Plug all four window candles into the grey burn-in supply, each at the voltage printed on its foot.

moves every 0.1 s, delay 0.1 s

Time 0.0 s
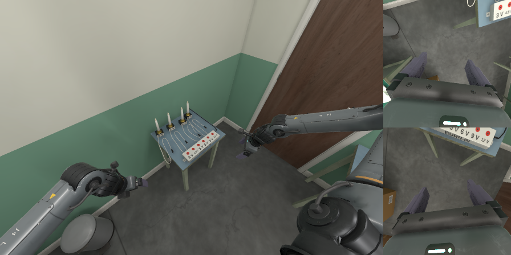C549 R573672349474595519535491593094e629552300 L434666294509597521595485527094e405585211 E458549

hold
B499499502
B496495508
B493490516
B490484524
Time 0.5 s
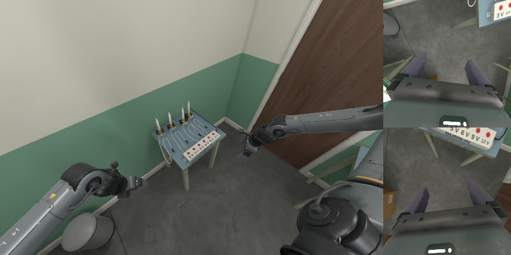C550 R572672349474595519535491593094e629552299 L434666294509597521595485527094e404585212 E458549

B486479532
B483474539
B480470546
B478465552
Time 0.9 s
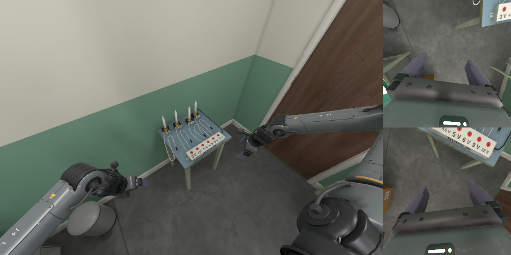C550 R572672349474595519535491593094e629552300 L434666294509597521595485527094e405585211 E458549

B476461558
B474458563
B472455568
B470452572
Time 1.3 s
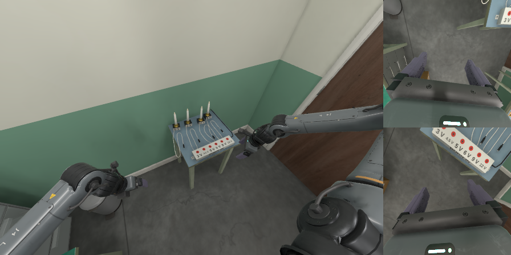C550 R572672349474595519535491593094e629552300 L434666294509597521595485527094e405585211 E458549

B469449576
B469447579
B468446580
B467445581
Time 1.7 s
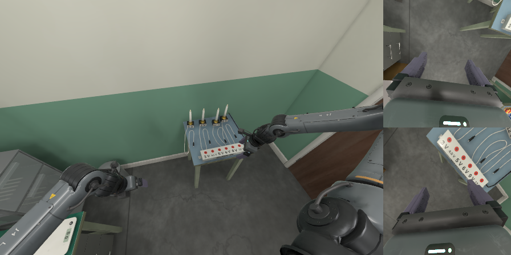C550 R573672349474595519535491593094e629552296 L434666294509597521595485527094e402585215 E458549

B467445581
B468445581
B468446581
B468447579
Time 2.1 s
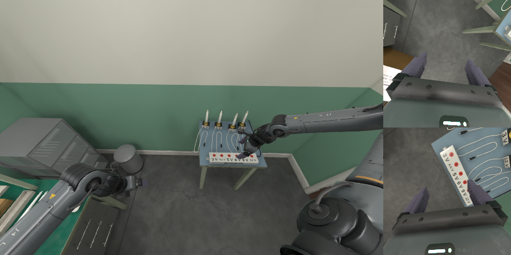C550 R573672349474595519535491593094e629552296 L434666294509597521595485527094e402585215 E458549

B469449576
B471452572
B473455567
B474458563
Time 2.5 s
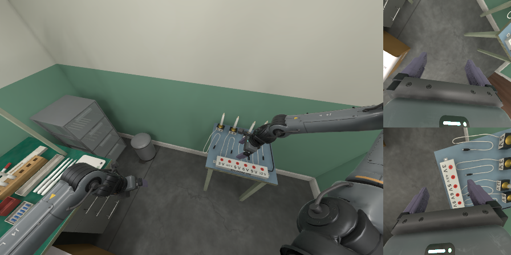C550 R573672349474595519535491593094e629552300 L434666294509597521595485527094e405585211 E458549

B476462558
B478466551
B481470545
B484475538
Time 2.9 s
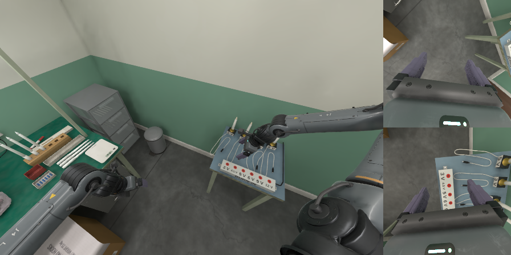C550 R573672349474595519535491593094e629552300 L434666294510597521595485527094e405585211 E458549

B487480531
B489485524
B492492516
B496497508
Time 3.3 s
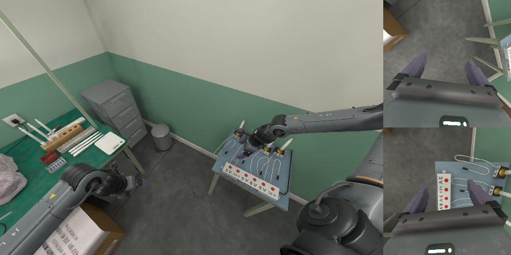C549 R573672349474595519535491593094e629552299 L434666294510597521595485527094e404585212 E458549

hold
hold
hold
hold
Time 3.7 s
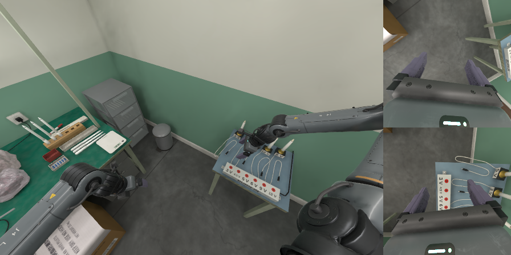C549 R573672349474595519535491593094e629552300 L434666294509597521595485527094e405585211 E458549

hold
E497500
E480502
E450505
E416508
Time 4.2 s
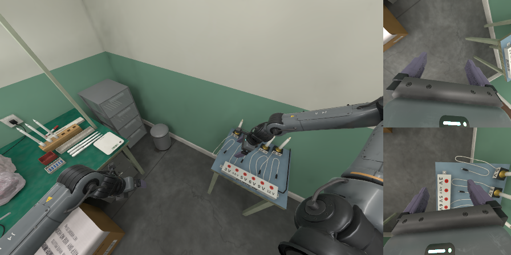C550 R567672352473595518531491595094e626551306 L431666291508597521594485531094e406585207 E455549

E390511
E379512
E386511
E409509
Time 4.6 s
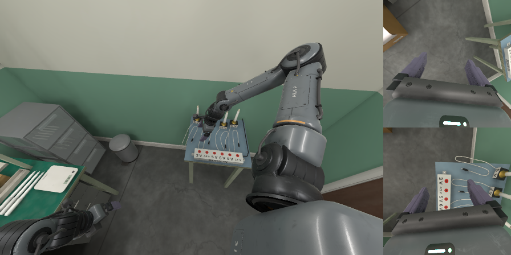C552 R505671369468595504485491599094e578550353 L411665254498597523570485570094e425584168 E429552

E444505
hold
hold
hold
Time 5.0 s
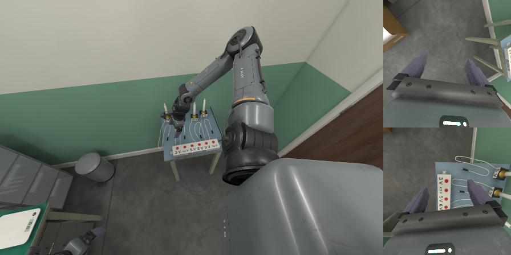C554 R470670366468595496461491592094e545550369 L407665231493597521551485585094e442583151 E415553

hold
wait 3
R499501499
R497503497501499500500
R494505495501499501500
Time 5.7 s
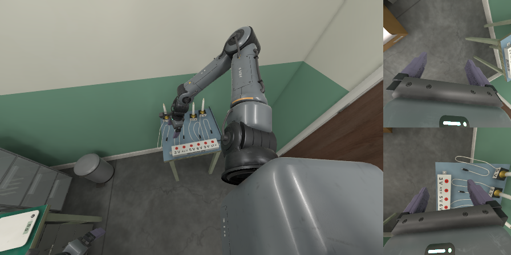C554 R469670366468595496461491591094e544550369 L407665230493597521550485585094e443583151 E414553

R491508491502498501500
R489511488503498501500e490512504
R487513485503498502500e488515504
R485515482504498503500e490520505
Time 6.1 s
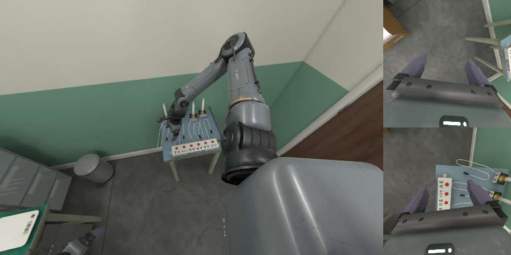C554 R465674362467594498458487590094e541554371 L407665230493597521550485585094e443583151 E414553

R484516479505498504500e491525505
R483517477505498504500e489528504
R484517475504499504500e490534504
R485517474505501504500e493537503
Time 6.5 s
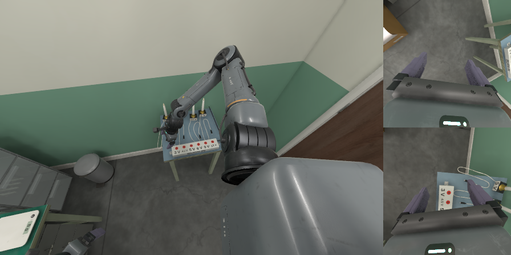C554 R457683351461592504457478587094e536569373 L407665230493597521550485585094e443583151 E414553

R486516474506502505500
R491515475506504505500
R493511479506506506500e505542495
R496510483505509505500e511546492
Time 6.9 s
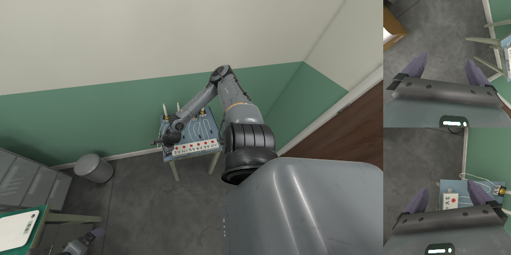C554 R452689340454588515464466587094e536588372 L407665230493597521550485585094e443583151 E414553

R497507485503510505500e517547488
R487501486499510508500e520545485
R473495486493509512500e522544481
R458485490487506518500e524541478
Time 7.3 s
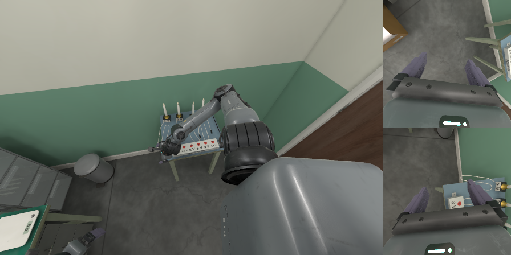C554 R448690334449583521479464591094e542603368 L407665230493597521550485585094e443583151 E414553

R449473501485505524500e527538475
R454466517488507527500e529536472
R471469531491511526500e531533469
R493481537492515520500e533530466
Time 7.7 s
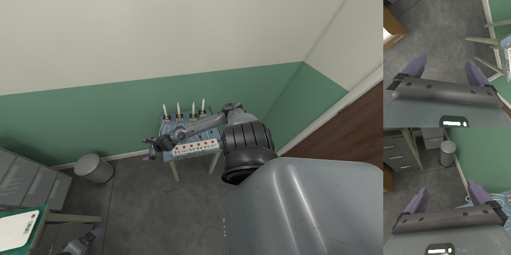C554 R429679338425564514500479598094e553620357 L407665230493597521550485585094e443583151 E414553

R513496537492520513500e533527462
R528509533491523508500e533524459
R539517531491524505500e533520456
R546520531492524504500e532516456
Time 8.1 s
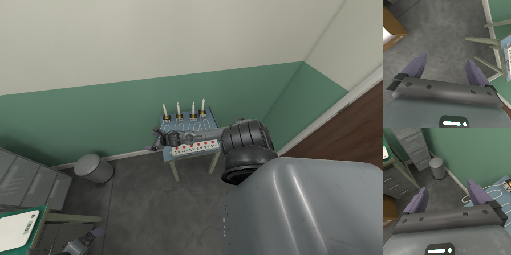C554 R437679353421554530533494594094e567632341 L407665230493597521550485585094e443583151 E414553

R551521531493524502500e529511456
R556521530494524501500e527508456
R561520527495524500500e525504456
R564520523496523499500e523502458
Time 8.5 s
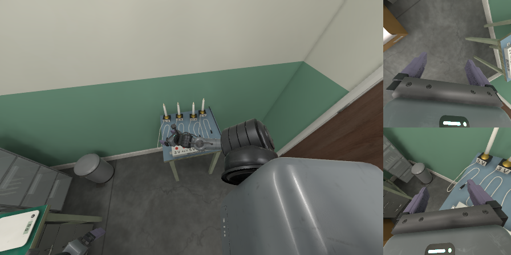C554 R460688367435556551564505576094e581637322 L407665230493597521550485585094e443583151 E414553

R564518520497522498500e520499460
R563516517497520497500e517498462
R562514513498519497500e515496465
R559512510499517497500e512495468
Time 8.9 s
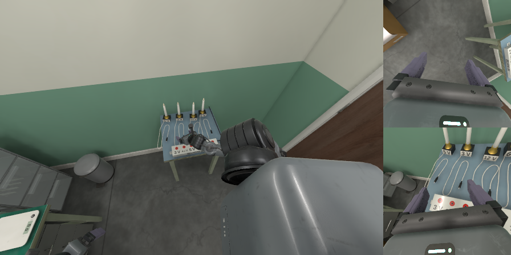C554 R489695376456561566585506552094e590637304 L407665230493597521550485585094e443583151 E414553

R554509506499515497500e510494471
R549507504499514497500e508494475
R543506503500512497500e506495479
R535504501500509498500e505496483
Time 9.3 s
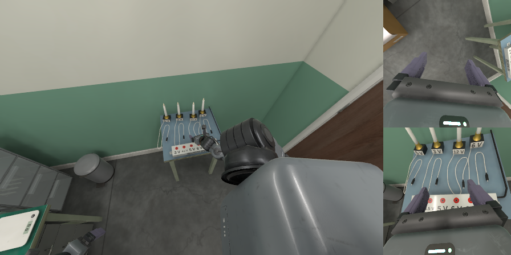C554 R512700378474564573595502531094e595634292 L407665230493597521550485585094e443584151 E414553

R527503500500507498500e504497487
R519501500500505498500e502498491
R510500500500503499500
R503500500
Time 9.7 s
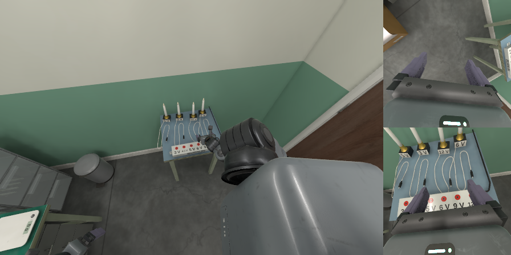C554 R523700378483564575597500522094e597632286 L407665230493597521550485585094e443583151 E414553

hold
hold
R500503500 L500502500
R500509500e500509500 L500509500e500509500
R500516500e500517500 L500517500e500517500
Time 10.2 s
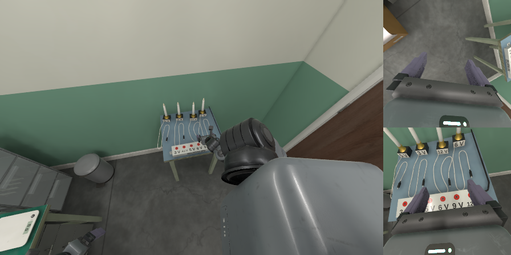C554 R523701378483564575598500522094e597632285 L407665230493597521550485585094e443583151 E414553

R500519500e500520500 L501519500e500520500
R500515500e500516500 L500514500e500515500
R499508500e500509500 L500508500e500508500
R500502500
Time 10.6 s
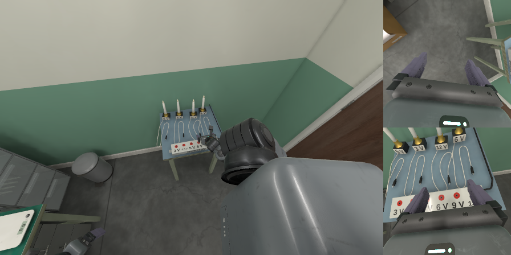C554 R523700378483564575598500522094e597632285 L407665230493597521550485585094e443583151 E414553

hold
hold
hold
R499500502497500500469
R498501504494500499460
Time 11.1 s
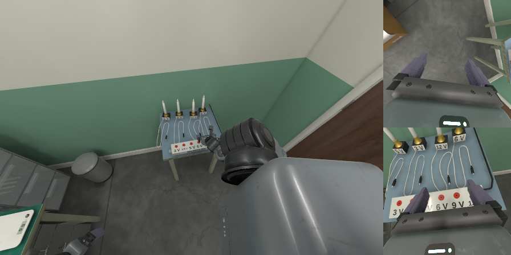C554 R523701378483564575598500522094e597632285 L407665230493597521550485585094e443583151 E414553

R498500510490500498460
R497500514486500497460
R497501517485500497460
R496502518485500497460e481517520
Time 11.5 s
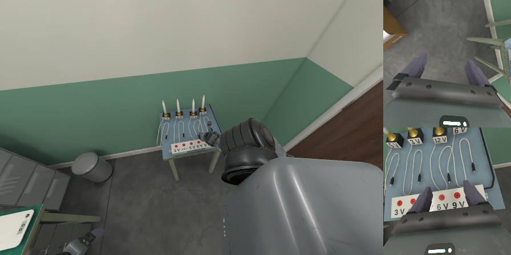C554 R522701382485575565598500522069e597632293 L407665230493597521550485585094e443583151 E414553

R496504518484500496467e468527520
R496507519483500496500
R496510520483500496500
R496515520482500496500
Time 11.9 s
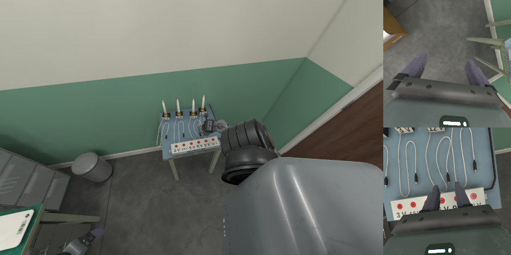C554 R521702391490588546598500521030e585641302 L407665230493597521550485585094e443583151 E414553

R496521518481499496500
R496525515481499496500
R497528511482500496500 L500500500
R498531506483500496500
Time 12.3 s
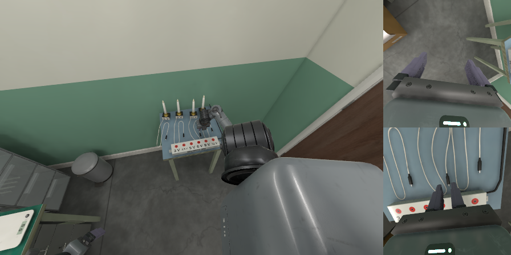C554 R519711399495598520598501521022e565646322 L407665230492597521550485585094e443583151 E414553

R500530502486500496500
R501524500490500497500
R501516499494500499500
R500509500
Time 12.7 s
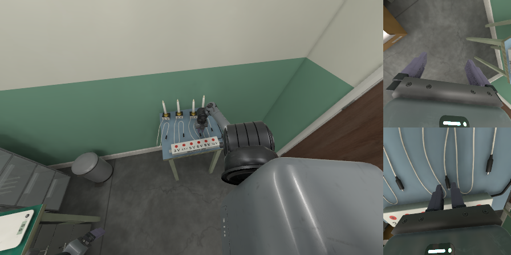C554 R518723401500600499598500521022e554641336 L407665230493597521550485585094e443583151 E414553

R501504500
hold
hold
hold
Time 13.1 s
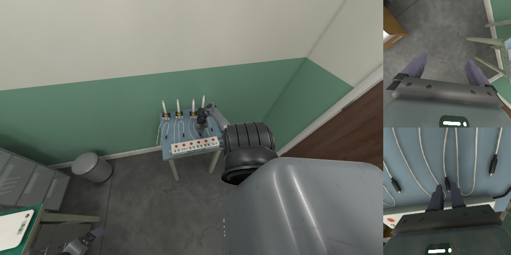C554 R518725401500600497598500521022e553641338 L407665230493597521550485585094e443583151 E414553

R500505500500500500497
R501511500e498503497
R500514500
R500516499501500499500
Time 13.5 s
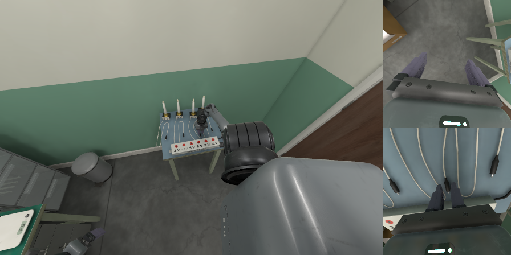C554 R519728401500600497598500521022e553641337 L407665230493597521550485585094e443583151 E414553

R500512501
R500508500
hold
hold
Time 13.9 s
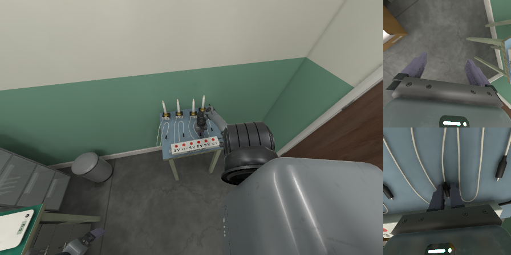C554 R519733401501600498598499521019e552641337 L407665230493597521550485585094e443583151 E414553

R500502500500500500481
hold
hold
hold
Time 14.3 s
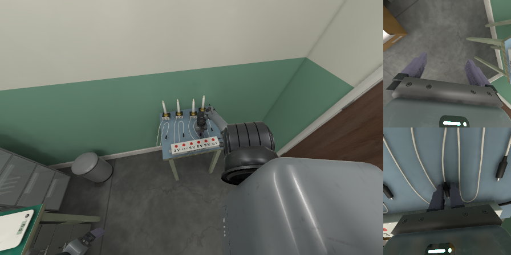C554 R519733401501600497598500521019e552641338 L407665230493597521550485585094e443583151 E414553

hold
hold
hold
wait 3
R502499500502500500500
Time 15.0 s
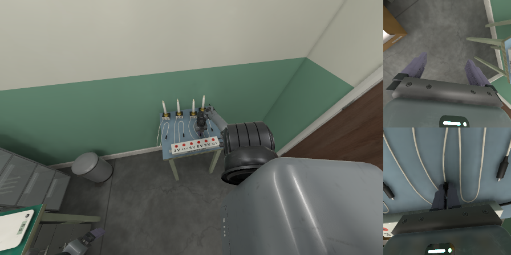C554 R518733401500600497598500521010e552641338 L407665230493597521550485585094e443583151 E414553

R502494500504501500500
R501485499507501501500
R501476499511501503500
R504473498516501503500
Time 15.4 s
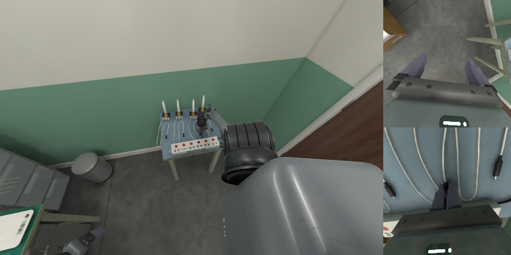C554 R519729401500600504598499520010e556642334 L407665230493597521550485585094e443583151 E414553

R507473496518501503500e539504460
R509476494519501504500e541499459
R510479493519502504500
R512483492519502504500
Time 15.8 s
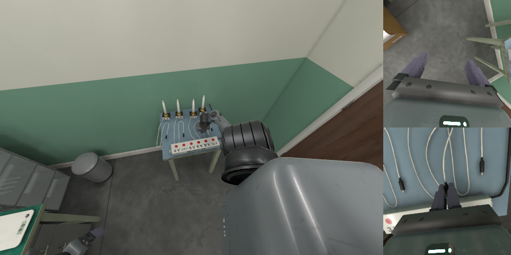C554 R522717399495595532598499518010e577643314 L407665230493597521550485585094e443583151 E414553

R514487491519501504500
R516492490520501504500
R517495489520502503500e529480475
R517497488519502503500e519487475
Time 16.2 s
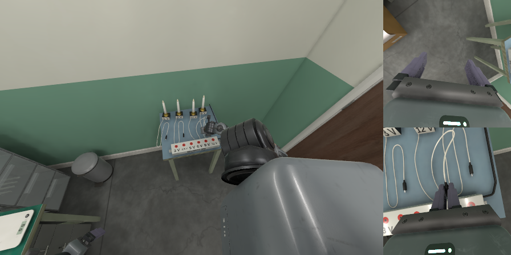C554 R527712396491583555599500516010e591635305 L407665230493597521550485585094e443583151 E414553

R517498488519502503500e510494476
R518498489520502503500e503500475
R518499489520502502500
R516500490520502502500
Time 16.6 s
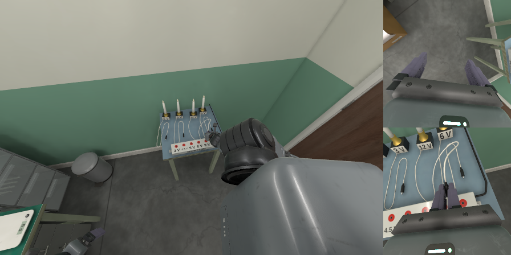C554 R535711389489561578599500513010e596633291 L407665230493597521550485585094e443583151 E414553

R514501491520502502500
R513502492520502502500
R511502493519502502500
R507503495519502502500
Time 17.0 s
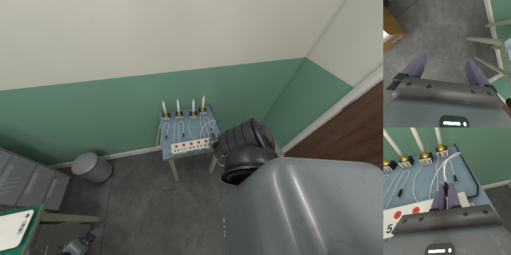C554 R542712385490535593599500511010e590638284 L407665230493597521550485585094e443583151 E414553

R505504497519502502500
R502505498517501502500
R501506498514501501500
R501507499509501501500
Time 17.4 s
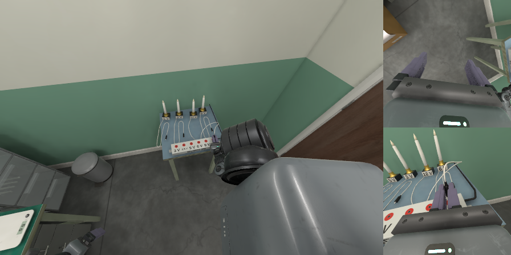C554 R544713384491511599600500509010e580646282 L407665230493597521550485585094e443583151 E414553

R500507500
R500505501501500500500
R501503501
hold
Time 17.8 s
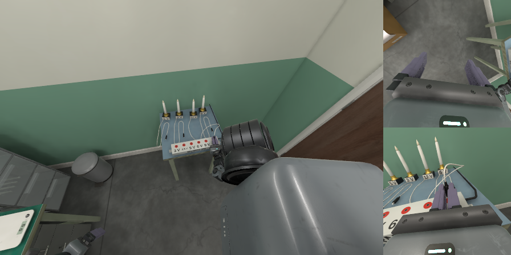C554 R544716384492503600600500508010e572650283 L407665230493597521550485585094e443583151 E414553

hold
hold
R500502500
R499505500
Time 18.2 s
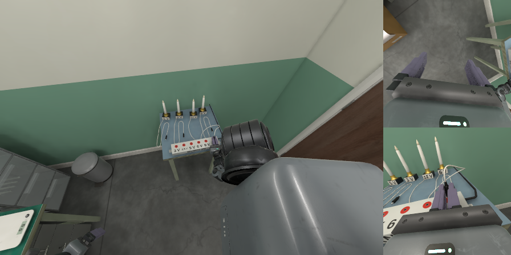C554 R544716384492503600600500508010e572650283 L407665230493597521550485585094e443583151 E414553

R499506500
R500507500
R500508500
R500510499498500500500
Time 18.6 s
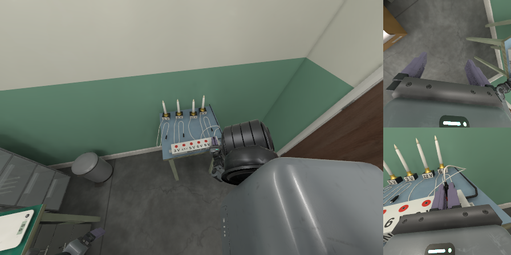C554 R544718384492502600600500508010e570651284 L407665230493597521550485585094e443583151 E414553

R500511499
R500512499496500499500
R500510499
R500510499
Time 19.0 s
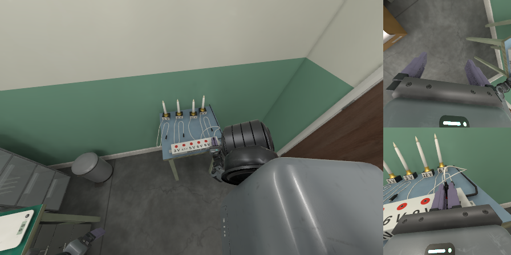C554 R543720384492502600600500508010e568652284 L407665230493597521550485585094e443583151 E414553

hold
hold
R500506499497500500500
R500503499499500500500
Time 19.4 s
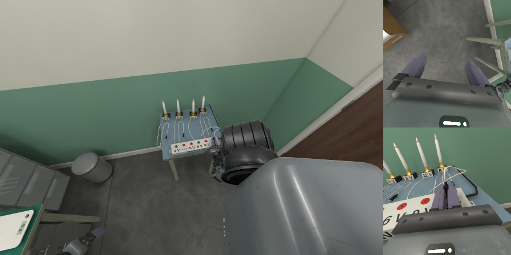C554 R543720384492502600600500508010e567652284 L407665230493597521550485585094e443583151 E414553

R500501499
R500499500500500500500
hold
hold
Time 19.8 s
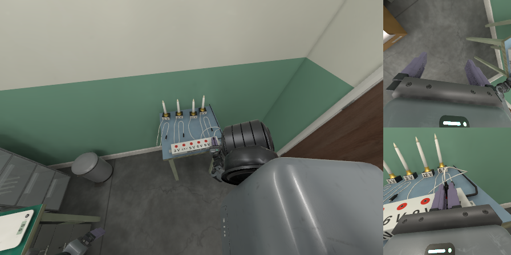C554 R543720384492502600600500508010e568652285 L407665230493597521550485585094e443583151 E414553

hold
hold
R500499500500500500512
hold
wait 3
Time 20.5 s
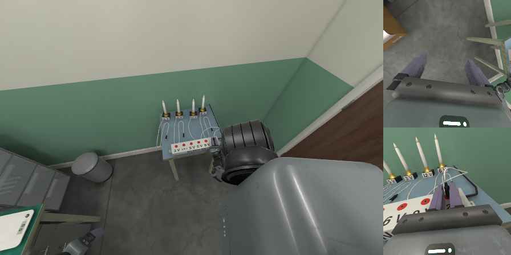C554 R543719384492502600600500508022e568652285 L407665230493597521550485585094e443583151 E414553

hold
R500500498
R500498495
R501492493498500500500
R502483492494501500500
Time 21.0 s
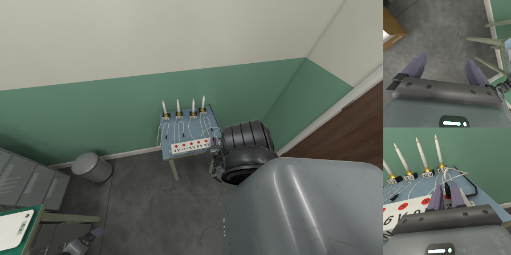C554 R543719383492502600600500508022e569652284 L407665230493597521550485585094e443583151 E414553

R502473495490501499500
R500465498486501499500e548467488
R497464500483501499500
R493467501482501499500
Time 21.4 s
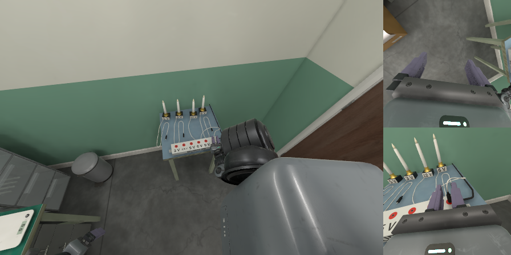C554 R544706381494520598600500506022e590638278 L407665230493597521550485585094e443583151 E414553

R484474503481501499500
R473481505481501499500
R462489505482501500500
R454494506483501500500
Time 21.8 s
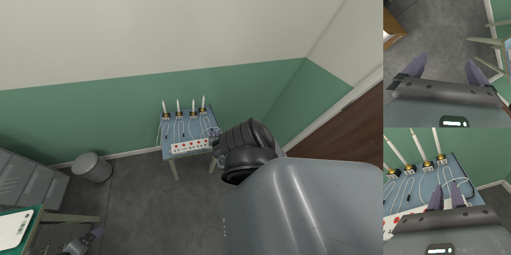C554 R535696382496547588600500505022e595634283 L407665230493597521550485585094e443583151 E414553

R450498507484501499500
R448500508486501499500
R447500508487501500500e467521544
R446501507487501500500e472510559
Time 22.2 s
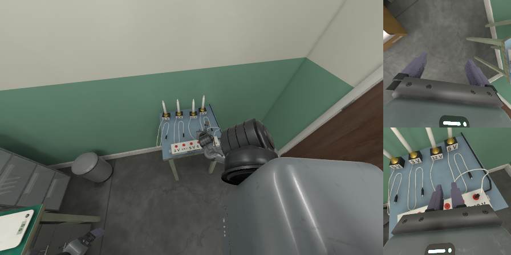C554 R516695385497564577600500504022e585642291 L407665230493597521550485585094e443583151 E414553

R448501509487501500500e469505557
R448501508487501499500
R448501506487501499500
R446502506487501500500
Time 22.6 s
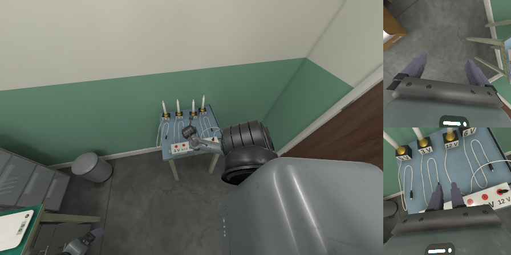C554 R490695389499579561600499502022e564649316 L407665230493597521550485585094e443583151 E414553

R447504507487501500500
R448506508486501500500
R449511507485501500500
R451517506485501501500
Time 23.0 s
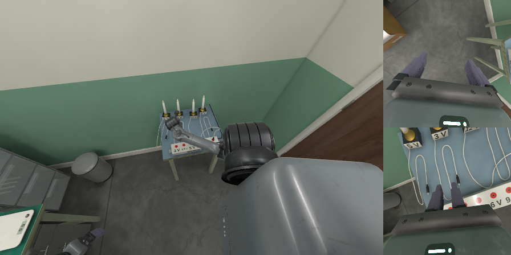C554 R469697392501589546600499500022e543653318 L407665230493597521550485585094e443583151 E414553

R457523505484501501500
R466530504483501501500
R476536503482501500500
R486542501483501500500
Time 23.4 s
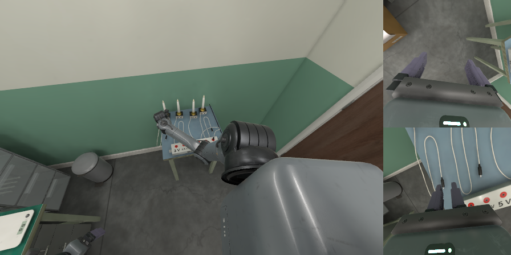C554 R449709394501598519600500499022e509648320 L407665230492597521550485585094e443583151 E414553

R493538500487501501500
R499530499491501501500
R501520499495500500500
R501510500498500500500
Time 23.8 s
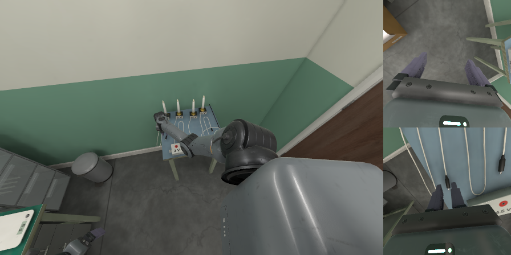C554 R446723394500600502600500497022e500642325 L407665230493597521550485585094e443583151 E414553

R501504500
hold
hold
hold
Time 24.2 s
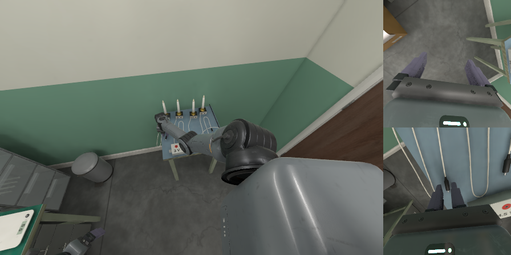C554 R446726394500600500600500498022e499640327 L407665230493597521550485585094e443583151 E414553

R500505501
R500510500500501500500
R500514500
R500516501500501500500
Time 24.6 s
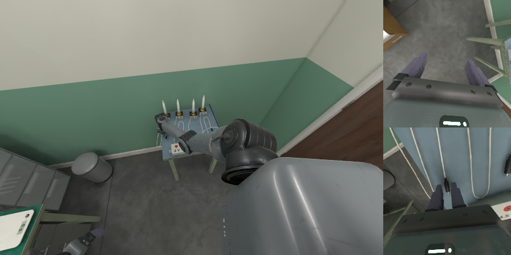C554 R446728394500600500600500497022e498639328 L407665230493597521550485585094e443583151 E414553

R500512501
R499507500
hold
R500501500
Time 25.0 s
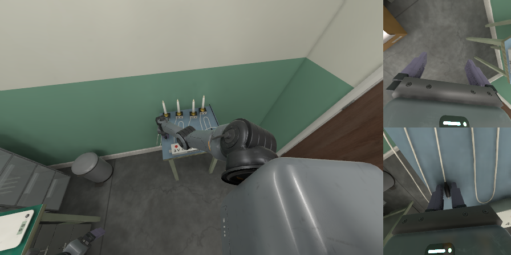C554 R446733394500600500600499496022e495635332 L407665230493597521550485585094e443583151 E414553

hold
R501501500500500500478
hold
hold
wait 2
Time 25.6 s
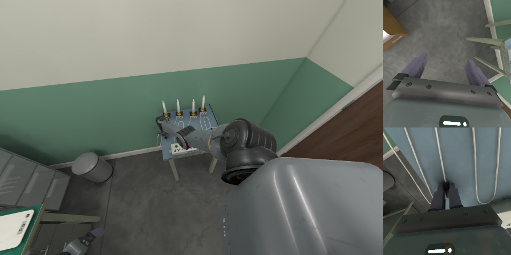C554 R446733394500600500600500496011e495635332 L407665230493597521550485585094e443583151 E414553

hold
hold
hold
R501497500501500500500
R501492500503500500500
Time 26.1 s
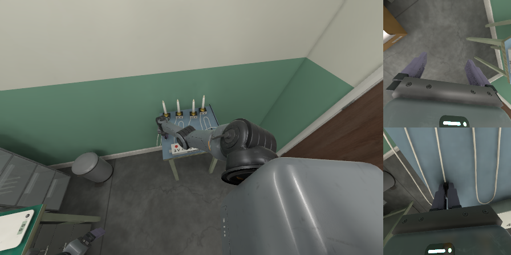C554 R446733394500600500600500496010e496636331 L407665230493597521550485585094e443583151 E414553

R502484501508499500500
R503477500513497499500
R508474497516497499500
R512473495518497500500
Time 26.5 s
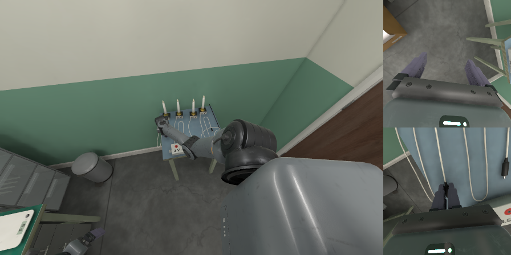C554 R448724394500598518600500499011e507648320 L407665230493597521550485585094e443583151 E414553

R517476494519496500500
R521480492519496500500
R526484491519496501500
R530487490520496501500
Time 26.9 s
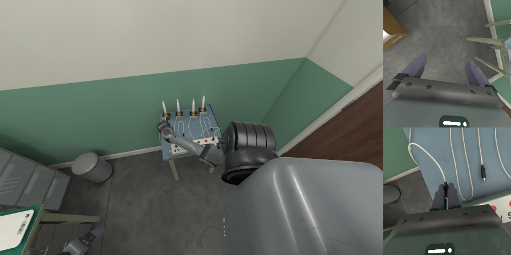C554 R456715391498591542600500504010e524654315 L407665230493597521550485585094e443583151 E414553

R533491488520496501500e558496505
R535495488519496501500e553492507
R536497487519496502500e547488508
R537498487520496502500e539487506
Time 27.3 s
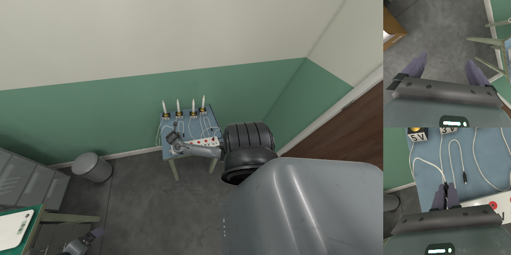C554 R472711385492573568599500511010e554651318 L407665230493597521550485585094e443583151 E414553

R536499487520497502500
R535500488519497502500
R533500489519496503500
R530501490520496503500
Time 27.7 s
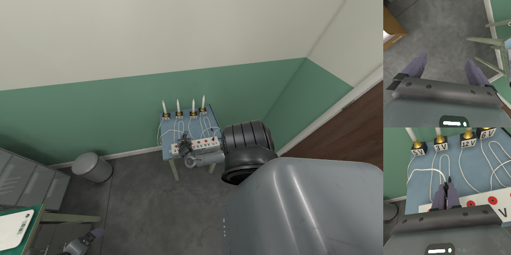C554 R488711380486550586599500516010e566648316 L407665230493597521550485585094e443583151 E414553

R526501491520497503500e507504481
R521501492519497504500e503508472
R516503493519496504500e496511467
R511504495519496504500e487512467
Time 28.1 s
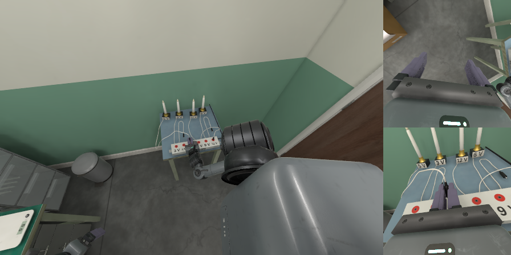C554 R498712376479522595598500522010e568650305 L407665230493597521550485585094e443583151 E414553

R506505497516497504500e480513472
R502506498513498503500e476512479
R500506499509498502500e479509485
R499506499504499501500e486505490
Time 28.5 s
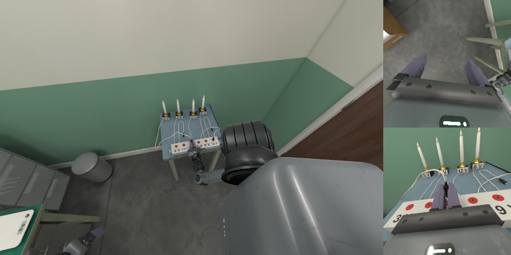C554 R499715375474501597597500526010e559655296 L407665230493597521550485585094e443583151 E414553

R500505500e492502494
R500504501e496501495
hold
hold
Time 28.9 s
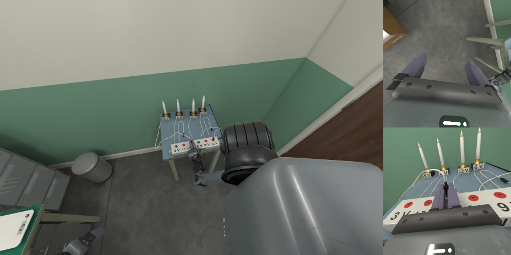C554 R499716375474500597597500526010e556656293 L407665230493597521550485585094e443583151 E414553

hold
R501502500502500500500
R500504500503499500500e489503495
R499506500e490503493
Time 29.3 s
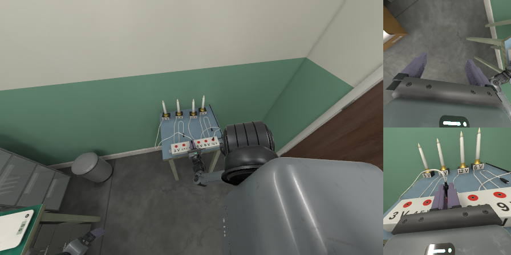C554 R499717375474498596596499526010e554657292 L407665230493597521550485585094e443583151 E414553

R500507499e491502494
R501508500499500500500e493502497
R501509500498501500500
R501510500
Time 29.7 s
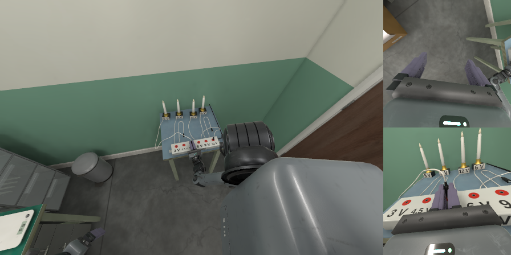C554 R499719375474497596596500526010e551657291 L407665230493597521550485585094e443583151 E414553

R501511500497500499500
R501509500
R501510500
hold
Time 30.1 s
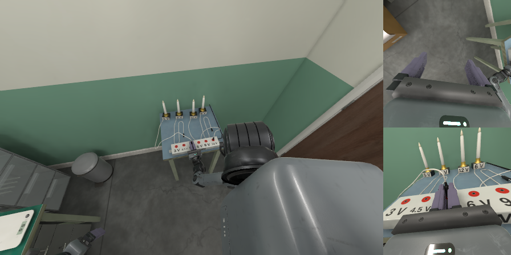C554 R499720375474497597597500526011e550658291 L407665230493597521550485585094e443583151 E414553

hold
R501506499498500499500
R501503500499500499500
R500501500500500500500
R500499500
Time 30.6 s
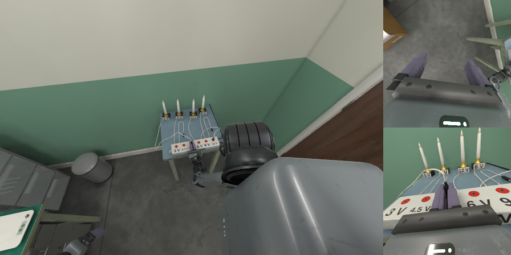C554 R499720375474496596597500526010e549658291 L407665230493597521550485585094e443583151 E414553

hold
hold
R500498500500500500512
hold
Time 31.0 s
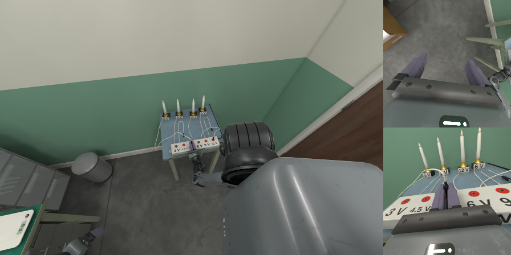C554 R499720375474497596597500526010e549658291 L407665230493597521550485585094e443583151 E414553

R500498500501500500500
hold
R500501499
R501500497
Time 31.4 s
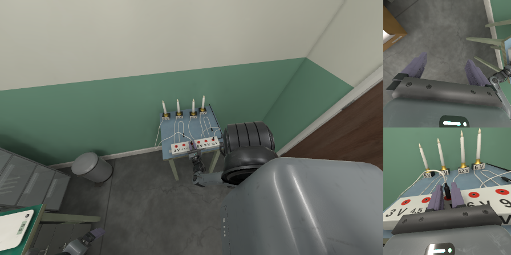C554 R499719375474496596597500526022e550657291 L407665230493597521550485585094e443583151 E414553

R502496494499500500500
R503487493495500499500
R503477494492501498500
R502469497488501497500e551482510
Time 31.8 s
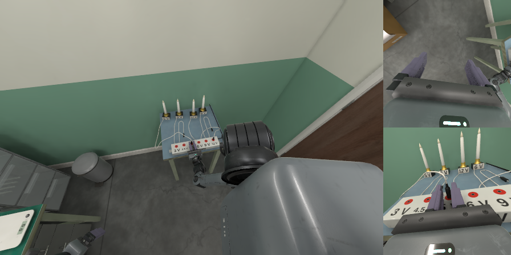C554 R500717373474500597597500526022e557656290 L407665230493597521550485585094e443583151 E414553

R500465499484501496500e550478515
R499467501482502496500e540478519
R498471502481502496500
R495478504481502496500
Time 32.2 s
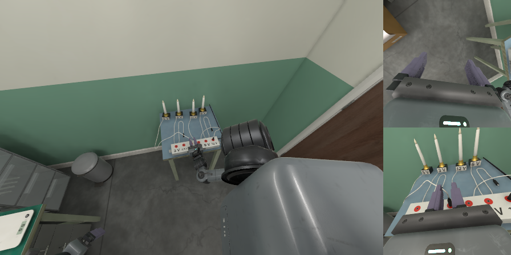C554 R501703372478523595597500523022e577647296 L407665230493597521550485585094e443583151 E414553

R495484507482502496500
R493490511482502496500
R491494514481502497500
R489497516481502497500
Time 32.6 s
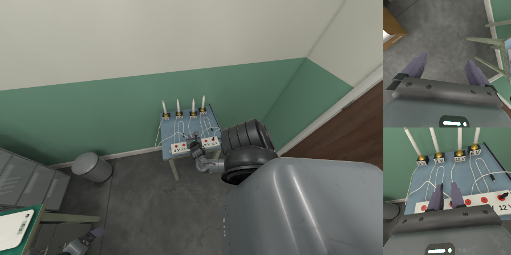C554 R498695375482550585598500521022e582643302 L407665230493597521550485585094e443583151 E414553

R488500518481502496500
R487501519480502497500
R488500520481502497500e469522483
R489501520481502496500
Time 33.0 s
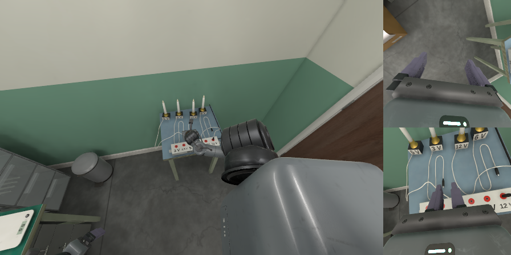C554 R493695383488573567598501518022e577645308 L407665230493597521550485585094e443583151 E414553

R488504518480501497500
R488506519480501497500
R489510518481502497500
R490514517482502497500
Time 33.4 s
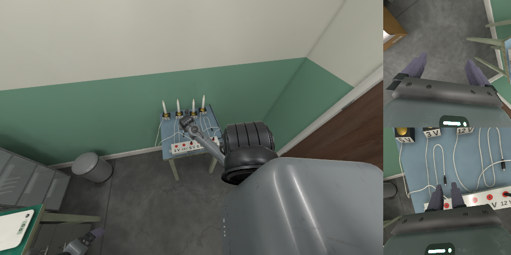C554 R488696392494590543599500515022e550657300 L407665230492597521550485585094e443583151 E414553

R491519514481502498500
R493526511481502498500
R495532508481502498500
R497537504482502498500
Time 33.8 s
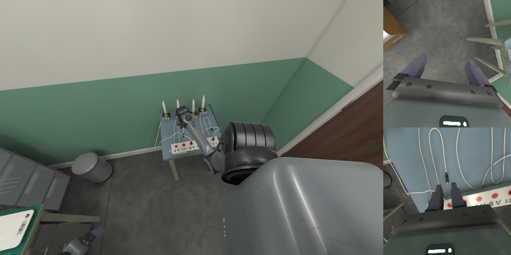C554 R484705398498599515599500512022e528656310 L407665230492597521550485585094e443583151 E414553

R498539502483502498500e481484534
R500534500487501498500
R501525500492501499500
R501516499496501500500
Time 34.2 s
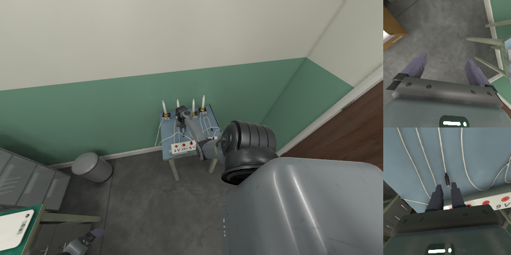C554 R483722399501599488600500509022e518648326 L407665230493597522550485585094e443583151 E414553

R500507499
R500502500
hold
hold
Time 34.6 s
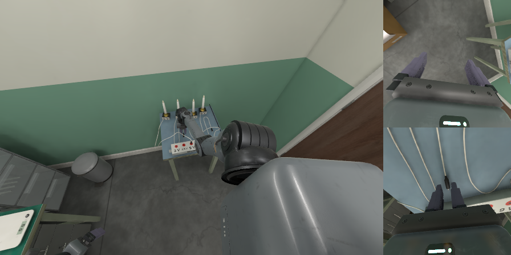C554 R483725399501599486600500508022e518648327 L407665230493597521550485585094e443583151 E414553

hold
R500505500
R500511500
R500515501500501500500
R500516501
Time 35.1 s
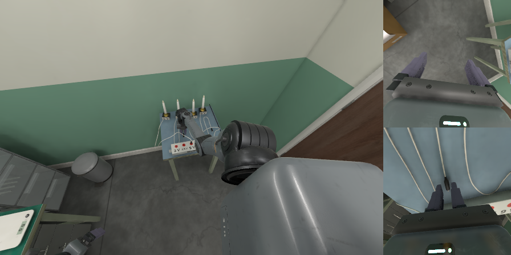C554 R483727399501599486600500508022e518647328 L407665230493597521550485585094e443583151 E414553

R500512501
R500508500
R500504500500500500500
hold
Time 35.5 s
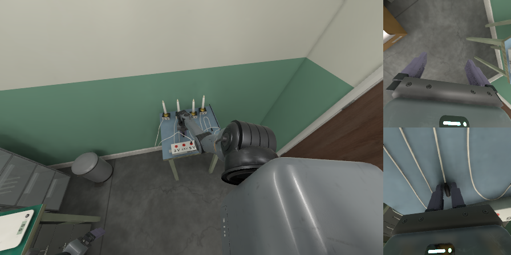C554 R483733399501599486600500507022e517645331 L407665230493597521550485585094e443583151 E414553

R500501500500500500478
hold
hold
hold
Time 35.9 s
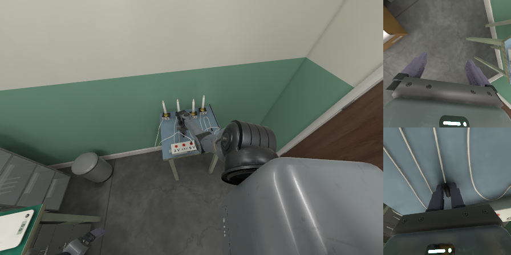C554 R483733399501599486600500507014e517645331 L407665230493597521550485585094e443583151 E414553

hold
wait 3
R500496499501500500500
R500489499502499500500
R500476500506497501500
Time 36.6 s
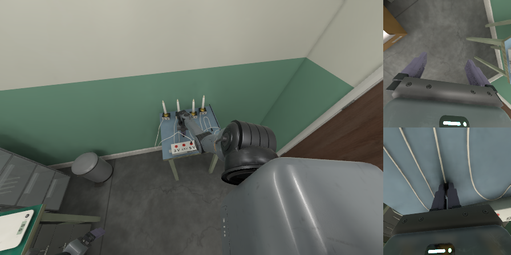C554 R483732399501599487600500507010e518646330 L407665230493597521550485585094e443583151 E414553

R500463499510496501500
R499456496513494501500
R497453495516493502500
R496455493517493503500
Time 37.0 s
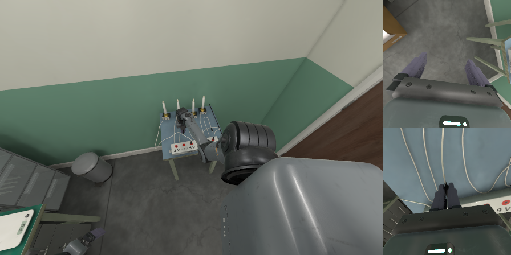C554 R483715399499600504599500515010e525654315 L407665230493597521550485585094e443583151 E414553

R496460490517493504500
R495467487517493504500
R493473485517492504500
R492479484517492505500
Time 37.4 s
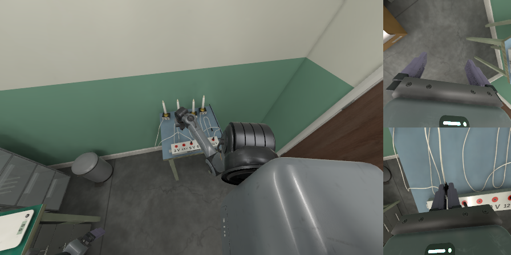C554 R481700395493596527597500524010e534657306 L407665230493597521550485585094e443583151 E414553

R492485483517493506500
R492490482517493506500
R491494481517492506500
R490498481516492507500
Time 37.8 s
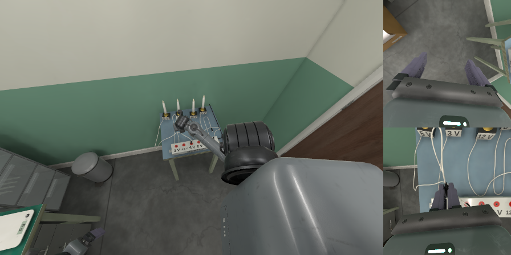C554 R477693387482585549594500535010e559654305 L407665230493597521550485585094e443583151 E414553

R491500480516492508500
R492502480515492508500e521468540
R493504481515493508500e505484522
R494507483516493509500e498498507
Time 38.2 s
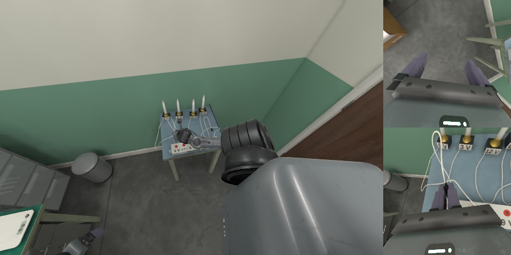C554 R473692378466568565589500546010e578637325 L407665230493597522550485585094e443583151 E414553

R495510485516493509500
R495514488515494510500
R495519490515494510500
R496525492515493510500
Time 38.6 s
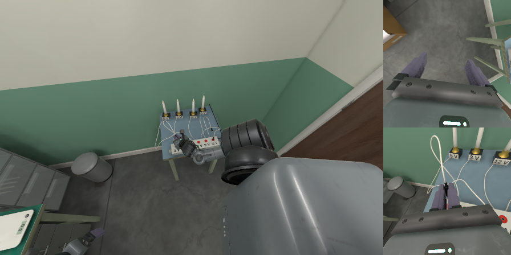C554 R471697371451546574583500555010e576639324 L407665230493597521550485585094e443583151 E414553

R498529494514492511500
R499530496512493510500
R499528497510495508500e479518479
R499521498506497505500e483514482
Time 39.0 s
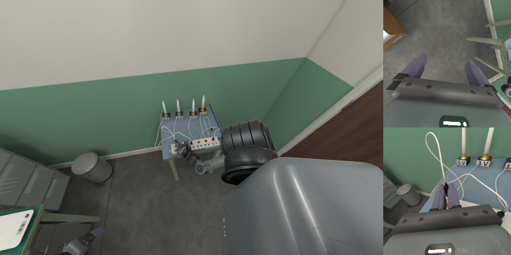C554 R470709369438522575577500564010e570646317 L407665230493597521550485585094e443583151 E414553

R500514499503498502500e489507490
R500507501
R500504501
hold
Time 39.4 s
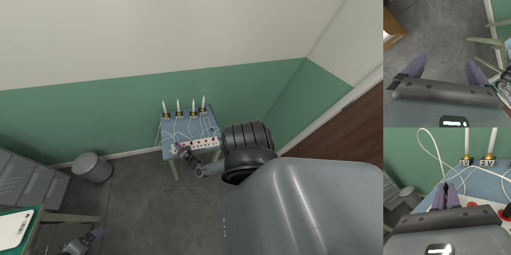C554 R470716368434514574575500566010e564650312 L407665230493597521550485585094e443583151 E414553

hold
hold
R500502500
R500504500
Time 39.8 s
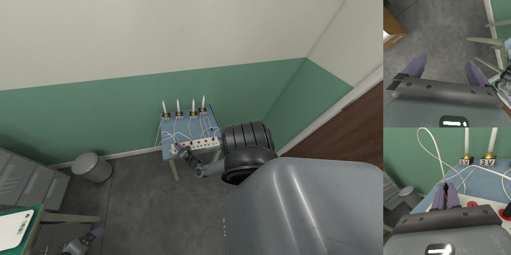C554 R470716368434514574575500566010e564650312 L407665230493597521550485585094e443583151 E414553

R500506500
R500507500
R500508499499500499500
R501510499
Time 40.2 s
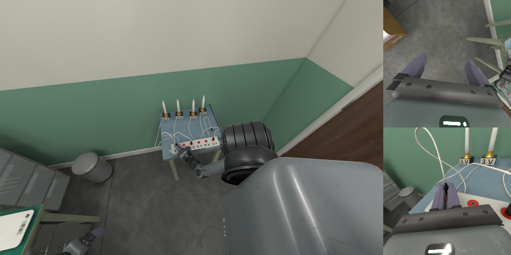C554 R470718368434513574575500566010e562651311 L407665230493597521550485585094e443583151 E414553

R501511499498500498500
R501512499
R501512500
R501510499
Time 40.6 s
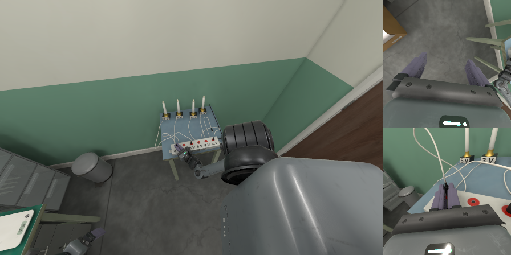C554 R470720368434513574575500566010e561652310 L407665230493597521550485585094e443583151 E414553

R501510499497500497500
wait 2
R501506500498500498500
R501503500499500499500
R501501500
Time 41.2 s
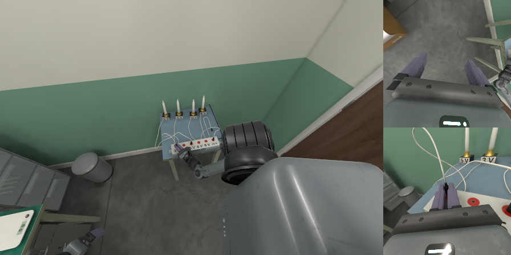C554 R470719368434513574575500566010e561652310 L407665230493597521550485585094e443583151 E414553

R501499500500500500500
hold
hold
R501499500500500500512
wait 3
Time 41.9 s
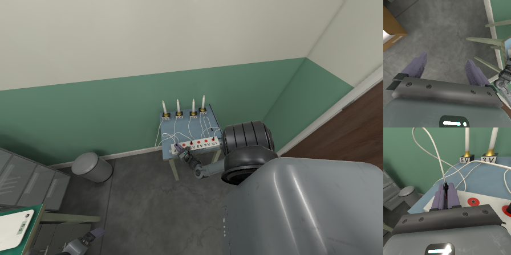C554 R470719368434513574575500566010e561652311 L407665230493597521550485585094e443583151 E414553

hold
hold
R500500499
R501499498
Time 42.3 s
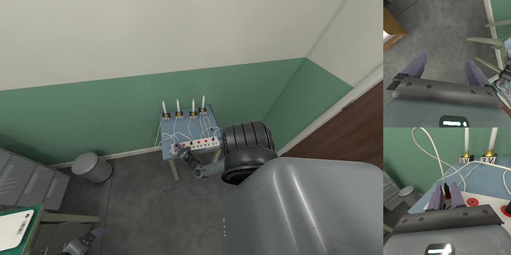C554 R470719368434513574575500566022e561651311 L407665230493597521550485585094e443583151 E414553

R503496496
R505487495497502498500
R506477495495503495500
R504468498492505493500
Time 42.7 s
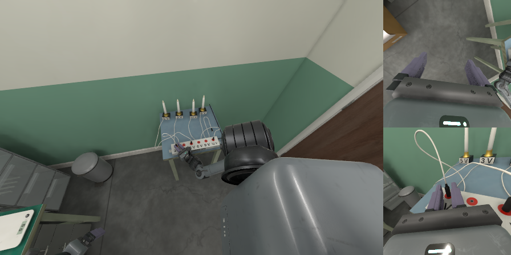C554 R471716367435515575576500565022e565650311 L407665230493597521550485585094e443583151 E414553

R502463501489506491500
R504465504487506490500
R510470508486507490500
R519480515486507491500
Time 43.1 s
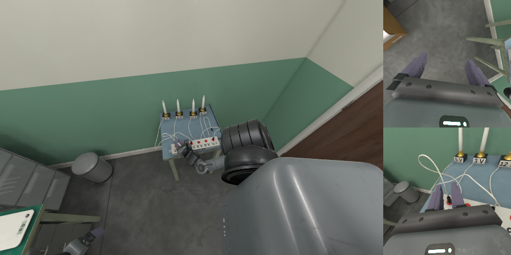C554 R474700367447538575581500558022e579639320 L407665230493597521550485585094e443583151 E414553

R528487521486506491500
R536493528486506492500e526466519
R540497532487506493500e527464513
R542500533488506494500e526468505
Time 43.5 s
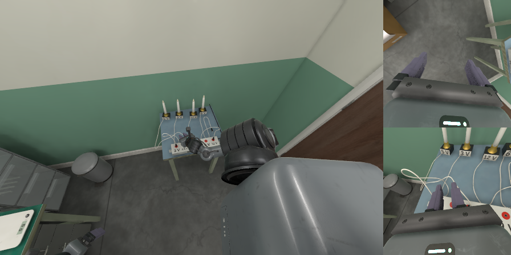C554 R484695376458558570586500551022e587629327 L407665230493597522550485585094e443583151 E414553

R542501533489505494500e523484486
R543501533489505494500e516503469
R543502532489505495500e506516466
R543502532489504495500e496520476
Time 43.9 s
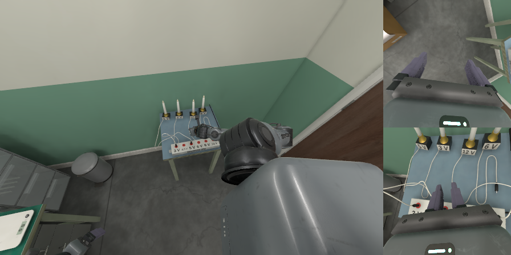C554 R503695391470572562590500543022e596622322 L407665230493597521550485585094e443583151 E414553

R543502532489504495500e493511496
R543504532489504495500e494499515
R542507533488505495500e492493526
R540512531487505495500e488492531
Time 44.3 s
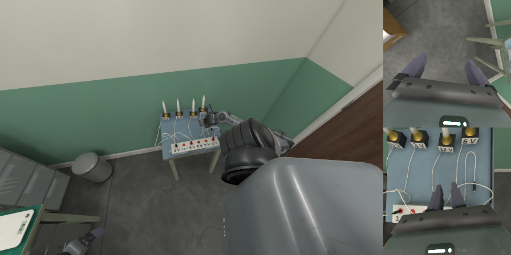C554 R525697407481585550593500536022e594625322 L407665230493597521550485585094e443583151 E414553

R537519529486505495500
R532528524485506495500
R525534519485507495500
R516541511485507495500
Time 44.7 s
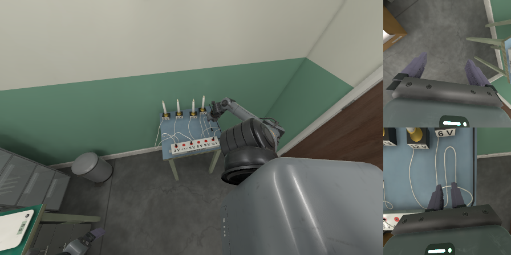C554 R538705418489593534596501529022e587623333 L407665230493597521550485585094e443583151 E414553

R509543505486506496500
R505535502490504497500
R503524501494503498500
R502514500
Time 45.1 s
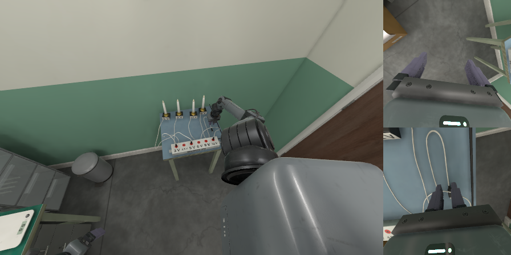C554 R543722421496599515598500521022e571624347 L407665230492597521550485585094e443583151 E414553

R501506500
R501502499
hold
hold
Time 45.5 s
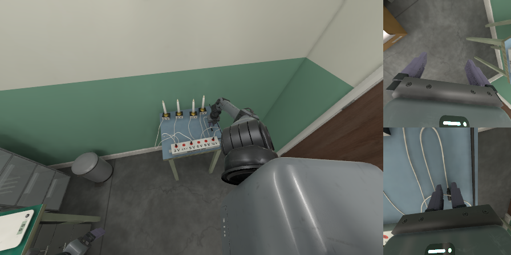C554 R543726421497599513598500519022e567624349 L407665230493597521550485585094e443583151 E414553

hold
R500505500
R500509500500501500500
R500513500
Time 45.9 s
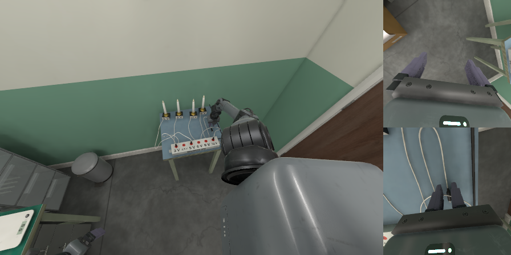C554 R543727421498599513598500519022e567624349 L407665230493597521550485585094e443583151 E414553

R500515500500501500500
R501512496498501499500
R501508492496500499500
R502505488494500499500
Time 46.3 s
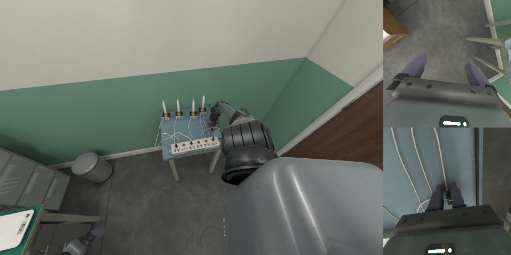C554 R544733420498599511598500518022e562626350 L407665230493597521550485585094e443583151 E414553

R503503486492500499500
R502502487493500499500
R501501490495500499500
R501501494
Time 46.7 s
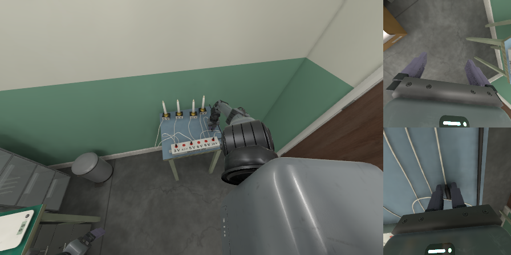C554 R544734415500600501598500518022e558625352 L407665230493597521550485585094e443583151 E414553

hold
hold
R501501499500500500478
hold
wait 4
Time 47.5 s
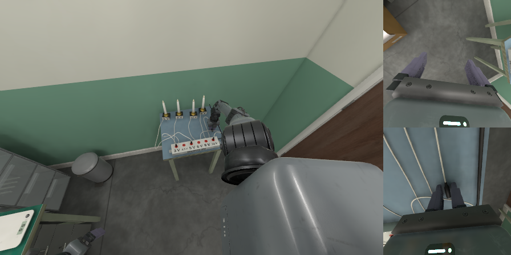C554 R545734414500600500598500518022e557625352 L407665230493597521550485585094e443583151 E414553

R500501499
hold
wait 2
R499499501501500500500
R498497504502500500500
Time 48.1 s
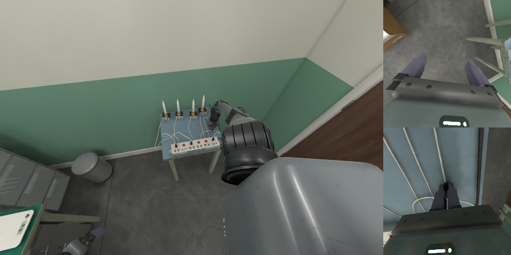C554 R545734414500600500598500518010e557625352 L407665230493597521550485585094e443583151 E414553

R497495514507500501500
R496492522511500502500
R496486524514499503500
R496479523516499503500
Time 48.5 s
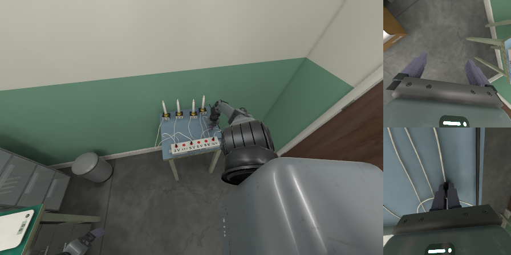C554 R543731421498599512598500518010e565625349 L407665230493597521550485585094e443583151 E414553

R497468514516499503500e542500475
R496458504516498504500
R495453494516498504500
R492453487517497504500
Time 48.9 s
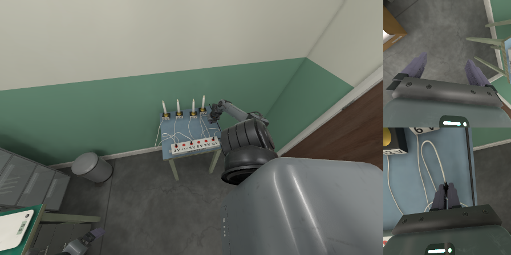C554 R542717426494594533598500520010e579624341 L407665230493597521550485585094e443583151 E414553

R487458481518497504500e536498456
R484465475518497504500e525512446
R481474470517497505500e514522437
R480481467518497505500e509518440
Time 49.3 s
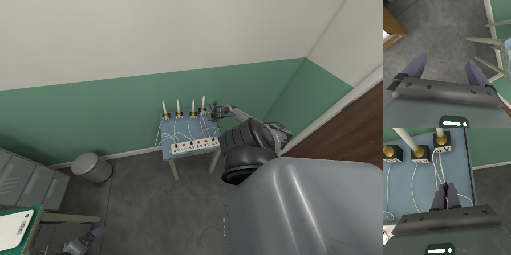C554 R536697416486580558597500524010e596626314 L407665230493597521550485585094e443583151 E414553

R479489465518497505500e508510449
R478494463518497505500e503509455
R478498462518497505500e496512457
R478501462518497505500e489515458
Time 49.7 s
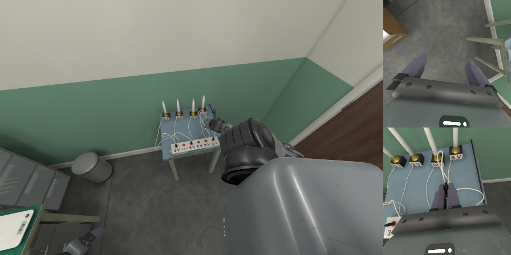C554 R527692401477561576596500528010e598631294 L407665230493597521550485585094e443583151 E414553

R479505465518497505500e484516463
R480509468518497506500e484515473
R482515472518497506500e482516481
R485521476518497506500
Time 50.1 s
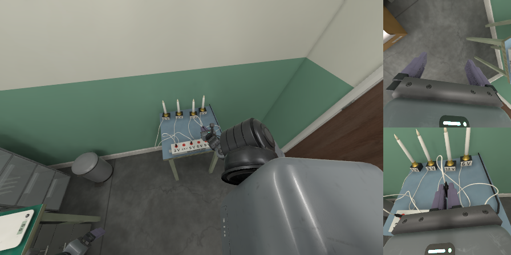C554 R519694388470540587595501532010e593635283 L407665230493597521550485585094e443583151 E414553

R489528481517497506500
R492533487516497506500
R495534493514498505500
R497530496512498504500
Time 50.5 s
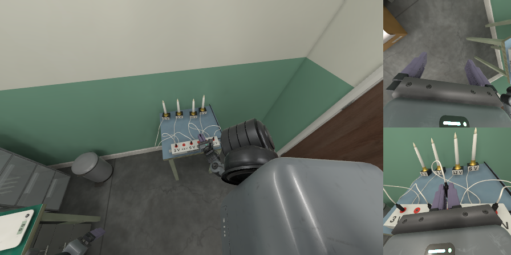C554 R514707379464510593593500536010e577647279 L407665230493597521550485585094e443583151 E414553

R498522498507499503500
R500514500503499501500
R501508500
R501504500500500500500
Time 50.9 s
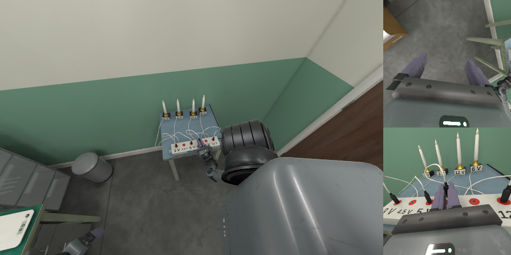C554 R514715378462500592592500538010e569651281 L407665230493597521550485585094e443583151 E414553

hold
hold
hold
R500502500
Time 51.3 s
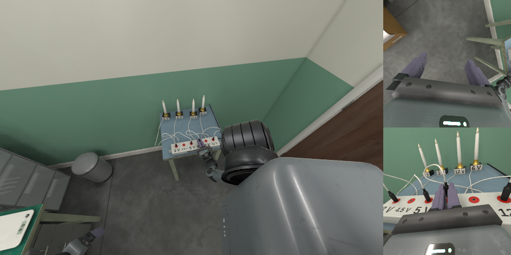C554 R514716378462500593593500538010e568652281 L407665230493597521550485585094e443583151 E414553

R499504500
R499505500
R500506500
R501508500499500500500
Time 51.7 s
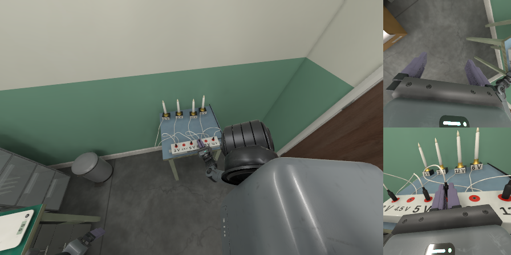C554 R514718378462499592592500538010e567652281 L407665230493597521550485585094e443583151 E414553

R501510500498500499500
R500511499
R500512499497501499500
R500510499497500499500
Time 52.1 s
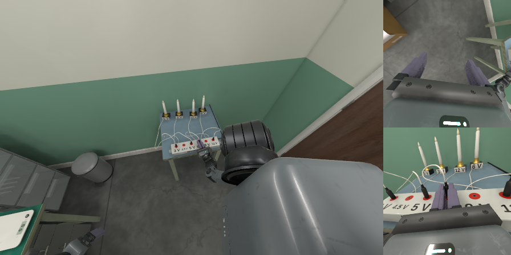C554 R514720378462499593593500538010e564653282 L407665230493597521550485585094e443583151 E414553

hold
R501510499
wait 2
R500507499
R500503500498500499500
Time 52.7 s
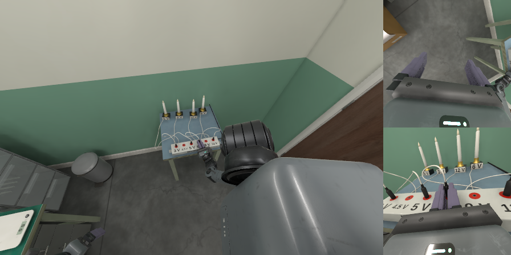C554 R514720378462499592592500538010e564653282 L407665230493597521550485585094e443583151 E414553

R500501500499500500500
R500499500500500500500
hold
hold
R500499500500500500520
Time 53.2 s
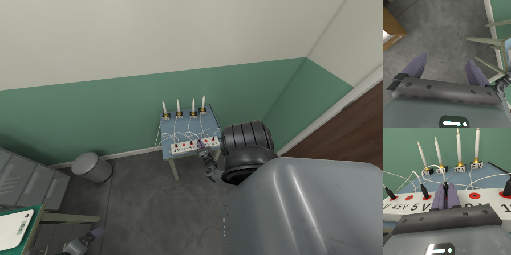C554 R514719378462499592592500538010e565653282 L407664230493597521550485585094e443583151 E414553

hold
hold
hold
hold
hold
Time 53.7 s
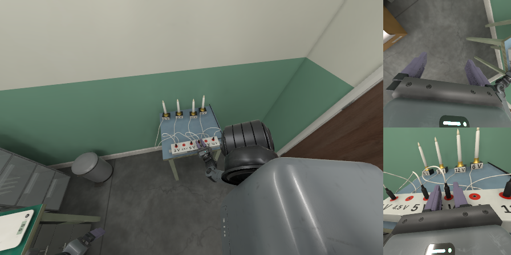C554 R514719378462499592592500538030e565653282 L407664230493597521550485585094e443583151 E414553

R501500498
R502499495
R504496490499500500504
R506493484497501499500
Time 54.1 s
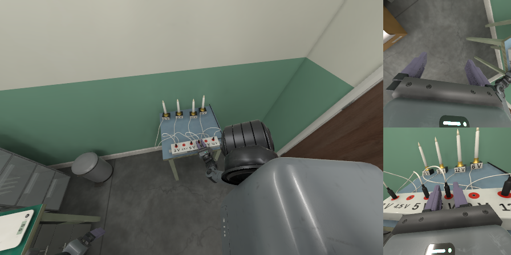C554 R514719377462500592592500538030e566653281 L407665230493597521550485585094e443583151 E414553

R508490481493501497517
R507486480489502496500
R507482481486503495514e540474489
R505481481483503494500e540471497
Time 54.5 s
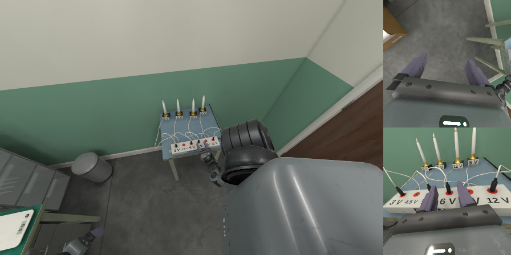C554 R518712367465517592594501535061e582643274 L407665230493597521550485585094e443583151 E414553

R506480480483503494515e535471496
R506480480483503494500e529473494
R505482480483503495514e525476496
R505482481484503495500
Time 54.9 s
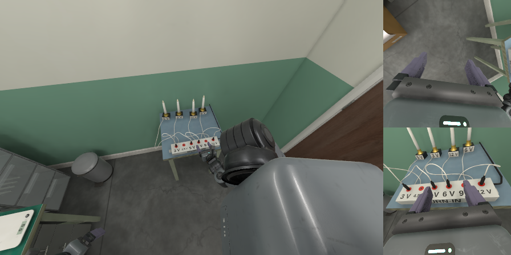C554 R520705360472540587595500531082e593634272 L407665230493597521550485585094e443583151 E414553

R504484485487502495505
R503489489491501497500
R501494494495501499500
R500498498
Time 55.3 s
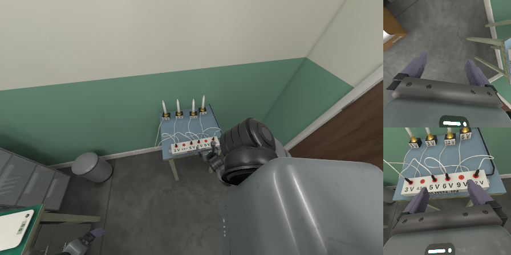C554 R522699353477557579596500528094e599626270 L407665230493597521550485585094e443583151 E414553

R500500499499500500500
R500500500
hold
hold
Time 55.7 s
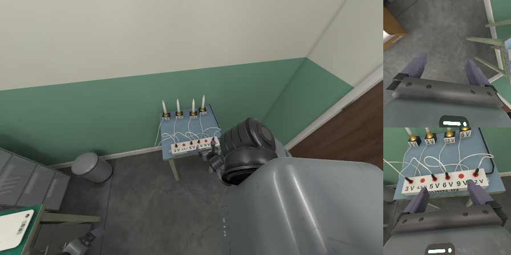C554 R522698353477558578596500528094e600626270 L407665230493597521550485585094e443583151 E414553

hold
hold
hold
hold
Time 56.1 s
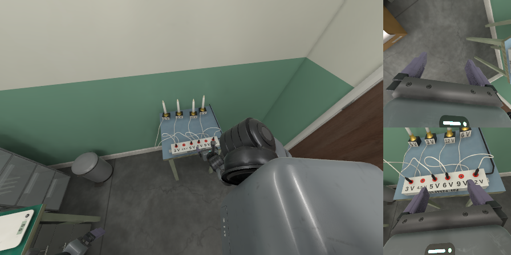C554 R522698353477558578596500528094e600626270 L407665230493597521550485585094e443583151 E414553

hold
hold
hold
hold
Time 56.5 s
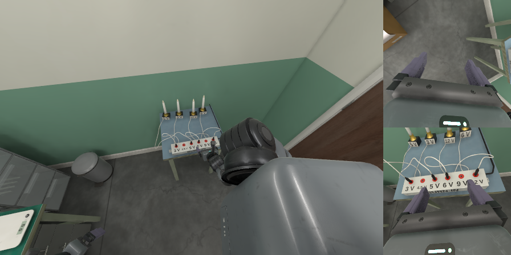C554 R522698353477558578596500528094e600626270 L407665230493597521550485585094e443583151 E414553

done
